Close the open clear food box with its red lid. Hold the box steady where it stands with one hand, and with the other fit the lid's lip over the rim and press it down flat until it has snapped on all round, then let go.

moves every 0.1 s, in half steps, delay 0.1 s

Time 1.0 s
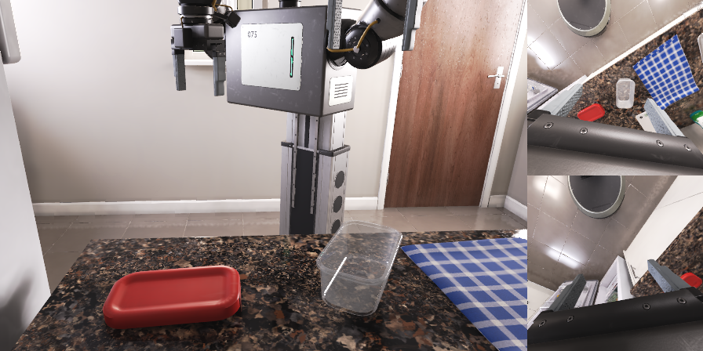C519 R466527451500600500577500437110e446434513 L539503404500600500577500436110e591429442

hold
R500504500 L500504500
R500514500e500514500 L500514500e500514500
R500530500e500530500 L500530500e500530500
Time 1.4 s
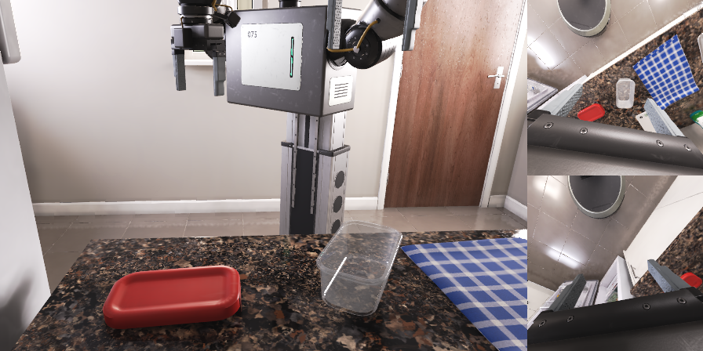C519 R466527451500600500577500436110e446435512 L539504404500600500577500436110e591430442

R499546502e500544500 L500544500e500544500
R500556500e497550498 L500554500e502550497
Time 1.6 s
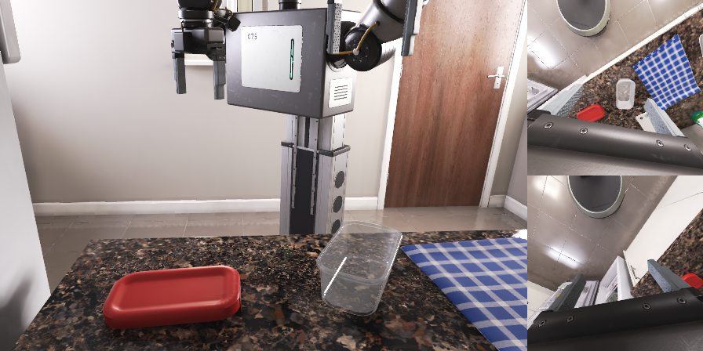C519 R466530451500600500577500437110e446439512 L539507404500600500577500436110e591434442

R500556500e498550496 L499556502e504552495
R500550500e498548499 L499552502e502550497
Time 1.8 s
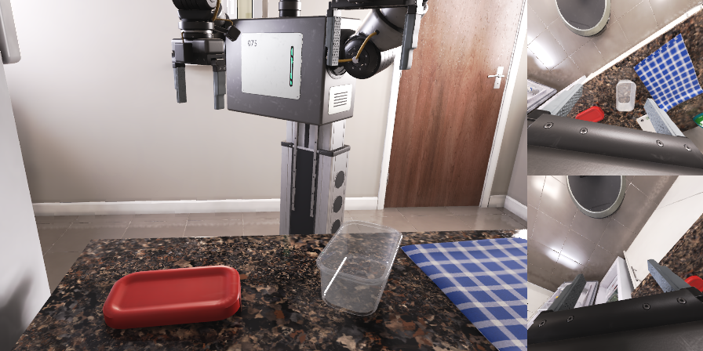C519 R466536451500600500577500436110e446444512 L539513404500600500577500436110e592439441

R500544500e500546500 L500546500e500546500
R499544502e499546502 L500544500e499546502
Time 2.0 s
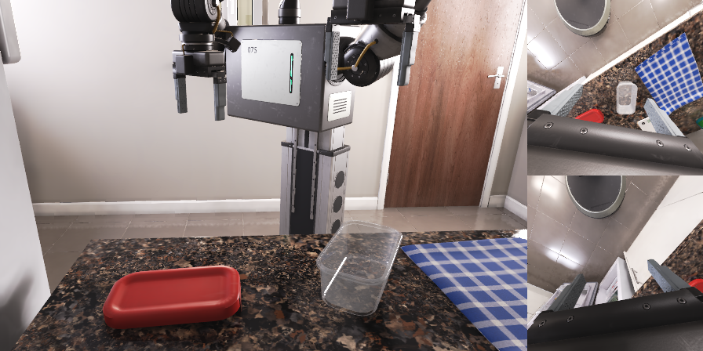C519 R466541451500600500577500437110e446449512 L539518404500600500577500436110e592444441

R499546502e500546500 L499546502e500546500
R499546502e500546500 L499544502e500546500
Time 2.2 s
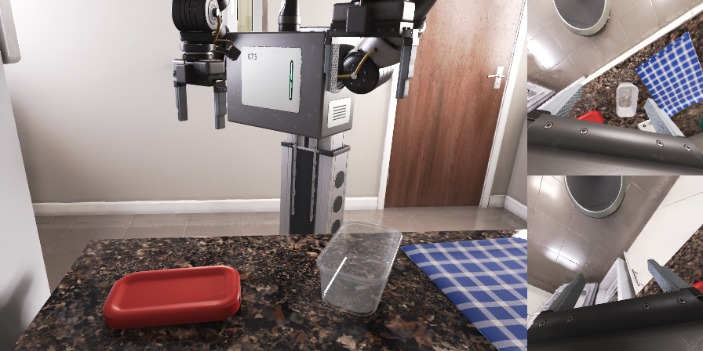C519 R466545451500600500577500437110e446453512 L539522404500600500577500436110e592448441

R500544500e500546500 L500544500e500546500
R500546500e500546500 L500544500e499546502
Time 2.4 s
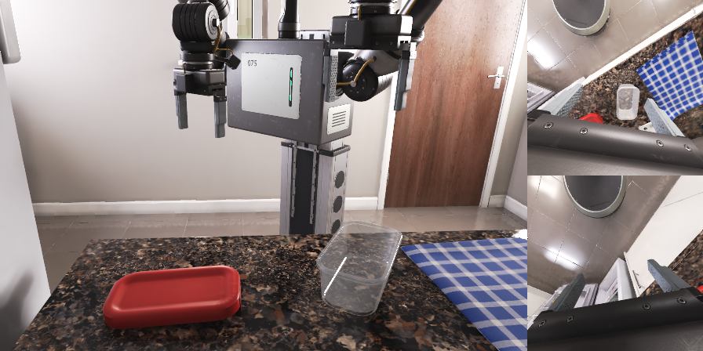C519 R465550451500600500577500437110e446458512 L539527404500600500577500436110e592452441

R500544500e502546501 L500544500e499546502
R500540500e502544504 L500540500e499544504
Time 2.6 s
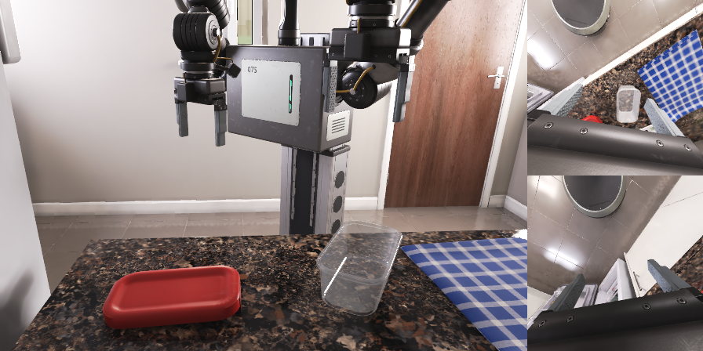C519 R465554451500600500577500437110e446462512 L539531404500600500577500436110e592457441

R500528500e504536505 L500528500e498536506
Re502520504 L499514502e498518506
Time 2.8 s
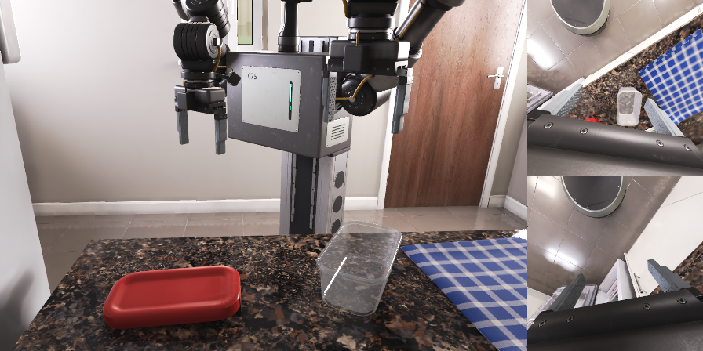C519 R465558451500600500577500437110e446466512 L539535404500600500577500436110e591461442

Le499506502
R500500503 L500500503
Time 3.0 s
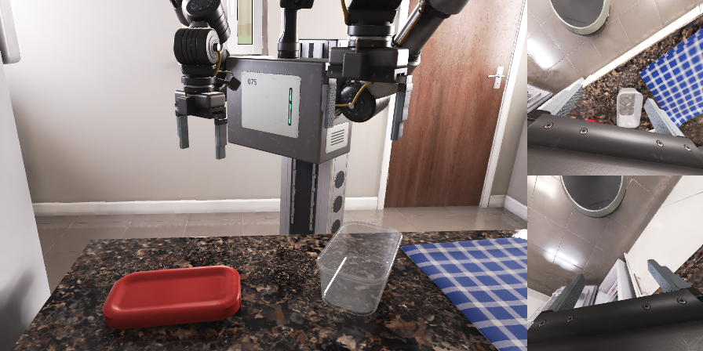C519 R465559451500600500577500437110e446467513 L539536404500600500577500436110e591461442

hold
hold
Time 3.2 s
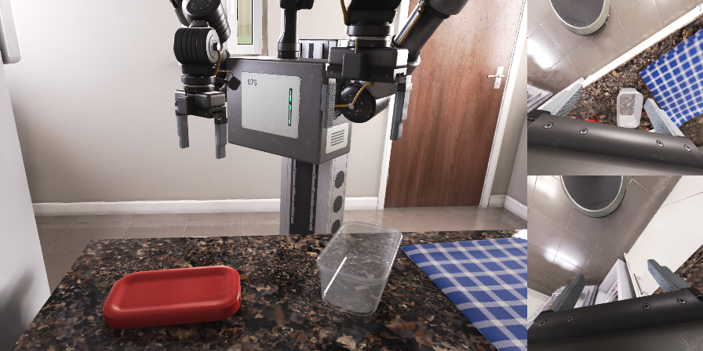C519 R465559451500600500577500437110e446467513 L539536404500600500577500436110e591461442

hold
R507502498502508497500 L501502496501510498500
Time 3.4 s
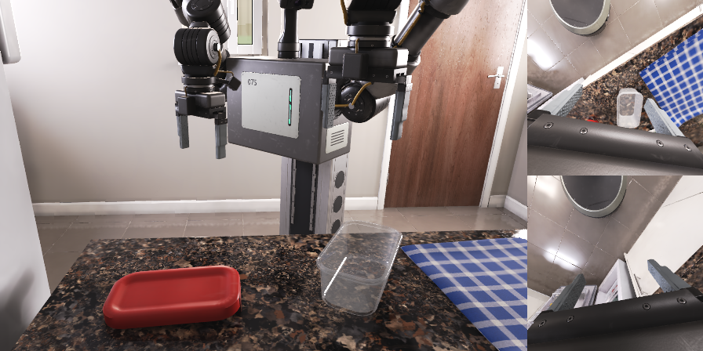C519 R466559451500600500577500437110e446467513 L539536404500600500577500436110e591462442

R515504494508516493500 L499506492501520498500
R529508485515532484500 L499510484502540497500
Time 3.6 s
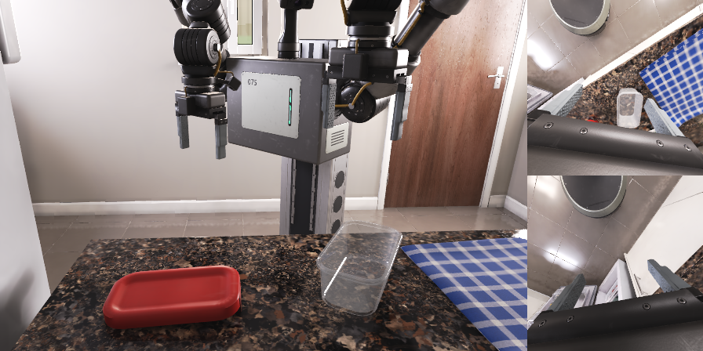C519 R466559451501600501575500434110e446468512 L540536404500600500575500434110e590461442

R541512476521546476500 L498516476504558495500
R553514470523558470500 L499520469506574492500
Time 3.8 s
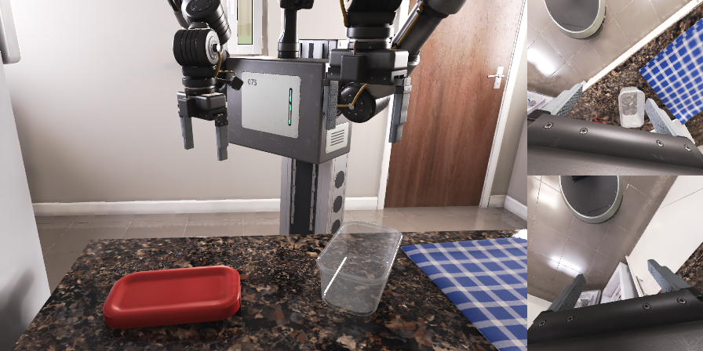C519 R469560449507600506567499426110e444472508 L540537402501600501565500424110e588461441

R560516468522566464500 L498522466504582491500e455500480
R565516464519568459500 L498522466503584490500e460506477
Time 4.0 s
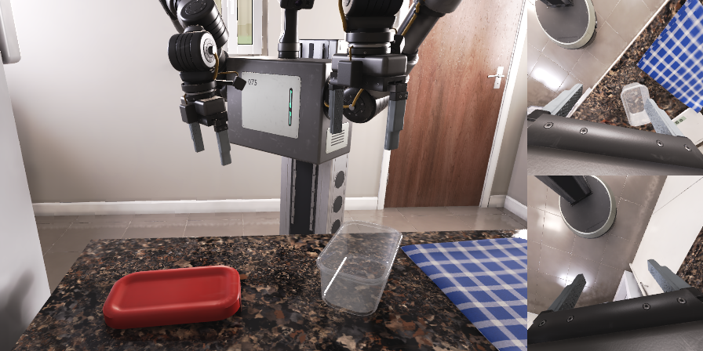C519 R475561446519598511551500414110e441479503 L539539399505600502543500410110e583461440

R563514460514568455500 L500520464502584491500e463506479
R563512457510568454500 L500520464500584490500e465504483
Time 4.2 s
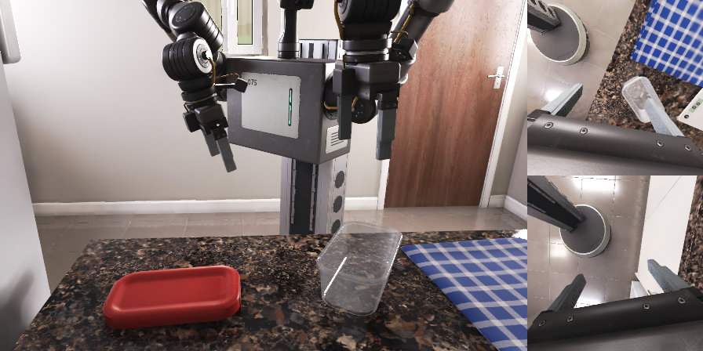C519 R481563443535593511530500405110e434487500 L539541396508600501516500401110e579461437

R562512455504568455500 L500520464499584489500e474506485
R561510453498568453500 L500522464496586489500e482510484
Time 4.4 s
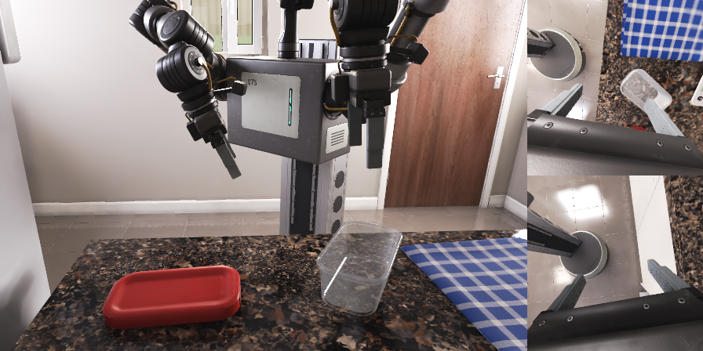C519 R487564438550587504508500400110e425496498 L539543392512599499488500401110e577462436

R562508449491570453500 L499522462494586491500e489512484
R557508448485570453500 L498520460494586491500e505518481
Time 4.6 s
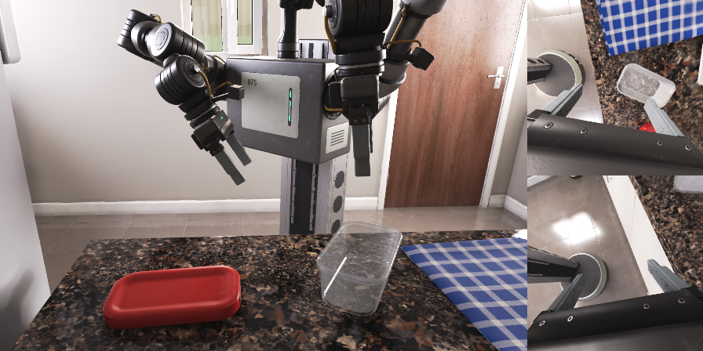C519 R493565434562578491485500401110e417507498 L539545388514599494460500408110e575463434

R557506448481570455500 L498520460493586492500e509518482
R554506446477570457500 L498522460492586494500e524524478
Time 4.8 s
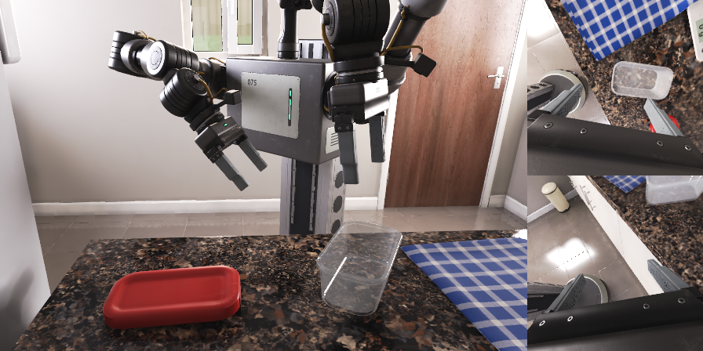C519 R498566429568568472462500407110e411518499 L539547385515598488436500423110e576465432

R554504446472570461500 L495522461491584496500e530524480
R548504446467570465500 L495520461491584496500e535526484
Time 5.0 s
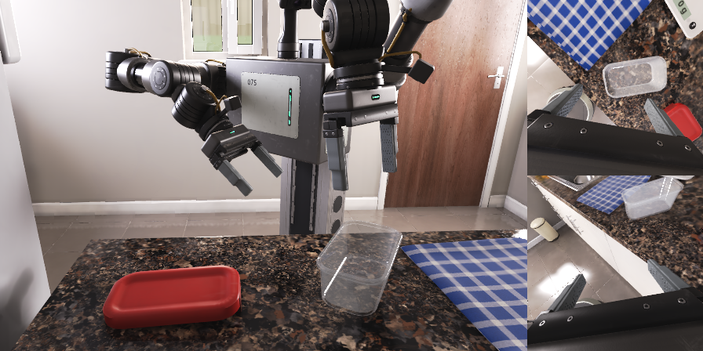C519 R503567423568556452442500419110e410528498 L538550381512598482417500444110e579467430

R546502450463568469500 L495520461490584497500e545534481
R540502455464564475500 L494520462488586499500e552538482
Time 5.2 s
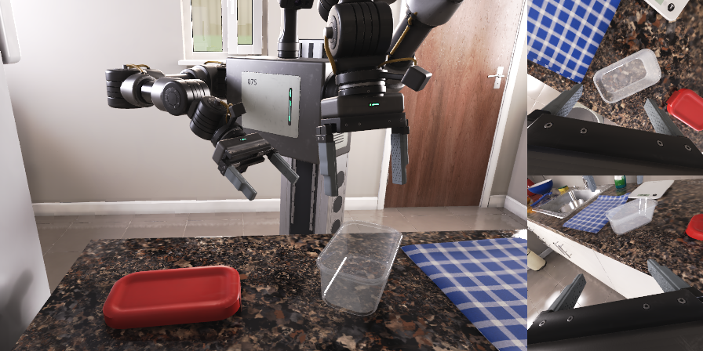C519 R508567418560542432425500434110e413538496 L538552377508597476405500469110e582470429

R535502461466560479500 L492522464488586499500e554538486
R525502474473546487500 L493520467489580501500
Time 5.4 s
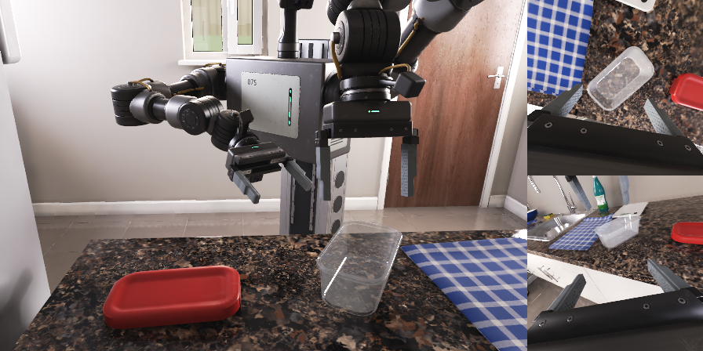C519 R512567413547529417413500451110e419547494 L537553373501596472400500498110e587474427

R515502484480530493500 L492518471490570503500
R505498494490516497500 L491512478493554502500
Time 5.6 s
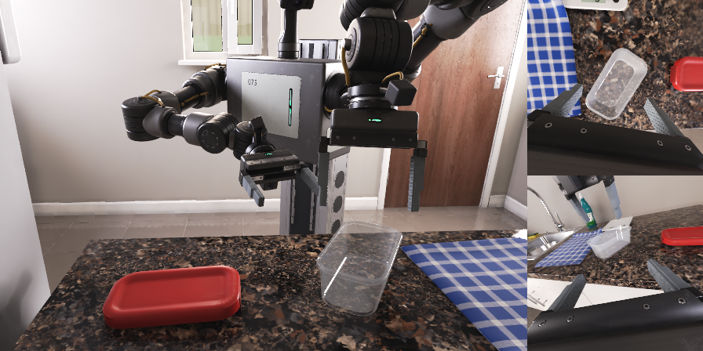C519 R514568411536521409407500464110e424551492 L537556370493595469403500523110e592477426

L493506487496536502500
L498502493497518500500
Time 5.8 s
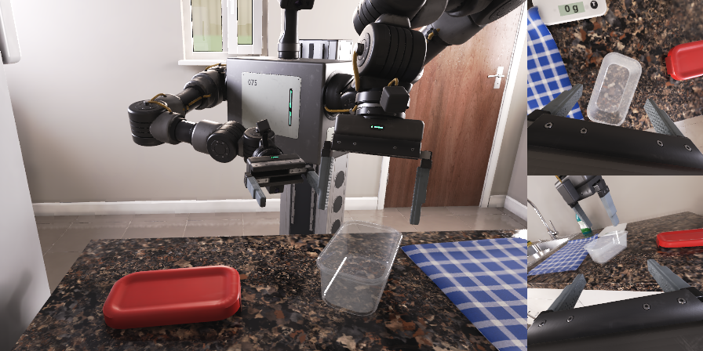C519 R514568410532518407405500468110e425551492 L536557368487594469408500540110e594478426

hold
hold
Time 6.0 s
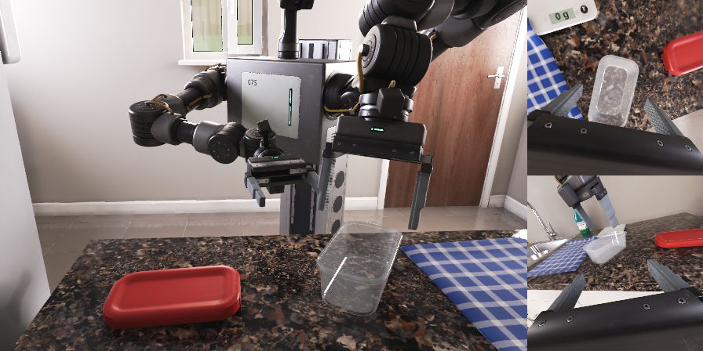C519 R514568410532518407405500468110e425551492 L536557367485594469410500544110e594479426

hold
hold
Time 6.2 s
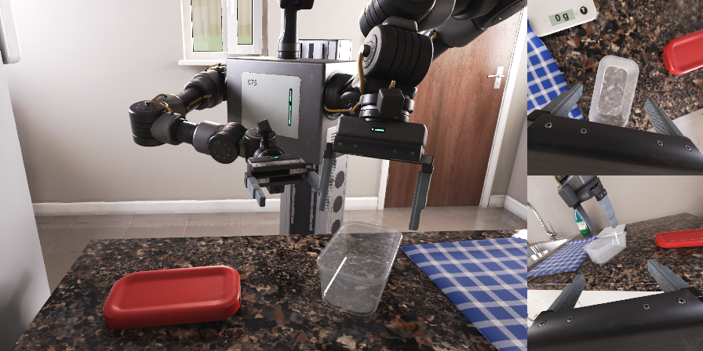C519 R514568410532518407405500468110e425551492 L536557367485594469410500544110e594479426

R500500500 L499508502
L498520503
L498536503
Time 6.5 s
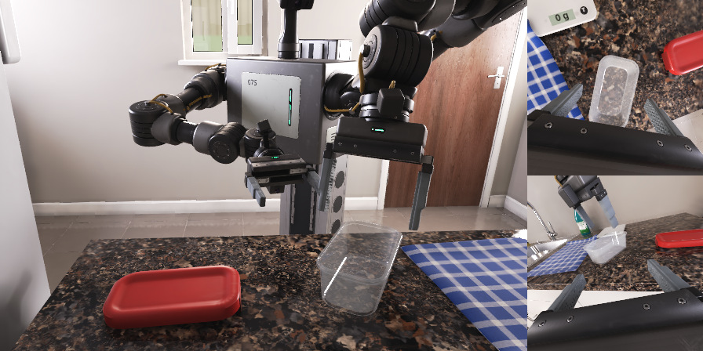C519 R514568410532518407405500468110e426551492 L536558368485594469410500544110e594479426

L497546500
L499552502502500501500
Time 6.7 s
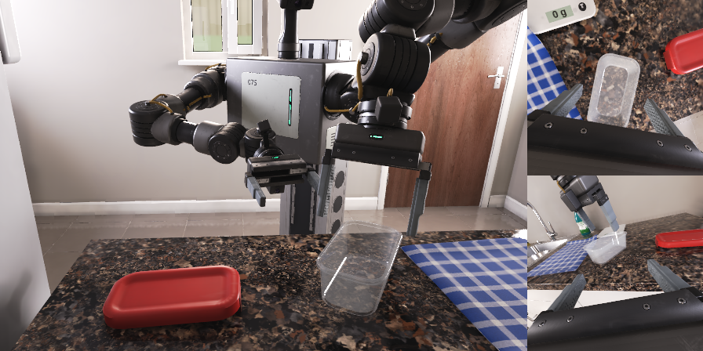C519 R514568410532518407405500468110e426551492 L535562368485594469410500544110e594481424

L499552502
L499542502
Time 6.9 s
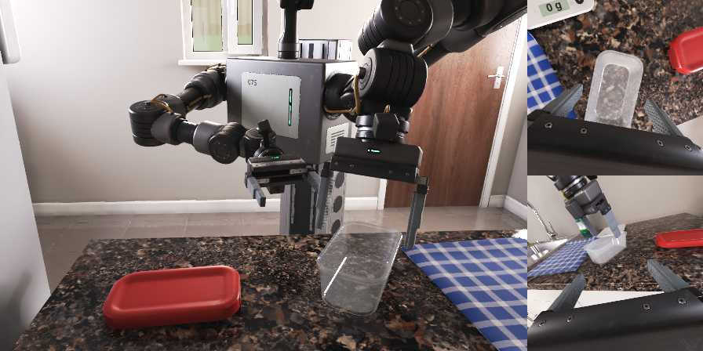C519 R514568410532518407405500468110e426551492 L535567368485594470410500544110e594483422

L500530500
L500516500
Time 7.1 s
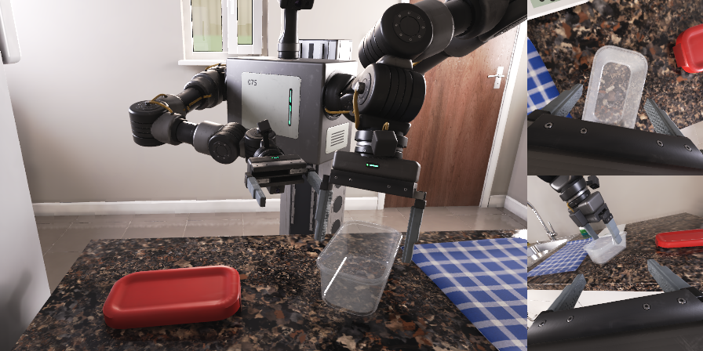C519 R514568410532518407405500468110e426551492 L535571368485594470410500544110e594485421

hold
hold
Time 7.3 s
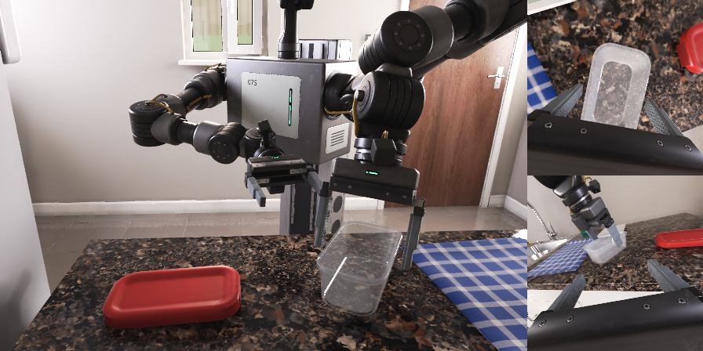C519 R514568410532518407405500468110e426551492 L535572368485594470410500544110e594485421

L499498502500500500474
hold
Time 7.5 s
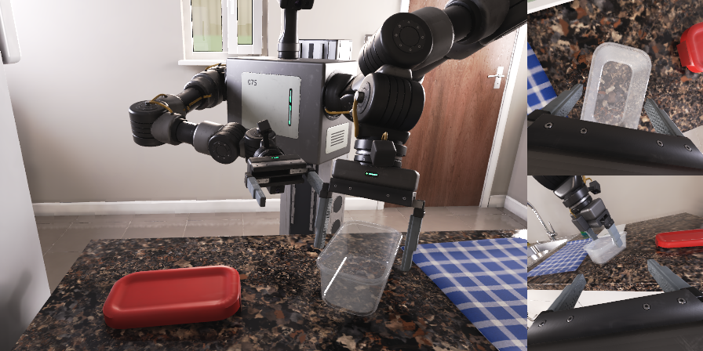C519 R514568410532518407405500468110e426551492 L535572368485594470410500544110e594485421

hold
L500500500
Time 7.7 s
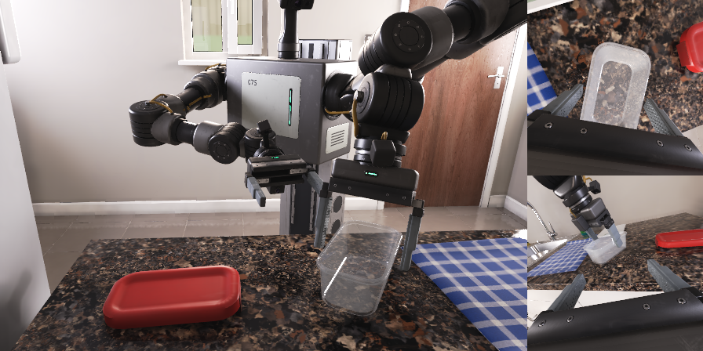C519 R514568410532518407405500468110e426551492 L535572368485594470410500544094e594485421

hold
hold
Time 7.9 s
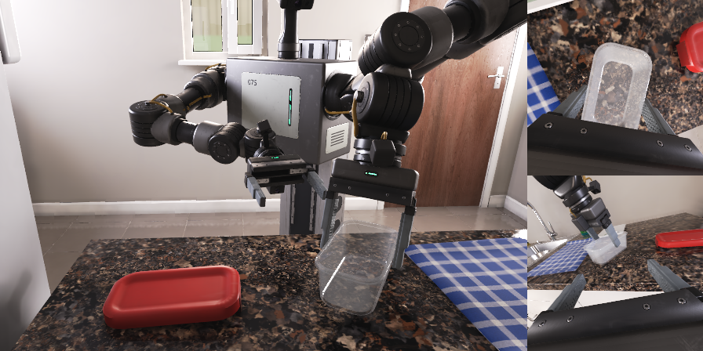C519 R514568410532518407405500468110e426551492 L535572368485594470410500544090e594485421

L502498501
L502490501500500500494
L499478502500498500500
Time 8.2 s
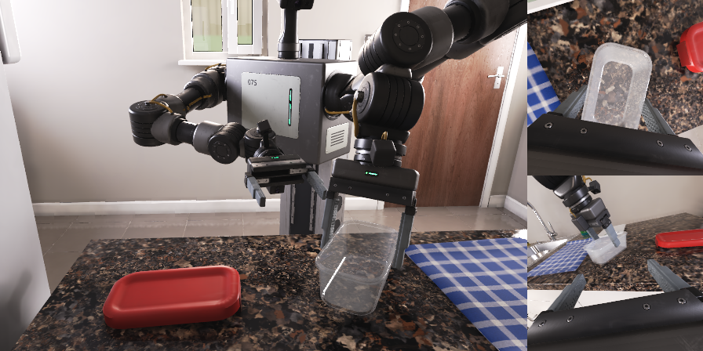C519 R514568410532518407405500468110e426551492 L535572368485594470410500544090e594485421

L492470507500490500500
L487470513500478500500
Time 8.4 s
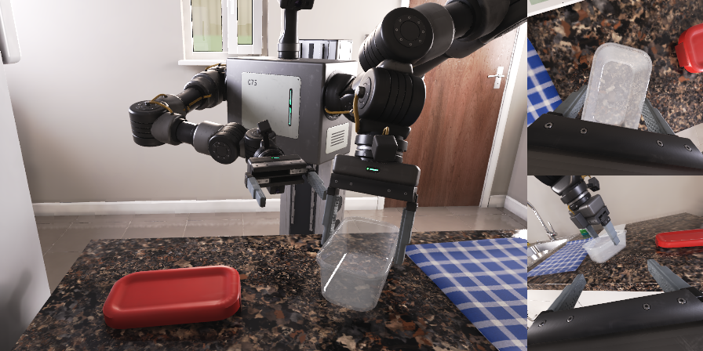C519 R514568410532518407405500468110e426551492 L535569368485594470409499542090e594484422

L484480521498470499500
L480492523498464499500
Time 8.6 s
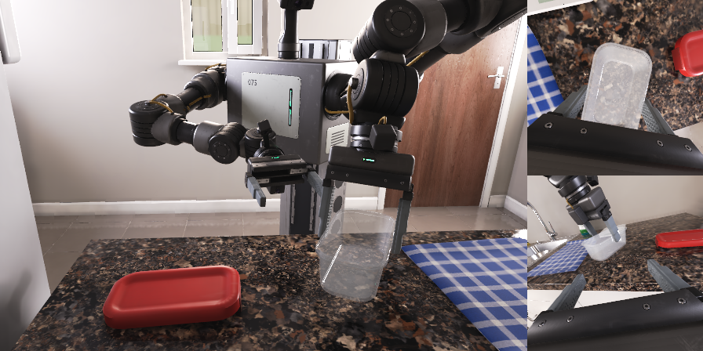C519 R514568410532518407405500468110e426551492 L533567370488594468406500533090e591481423

L482498524500462500500
L481500525500462500500
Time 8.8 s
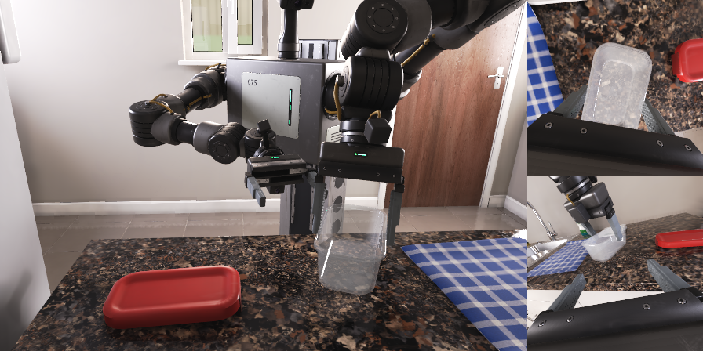C519 R514568410532518407405500468110e426551492 L532567372493594466402500521090e587479423

L481498525500464500500
L481500525500464500500e455488496
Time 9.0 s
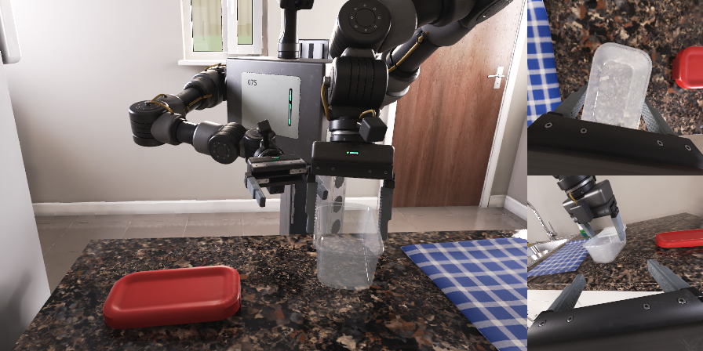C519 R514568410532518407405500468110e426551492 L530567374497594466400500509090e583477423

L481500525500462500500e460498490
L481500525500462500500e461504485
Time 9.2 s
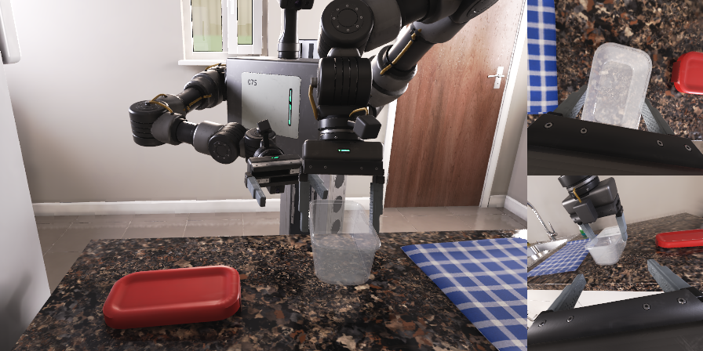C519 R514568410532518407405500468110e426551492 L528567377501594466400500496090e579477422

L482500524501464498500e457500490
L482502524501464498500
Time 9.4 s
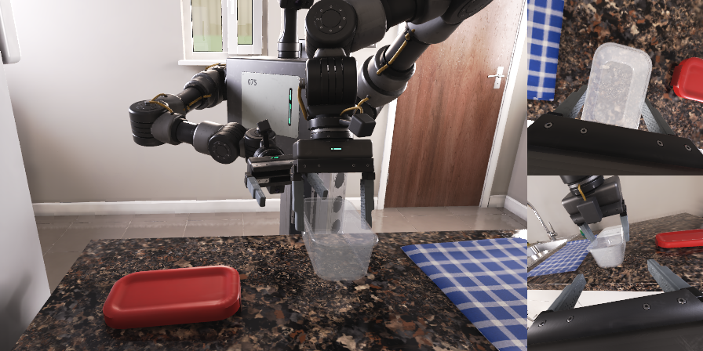C519 R514568410532518407405500468110e426551492 L526567379506594466401500483090e575477421

L484510521500470500500
L488520516500478500500
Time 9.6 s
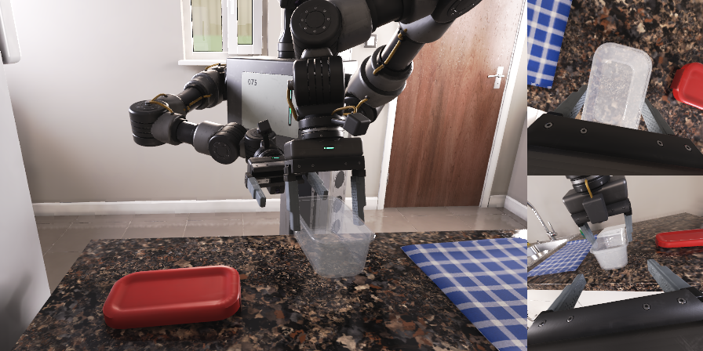C519 R514568410532518407405500468110e426551492 L525567381510594467404500473090e571476421

L494526508
L498526503500496500520
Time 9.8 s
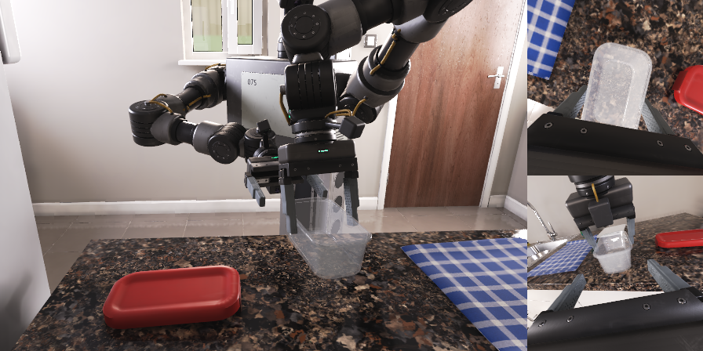C519 R514568410532518407405500468110e426551492 L524570382511594468405500468090e568477420

L500516500
hold
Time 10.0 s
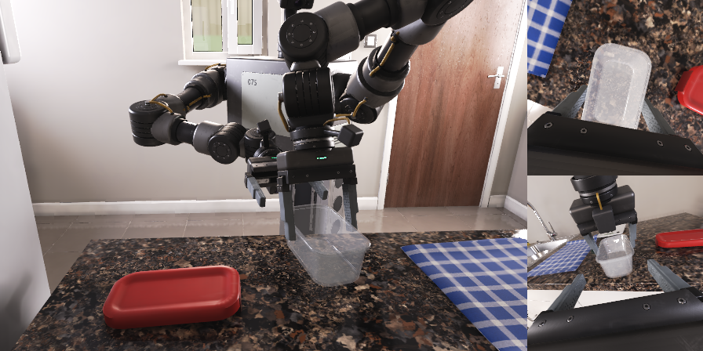C519 R514568410532518407405500468110e426551492 L524572382511594468405500468107e568478419

hold
L500498503
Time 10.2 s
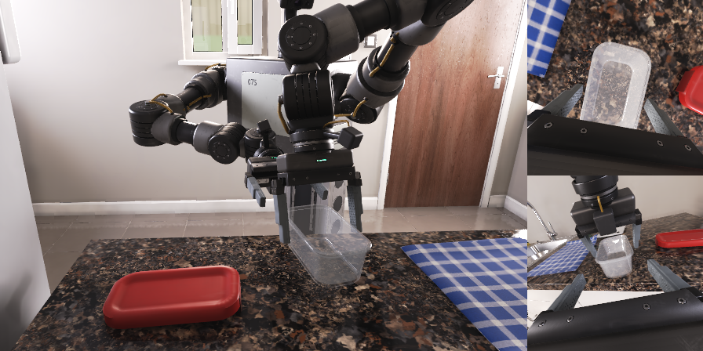C519 R514568410532518407405500468110e426551492 L524572382511594467405500468110e568478419

L500488500
L500472500
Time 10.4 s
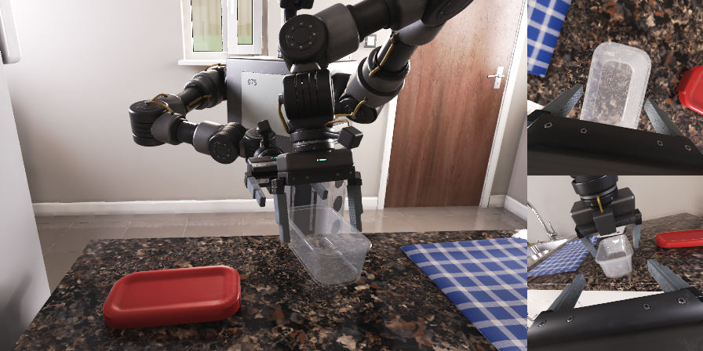C519 R514568410532518407405500468110e426551492 L524572382511594468405500468110e568478419

L495448496500504500500
L489434494500510500500
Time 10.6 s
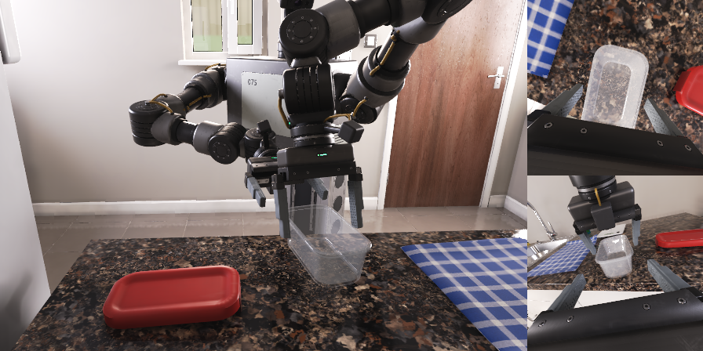C519 R514568410532518407405500468110e426551492 L524567382511594467405500468110e569476421

L477448487497524500500
L466474482496534499500e502504497
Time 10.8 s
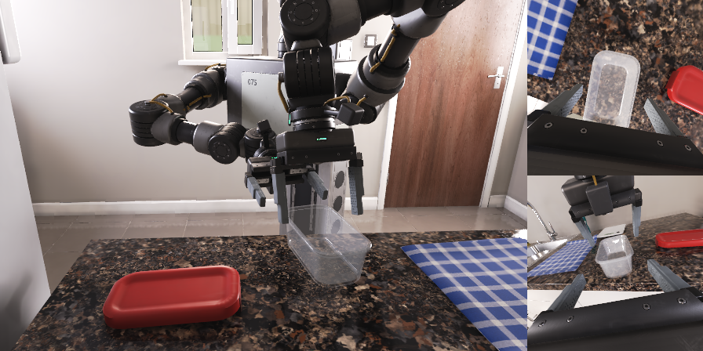C519 R514568410532518407405500468110e426551492 L522561381509594466403500475110e569473423

L460498477496540499500e502524481
L459506474496538499500e503526480
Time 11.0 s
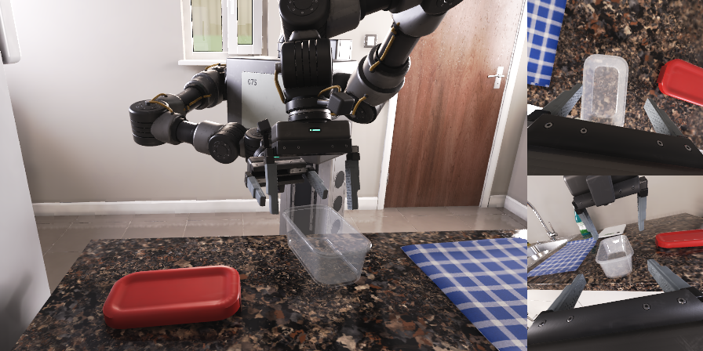C519 R514568410532518407405500468110e426551492 L518561379504593464401500488110e569475421

L461506475494540501500
L460504477494540501500e502522484
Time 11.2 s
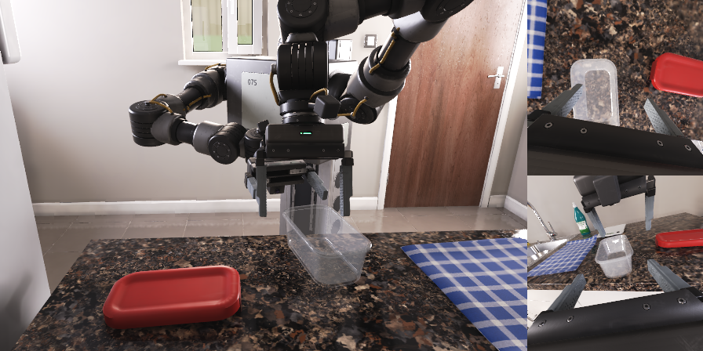C519 R514568410532518407405500468110e426551492 L514562376500593462400500501110e569477420

L460502477494540501500e505528481
L458506476496540502500e505528481
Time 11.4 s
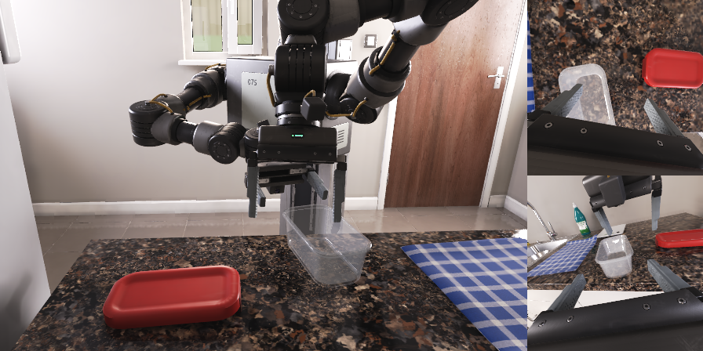C519 R514568410532518407405500468110e426551492 L510562374495592461401500514110e569480418

L460506477496540502500e503520487
L460506477496540502500
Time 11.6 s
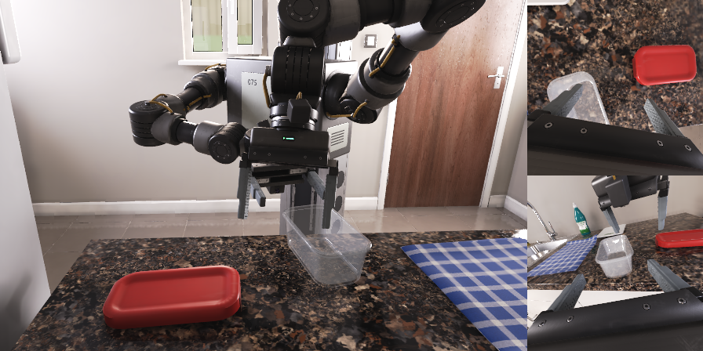C519 R514568410532518407405500468110e426551492 L506563372489592462404500527110e570482417

L459502478495540504500
L459504481495540504500
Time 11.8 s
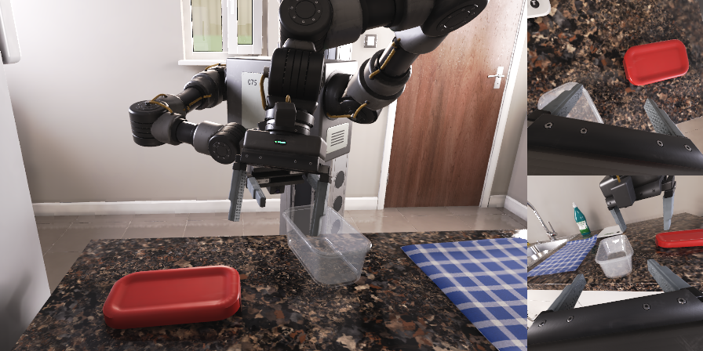C519 R514568410532518407405500468110e426551492 L502563370483591462408500540110e570483416

L460504480495540504500
L459504478496540502500
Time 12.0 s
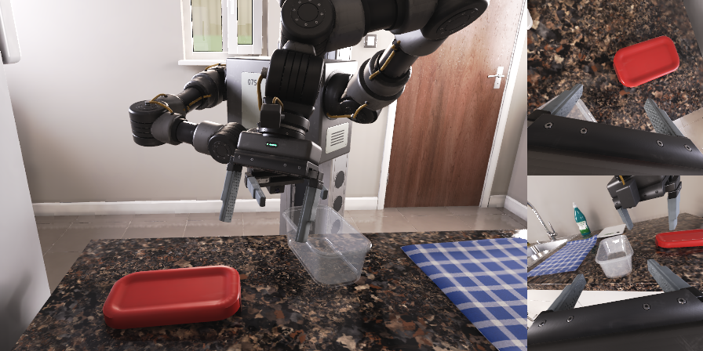C519 R514568410532518407405500468110e426551492 L498563368477590463415500552110e569484415

L459504478498540503500
L459506481496540505500
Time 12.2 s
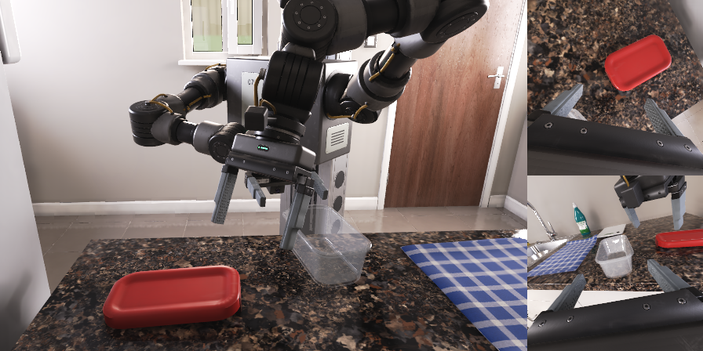C519 R514568410532518407405500468110e426551492 L494564366472590466422500563110e568486414

L460504480496540505500
L462504481496538505500
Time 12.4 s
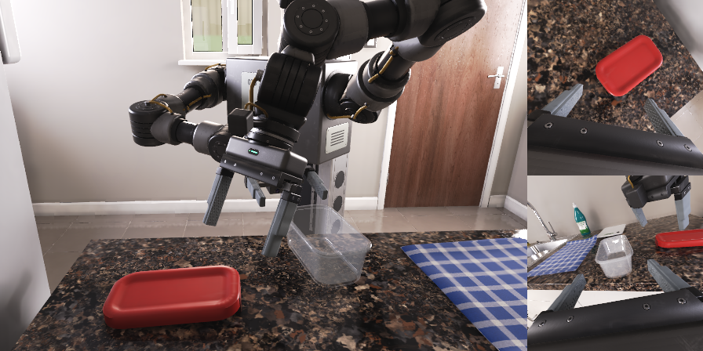C519 R514568410532518407405500468110e426551492 L491564364466589469432500573110e568487413

L459504481496540505500
L459504481496540505500
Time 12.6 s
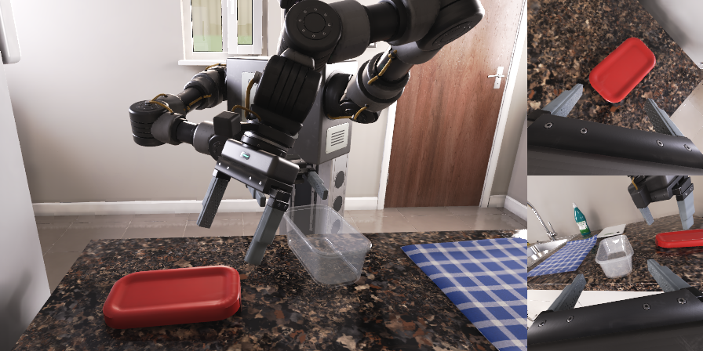C519 R514568410532518407405500468110e426551492 L487565362461588473442500581110e566489412

L459504481496540505500
L461504482496540505500
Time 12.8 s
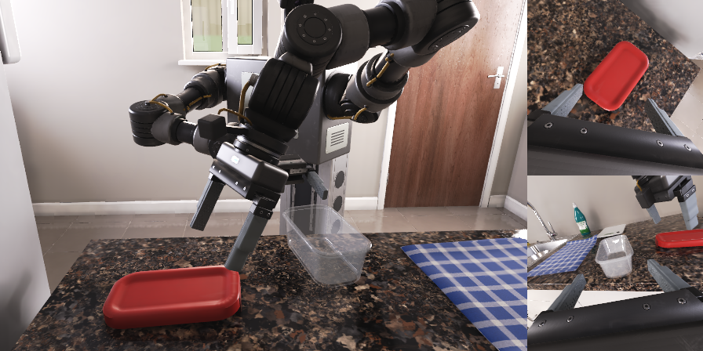C519 R514568410532518407405500468110e426551492 L483565360457587477453500588110e564490411

L462506484499540504500
L462504484499540504500
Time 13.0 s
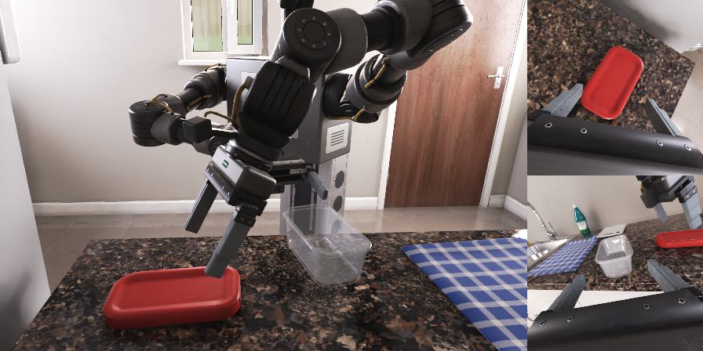C519 R514568410532518407405500468110e426551492 L479566358453587483466500594110e561492410

L463504482499536504500
L468504486499532504500
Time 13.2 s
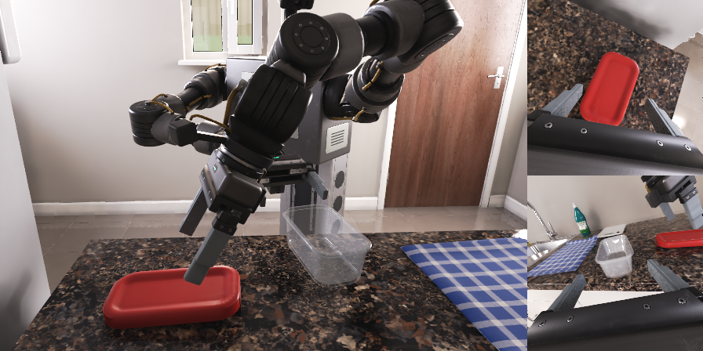C519 R514568410532518407405500468110e426551492 L475566357450586489478500598110e556494409

L476502489499524504500
L485500493498516503500
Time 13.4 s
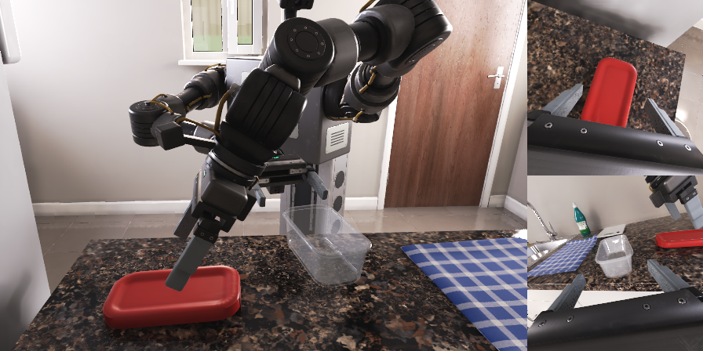C519 R514568410532518407405500468110e426551492 L473567355448585494487500599110e553496409

L492500497499508502500
hold
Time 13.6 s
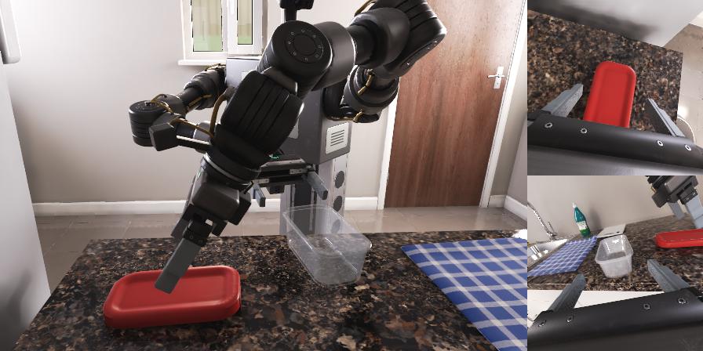C519 R514568410532518407405500468110e426551492 L472567355448585495491500600110e552496409

hold
hold
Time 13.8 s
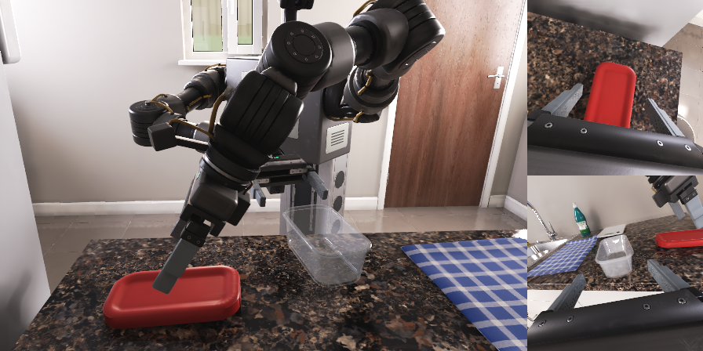C519 R514568410532518407405500468110e426551492 L472567355448585495491500600110e552497409

R504506491 L502508501
R509514479 L502518501
R515526461 L502532501
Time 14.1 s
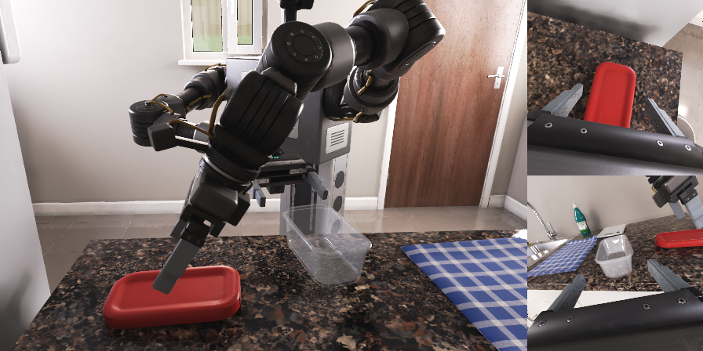C519 R515568409532518407405500468110e427552491 L472567355448585495491500600110e552497408

R517534448499500502500 L500544500
R518538443 L500550500e503532487
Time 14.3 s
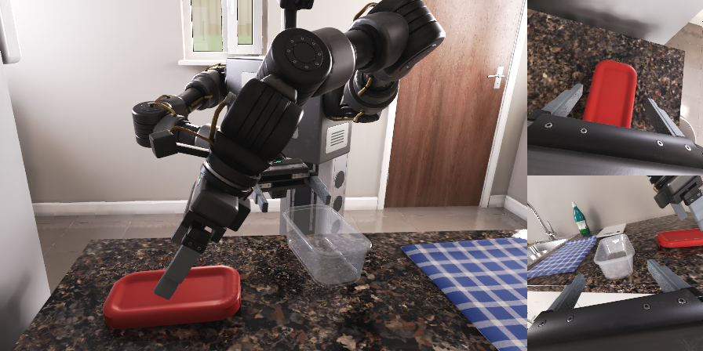C519 R516571405532518407405500468110e431553490 L472571355448585495491500600110e552499408

R517532448 L500548500
R514526458 L502538501
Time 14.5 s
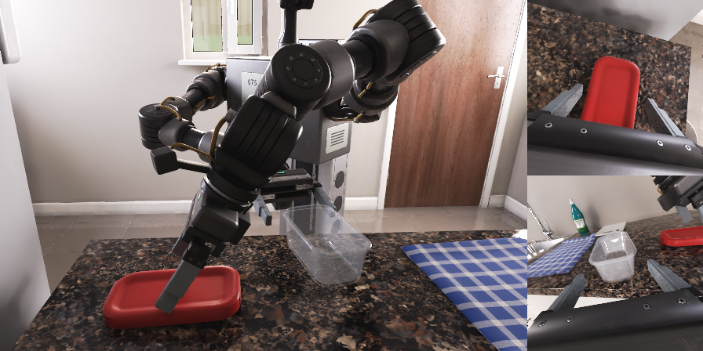C519 R518575400532517407405499468110e435554489 L472576355448585495491500600110e552502406

R511520469 L499526502
R505512484 L500512500
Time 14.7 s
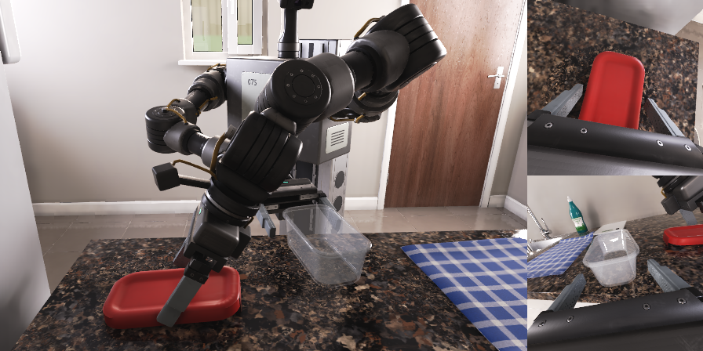C519 R519577395532517407405499468110e438555488 L472579355448585495491500600110e552504406

hold
hold
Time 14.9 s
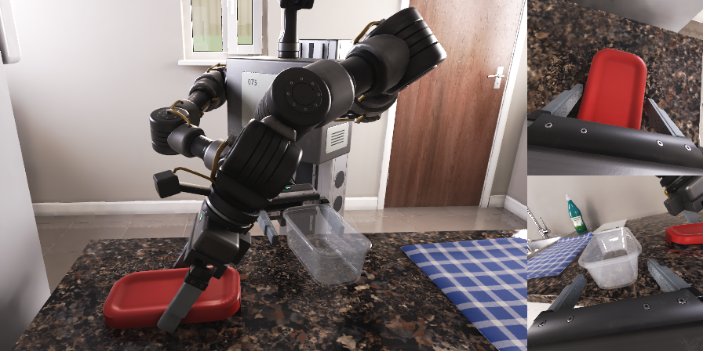C519 R520578394532517407405500468110e439556488 L472580355448585495491500600110e552504406

R499498502500500500462 L499500502500500500474
hold
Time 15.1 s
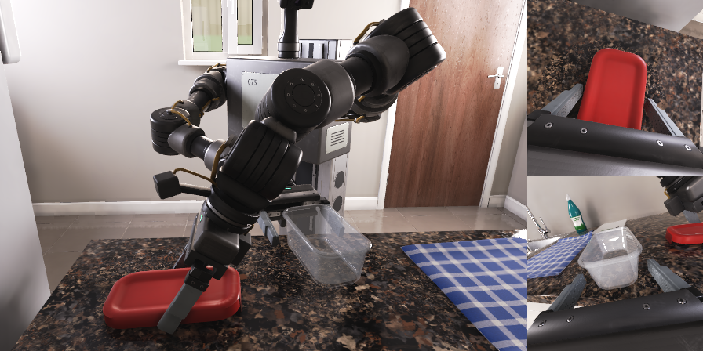C519 R520578394532517407405499468110e439556488 L472580355448585495491500600110e552504406

hold
R500500500
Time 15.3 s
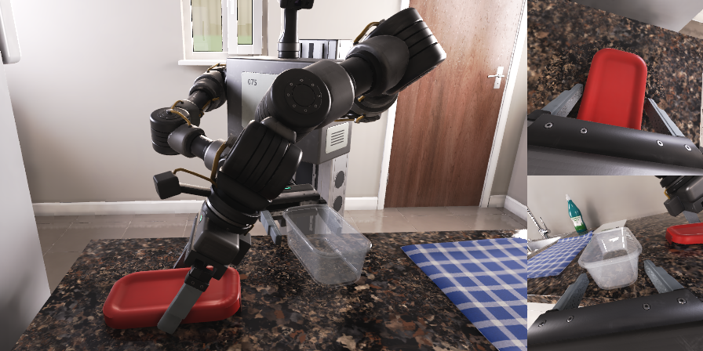C519 R520578394532517407405500468084e439555488 L472581355448585495491500600101e552504406

hold
hold
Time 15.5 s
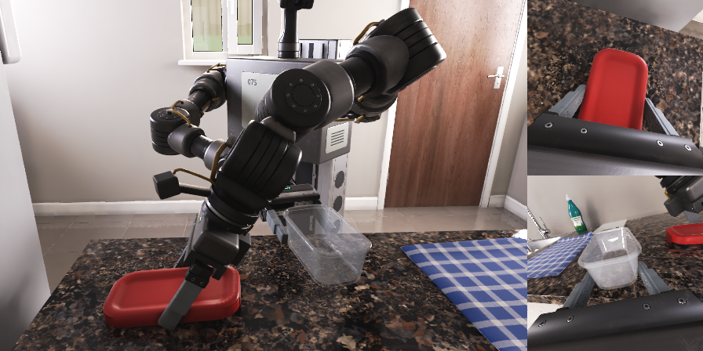C519 R520578394532517407405500468076e439555488 L472581355448585495491500600097e552504406

L500498500
L500488500
L502472501500498500500
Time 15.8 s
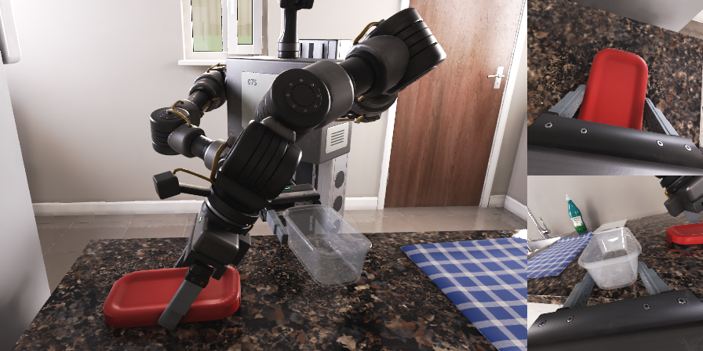C519 R520578394532517407405500468076e439555488 L472580355448585495491500600097e552504406

L505448504500494500500
L512434507500486500500
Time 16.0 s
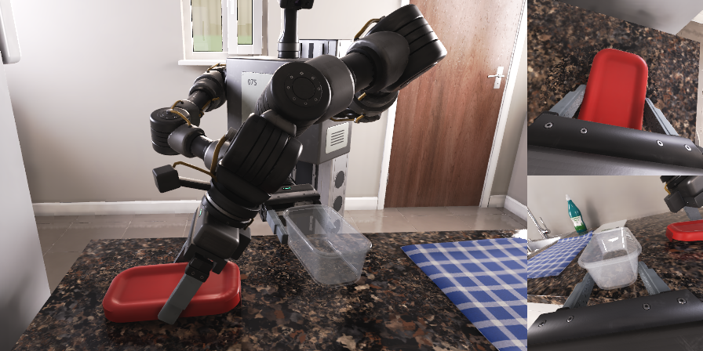C519 R520578394532517407405500468076e439555488 L472576355448585494489500599097e553502406

L523444513500476500500
L532466517500468500500
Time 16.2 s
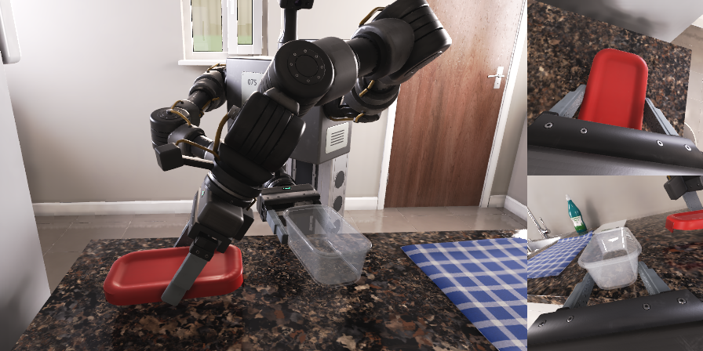C519 R520578394532517407405500468076e439555488 L474570356448585490482500598097e556497408

L537484518500462500500
L537488518500460500500
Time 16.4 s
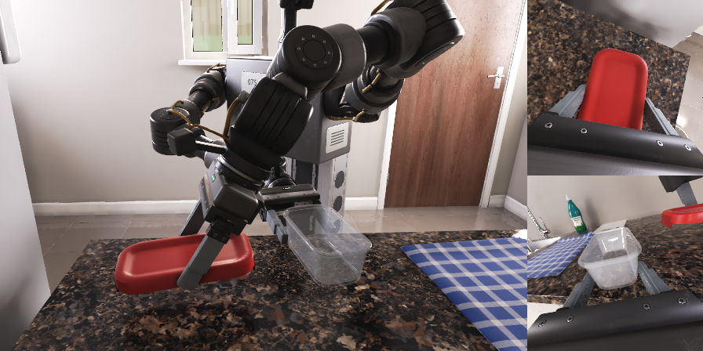C519 R520578394532517407405500468076e439555488 L478568358449585484470500595097e562495409

L538490519499460502500e548490506
L538490519499460502500
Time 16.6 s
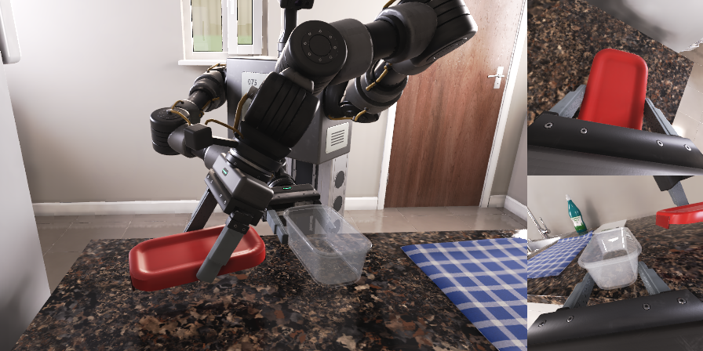C519 R520578394532517407405500468076e439555488 L481567359452585477457500591097e566493410

L540490520499460502500
L538490519500460500500
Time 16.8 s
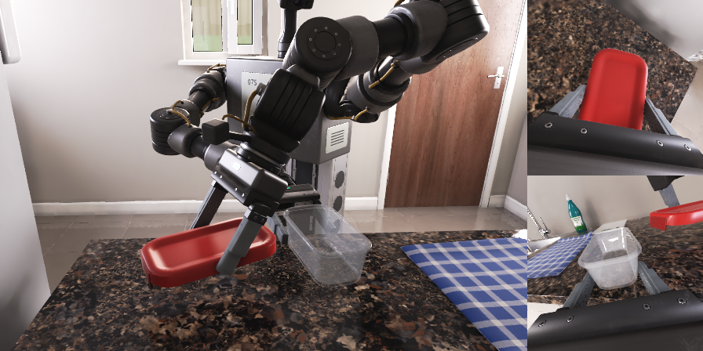C519 R520578394532517407405500468076e439555488 L485566361455584470446500584097e570492411

L538490519500460500500
L538490519500460500500
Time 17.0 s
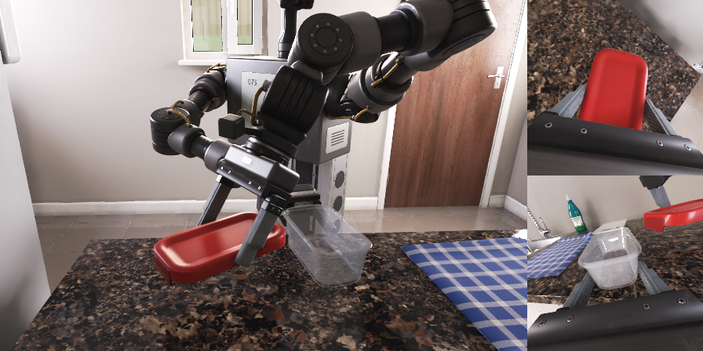C519 R520578394532517407405500468076e439556488 L489565363459584465435500576097e572491412

L540490520500460500500
L540490520500460500500
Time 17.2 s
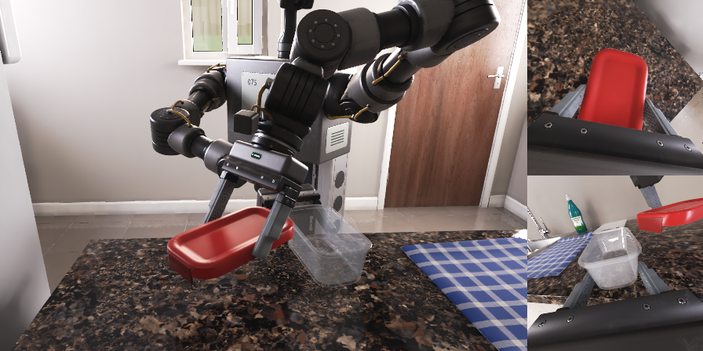C519 R520578394532517407405500468076e439556488 L493564365464584459425500566097e574489413

L540490520500460500500
L539488522498460499500
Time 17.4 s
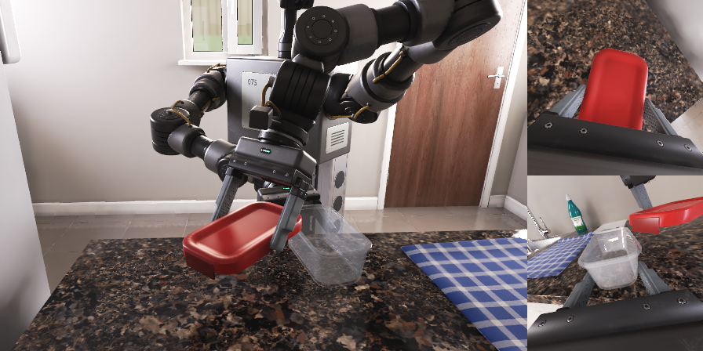C519 R520578394532517407405500468076e439556488 L497563367469584455417500556097e574487414

L539490522498462499500e494482511
L539490522498462499500
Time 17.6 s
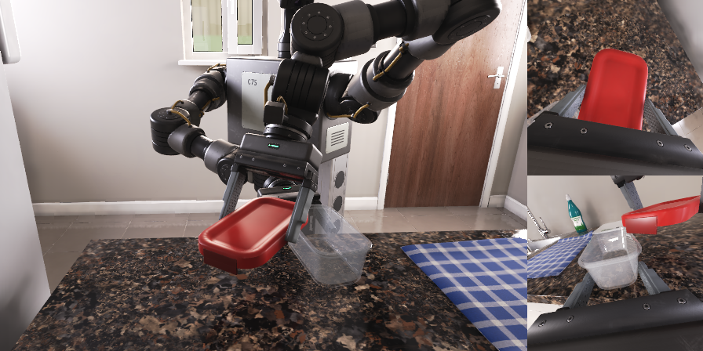C519 R520578394532517407405500468076e439556488 L500562369476583450410500544097e574484416

L541492522500460500500
L541490522500458500500
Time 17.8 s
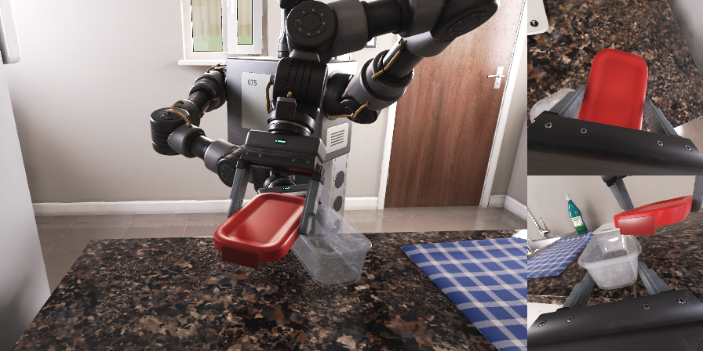C519 R520578394532517407405500468076e439556488 L504561371482583447405500532097e573483417

L541494522498460499500
L540496523498460499500
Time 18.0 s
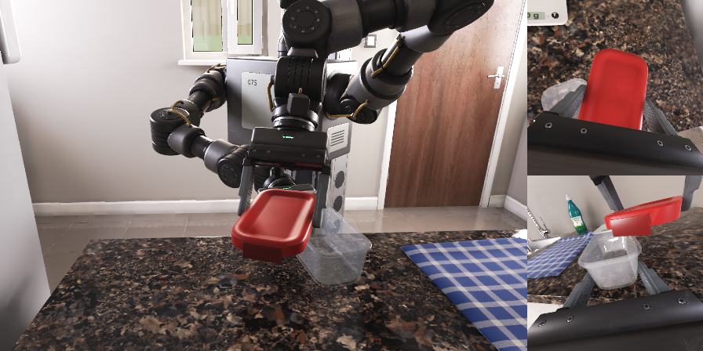C519 R520578394532517407405500468076e439556488 L508561373489583445402500519097e571480418

L542500524498460499500
L542504524500460500500
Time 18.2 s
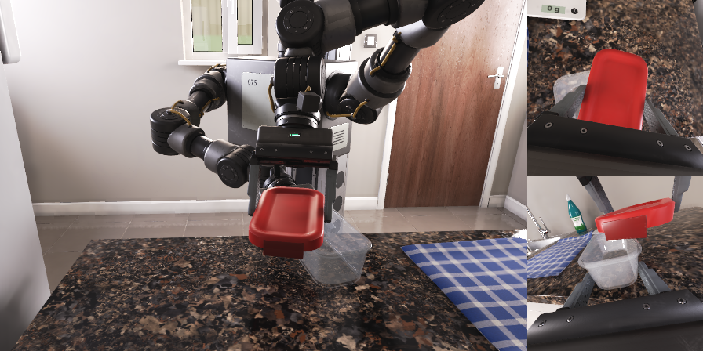C519 R520578394532517407405500468076e439556488 L512560375497582444400500506097e569478419

L542508524498460499500
L540508523498460499500
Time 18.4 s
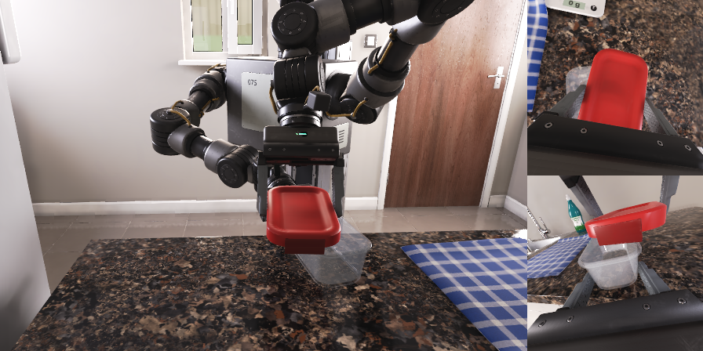C519 R520578394532517407405500468076e439556488 L516561378504582443400500493097e567477420

L537506524498462499500e476494502
L534504521501466498500
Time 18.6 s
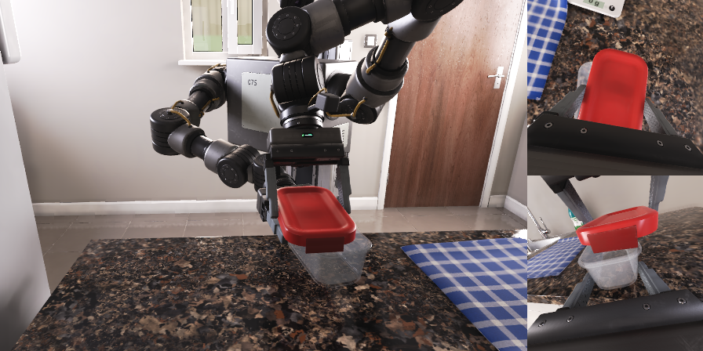C519 R520578394532517407405500468076e439556488 L520562380512582444402500480097e564476421

L526504515501476498500
L517502511500484500500
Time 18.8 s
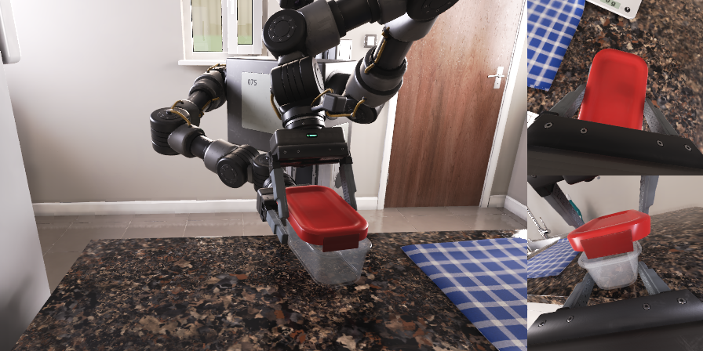C519 R520578394532517407405500468076e439556488 L523562382517582446404500471097e563476421

L508502506500492500500
hold
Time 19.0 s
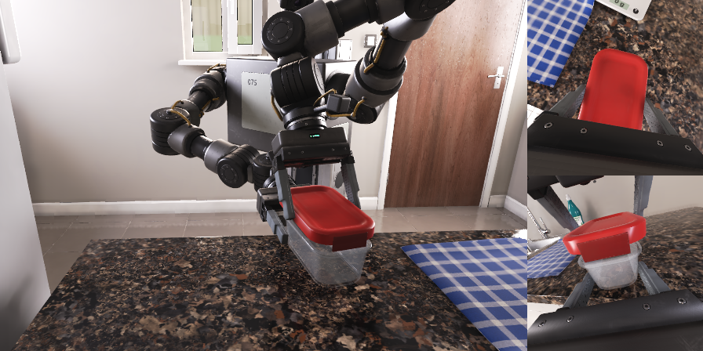C519 R520578394532517407405500468076e439556488 L524562382519582446405500468097e563476421

hold
hold
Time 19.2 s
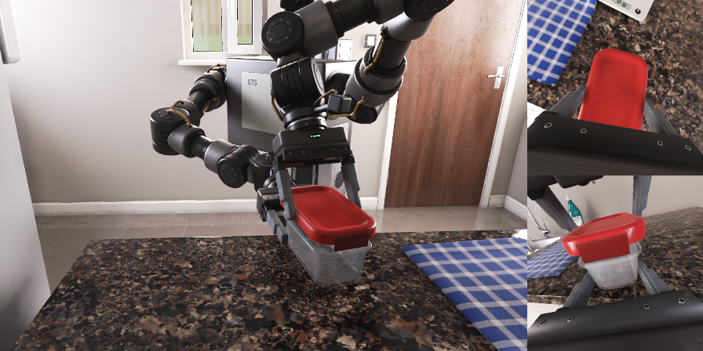C519 R520578394532517407405500468076e439556488 L524563382519582446406500467097e562476421

L501500498
L502502494503502502500
L503504492508502503500e516500499
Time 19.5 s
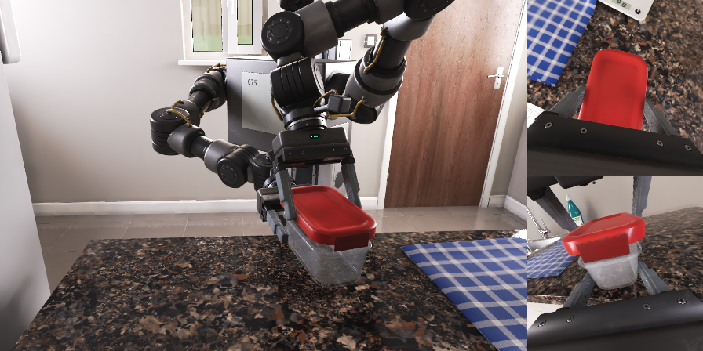C519 R520578394532517407405500468076e439556488 L524563382519582447405500467097e563476420

L503506490508502503500e517498501
L502506494508500503500e510496503
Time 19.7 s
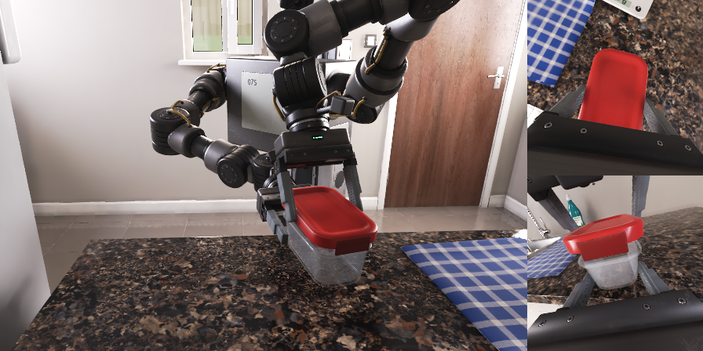C519 R520578394532517407405500468076e439555488 L525563381517584449405500468097e565476420

L498508499509500504500e509500502
L500510500508500503500e507500500
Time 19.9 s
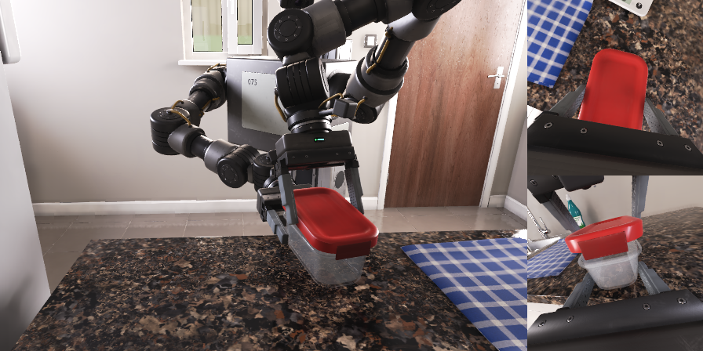C519 R520578394532517407405500468076e439555488 L525564381516586451405500468097e566476421

L500510500e502504497
L500508503502500501500
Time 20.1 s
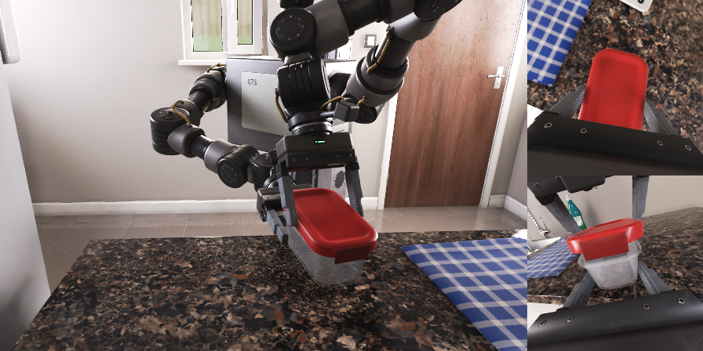C519 R520578394532517407405500468076e439555488 L525565380516587453405500468097e566476420

L497504508
L496502509500500500500
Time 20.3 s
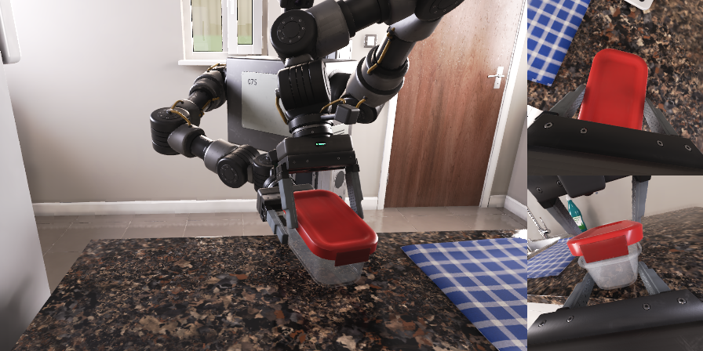C519 R520578394532517407405500468076e439555488 L525566381515587453405499468097e566476420

L496502509498500499500
L498504506494500498500
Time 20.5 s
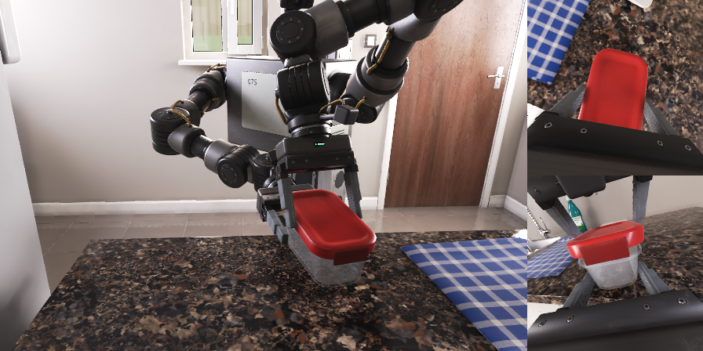C519 R520578394532517407405500468076e439555488 L524566382516587453405500468097e565476420

L499506504492500497500
L499508502491500496500
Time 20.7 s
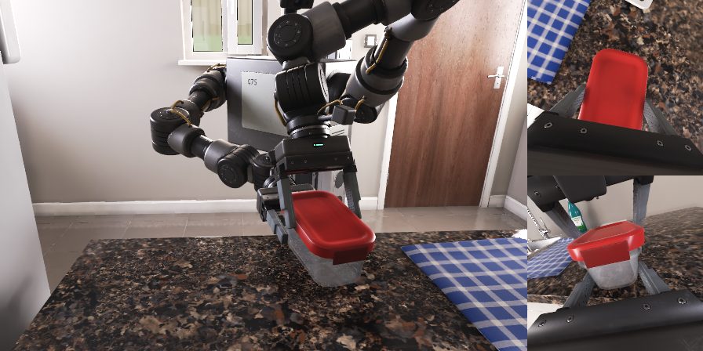C519 R520578394532517407405500468076e439555488 L524566382516585450405500468097e564476420

L499508502491500496500
L500508500492500497500e486508495
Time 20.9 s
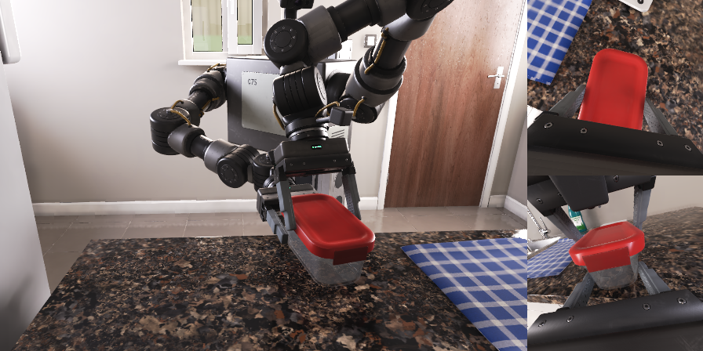C519 R520578394532517407405500468076e439555488 L524567382518583447405500468097e561476420

L500508500496500499500e494512491
L501508498497500500500e499512492
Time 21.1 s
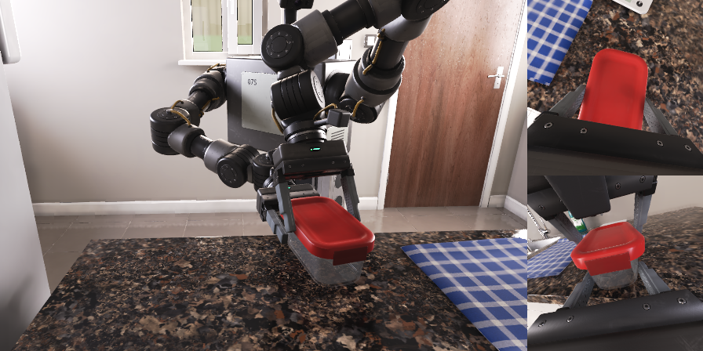C519 R520578394532517407405500468076e439555488 L524568382518582446405500468097e560477420

L502508497
L501510498
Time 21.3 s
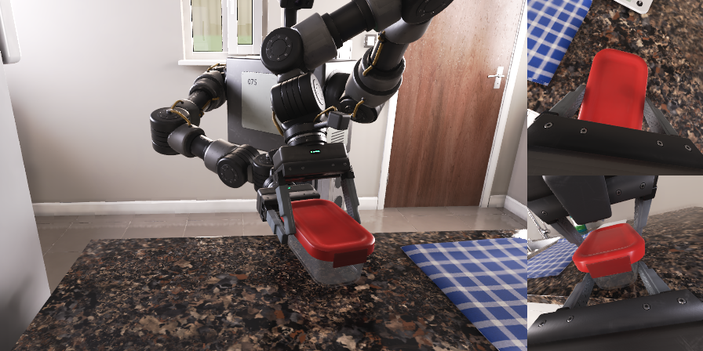C519 R520578394532517407405500468076e439555488 L524569382518581445405500468097e560478419

L500514500
L500518500
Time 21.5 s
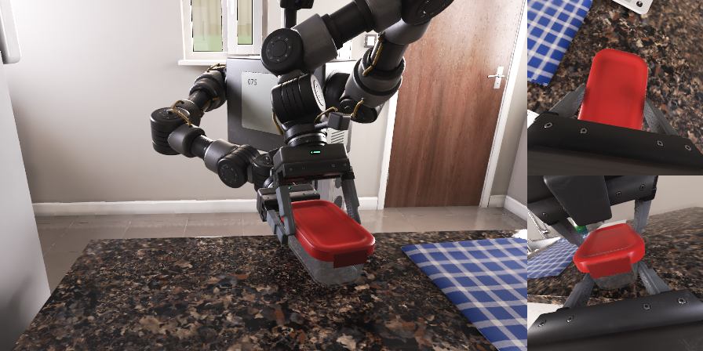C519 R520578394532517407405500468076e439555488 L524569382518581445405500468097e560478419

L501520498
L501524498
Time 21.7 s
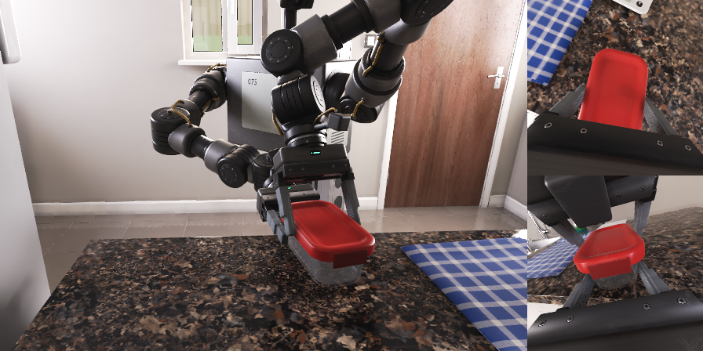C519 R520578394532517407405500468076e439555488 L524569382518581445405499468097e560478419

R500502497 L500502497500500500500
hold
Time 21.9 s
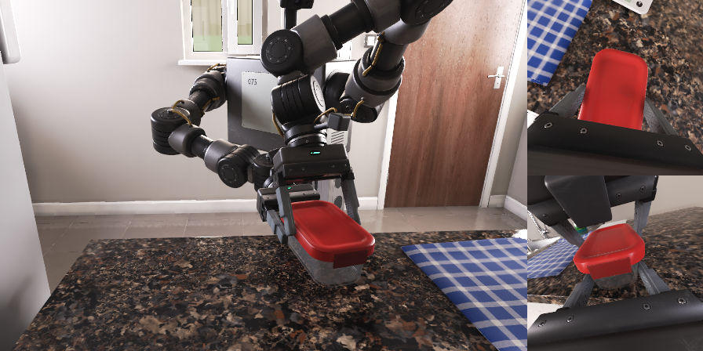C519 R520578394532517407405500468076e439556488 L524569382518581445405500468097e560478419

hold
L500502500
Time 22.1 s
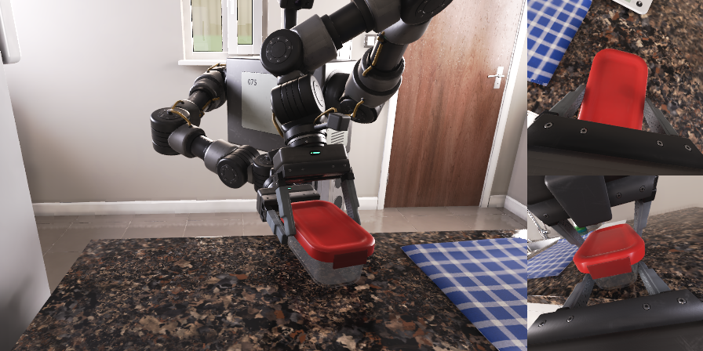C519 R520578394532517407405499468076e439556488 L524569382518581445405500468097e560478419

hold
L500502500500500500500
R500502500502500501534
hold
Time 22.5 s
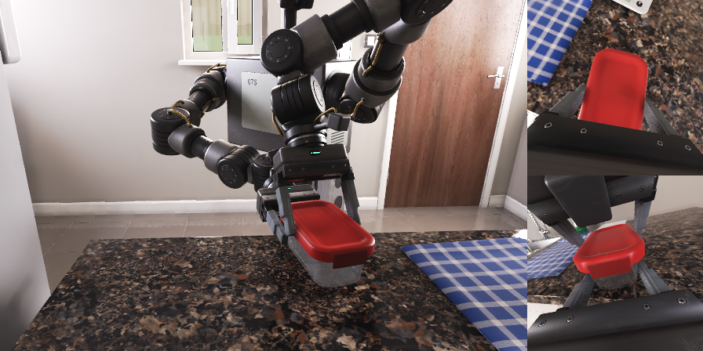C519 R520578394532517407405500468076e439556488 L524569382518581445405500468097e560478419

hold
hold
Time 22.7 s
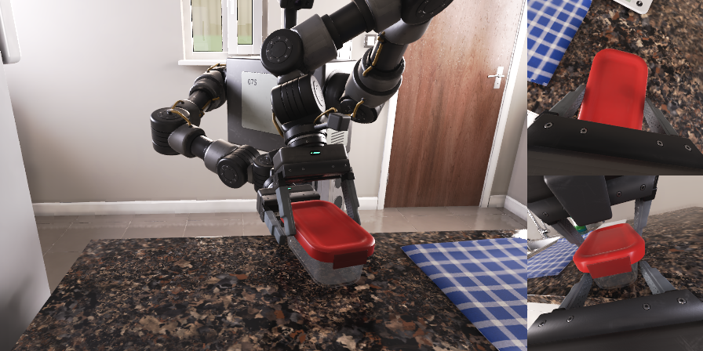C519 R520578394532518407405499468099e439556488 L524569382518581445405500468097e560478419

hold
hold
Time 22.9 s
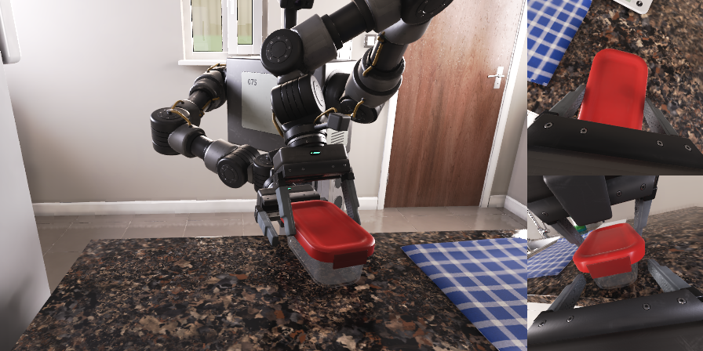C519 R520578394532518407405499468110e439555488 L524569382518581445405500468097e560478419

hold
R497498508
R493496520
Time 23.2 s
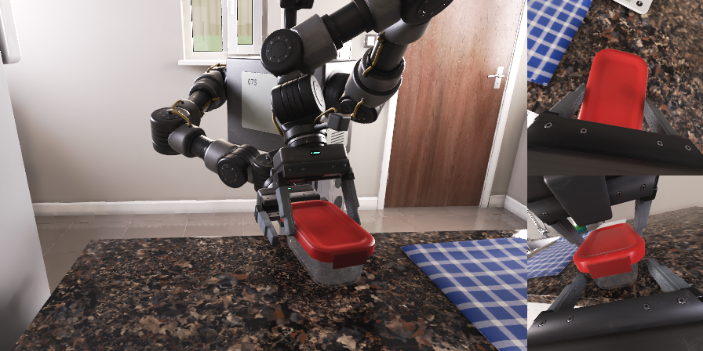C519 R520578394532518407405499468110e439555488 L524569382518581445405500468097e560478419

R484494541
R478490559
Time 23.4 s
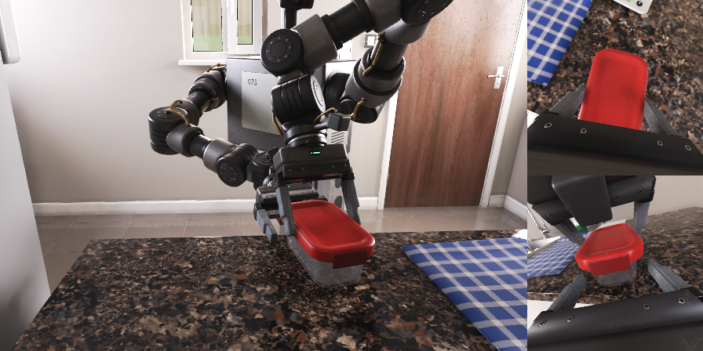C519 R519578398531518407405499468110e436555489 L524569382518581445405500468097e560478419

R476470565 L500494500
R479444560 L500484500
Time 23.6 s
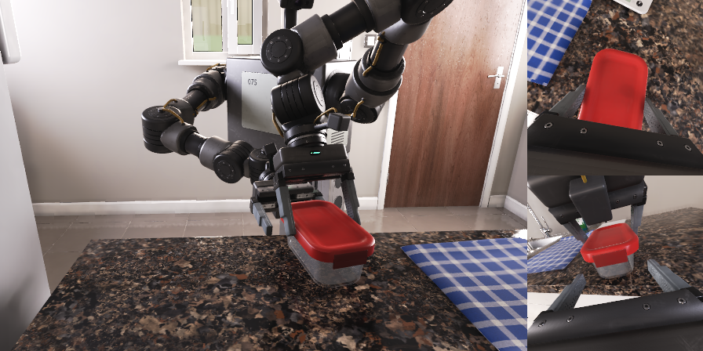C519 R516576404531518407405499468110e431554490 L524569382518582445405500468097e560478419

R484420551 L505476494500508500500
R488412541 L510476490500518500500
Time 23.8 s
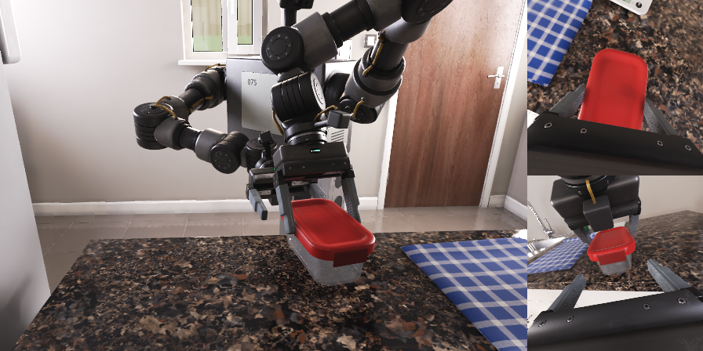C519 R515569409532518407405499468110e426551491 L524567381517582445405500470097e562476420

R493424530 L516484482500528500500
R495446519 L517492478500534500500
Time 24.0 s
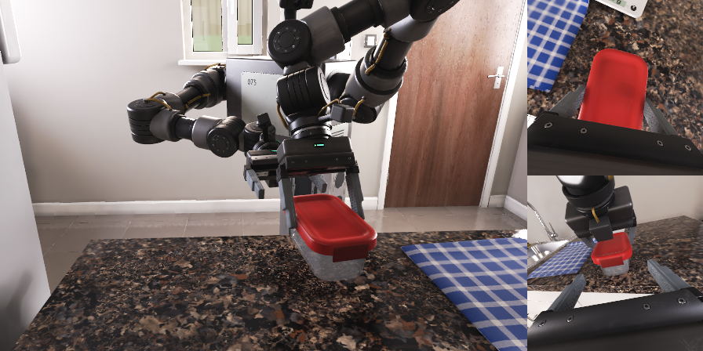C519 R514561413532518407405499468110e424549492 L526565380513582444402500478097e568477420

R497472508 L517498475500536500500
L517500475499536502500
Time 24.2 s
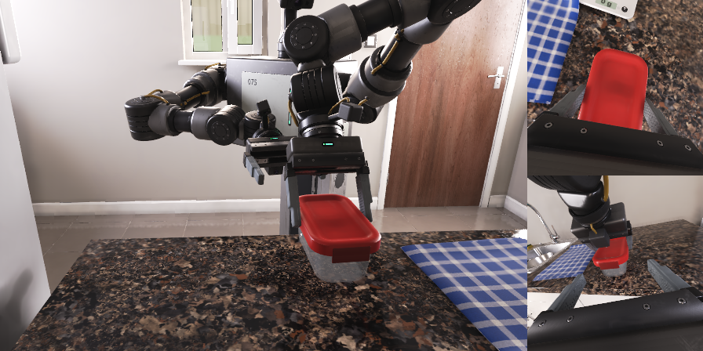C519 R513557413532518407405499468110e423548492 L527565377506582443400500490097e575478420

L517498475499538502500
R502500501 L518498476499538502500
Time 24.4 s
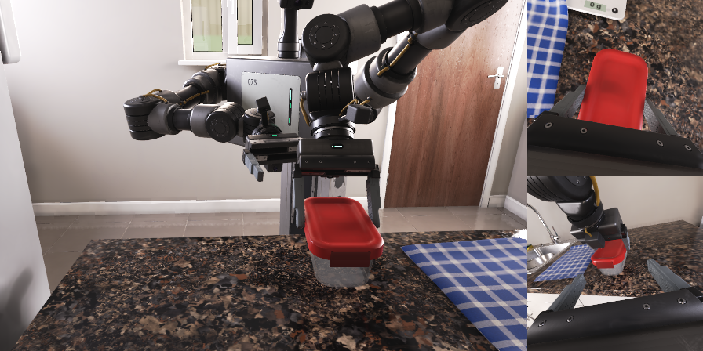C519 R513557413532518407405499468110e423548492 L529565375498582442400500503097e584482420

R502500501 L518498476500538500500e590550501
L519500479500538500500e586556503
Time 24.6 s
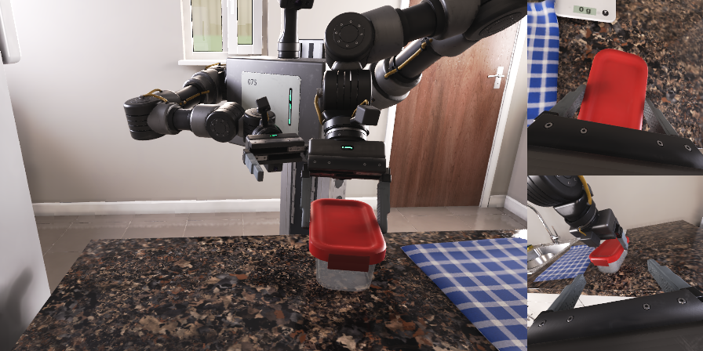C519 R513557414532518407405499468110e423548492 L531565372491582443401500515097e593486420

L517500478500536500500
L517500478499536502500
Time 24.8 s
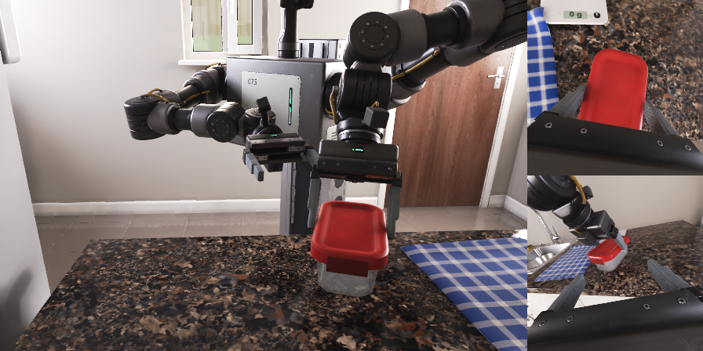C519 R513557413532518407405499468110e423548492 L533565370484582445404500527097e601492420

L515504481499532502500
L513512487500526500500
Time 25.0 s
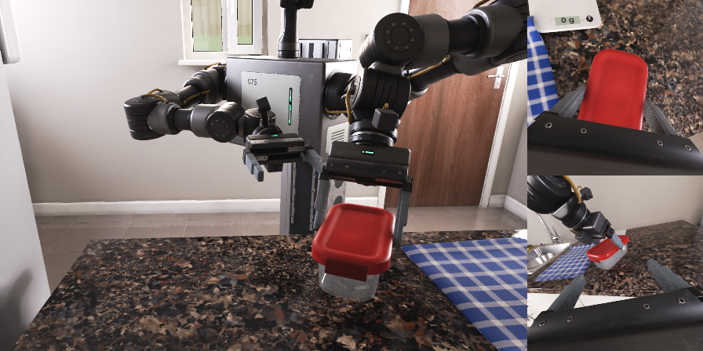C519 R513557413532518407405499468110e423548492 L534565368477581447408499538097e607497421

L508520493498516499500
L502522497498506499513
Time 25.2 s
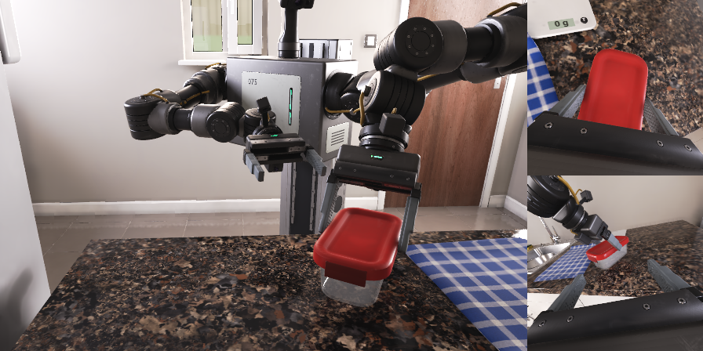C519 R513557413532518407405499468110e423548492 L535567367474582448410499544097e610500421

L500518500500502500500
hold
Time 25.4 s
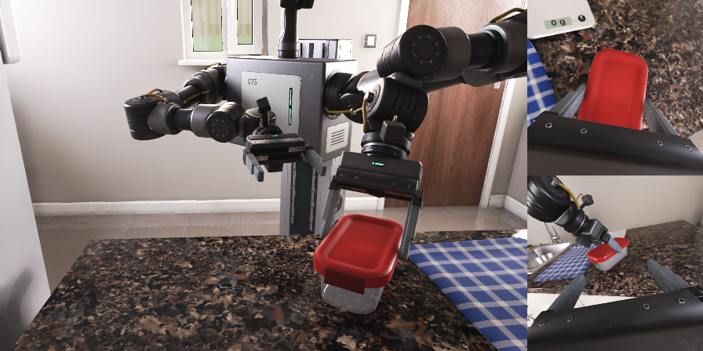C519 R513557413532518407405499468110e423548492 L535569367474581448410500544108e610501421

hold
hold
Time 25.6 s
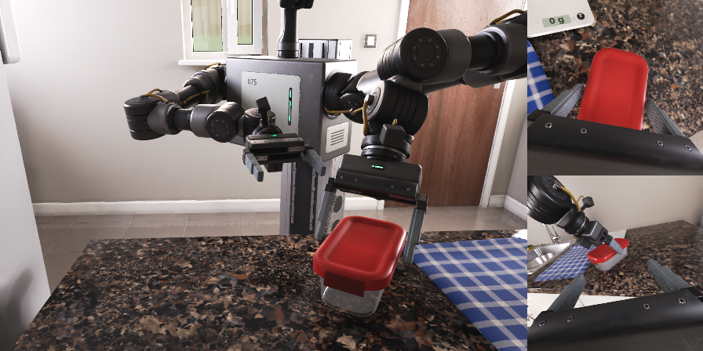C519 R513557414532518407405499468110e423548492 L535569367474582448411500545110e610501421

L499490502
L499478502
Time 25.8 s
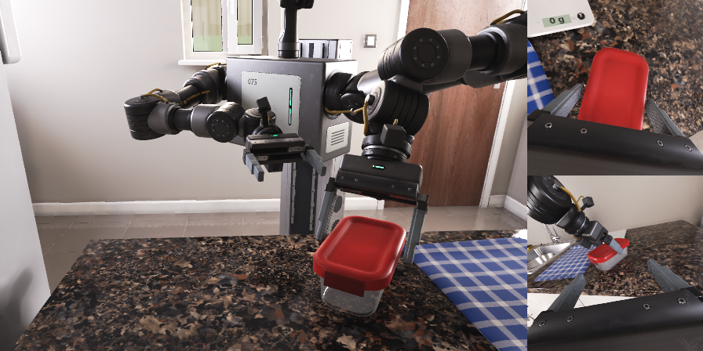C519 R513557413532518407405499468110e423548492 L535569367474582448411499545110e610501421

L499452502
L502428504
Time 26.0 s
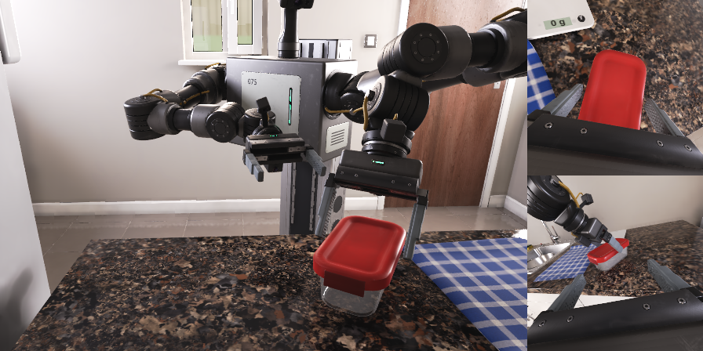C519 R513557413532518407405499468110e423548492 L535566367474582448411499545110e610500422

L503410510
L508408516e503464522
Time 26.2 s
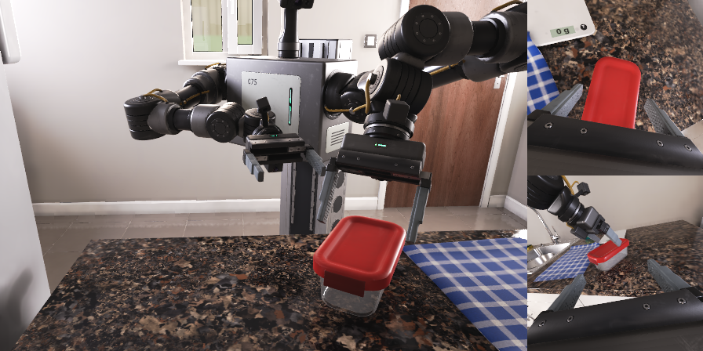C519 R513557413532518407405499468110e423548492 L535557368473581448411499545110e611496424

L508426516e503470520
L506448512e499474517
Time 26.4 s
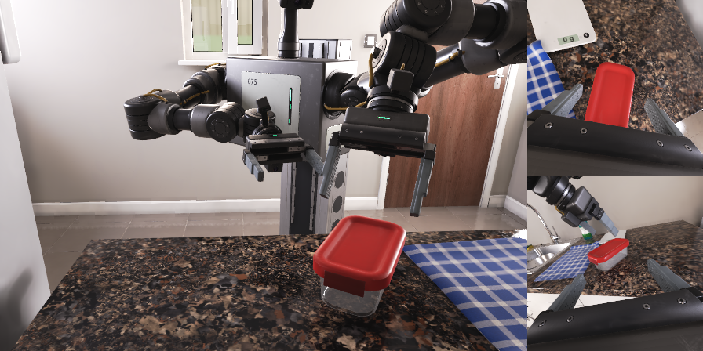C519 R513557414532518407405499468110e423548492 L536549370473581448411499545110e611493426

L504472505e499480512
hold
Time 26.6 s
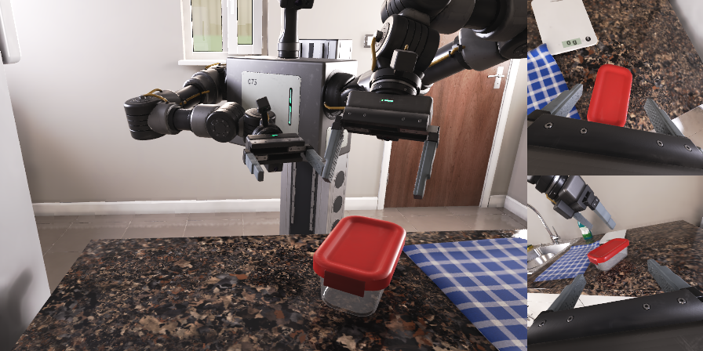C519 R513557414532518407405499468110e423548492 L537546370474581448411499545110e611491428

hold
hold
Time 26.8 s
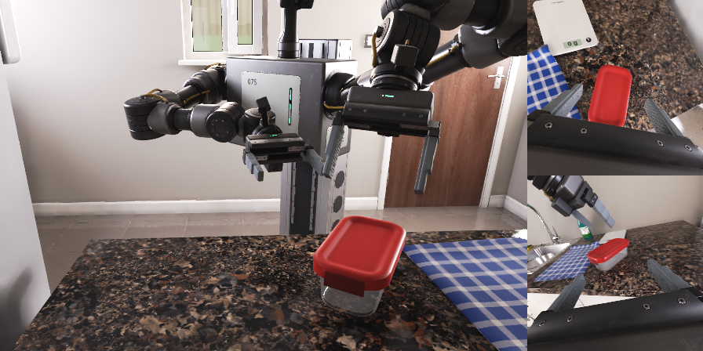C519 R513557414532518407405499468110e423548492 L537545370474582448411499545110e611490428

hold
hold
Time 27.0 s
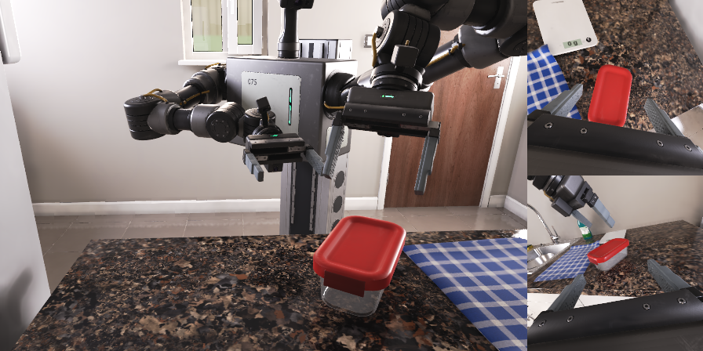C519 R513557413532518407405499468110e423548492 L537545370474582448411499545110e611490428

hold
hold
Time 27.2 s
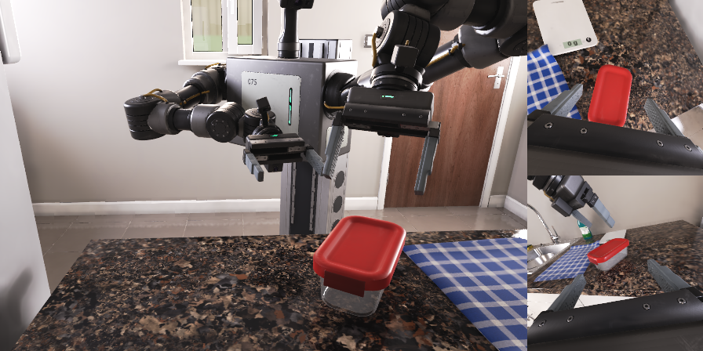C519 R513557414532518407405499468110e423548492 L537545370474582448411499545110e611490428

hold
hold
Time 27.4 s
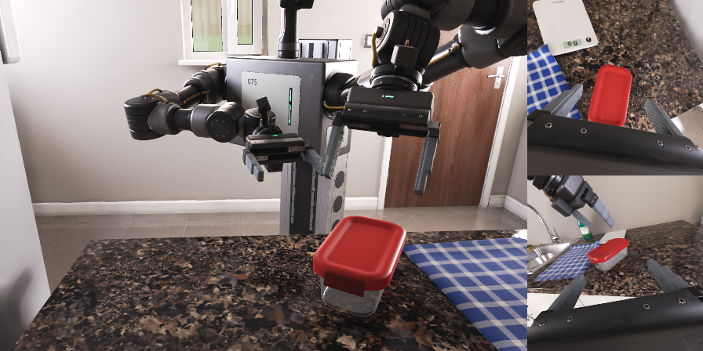C519 R513557413532518407405499468110e423548492 L537545370474582448411499545110e611490428

done
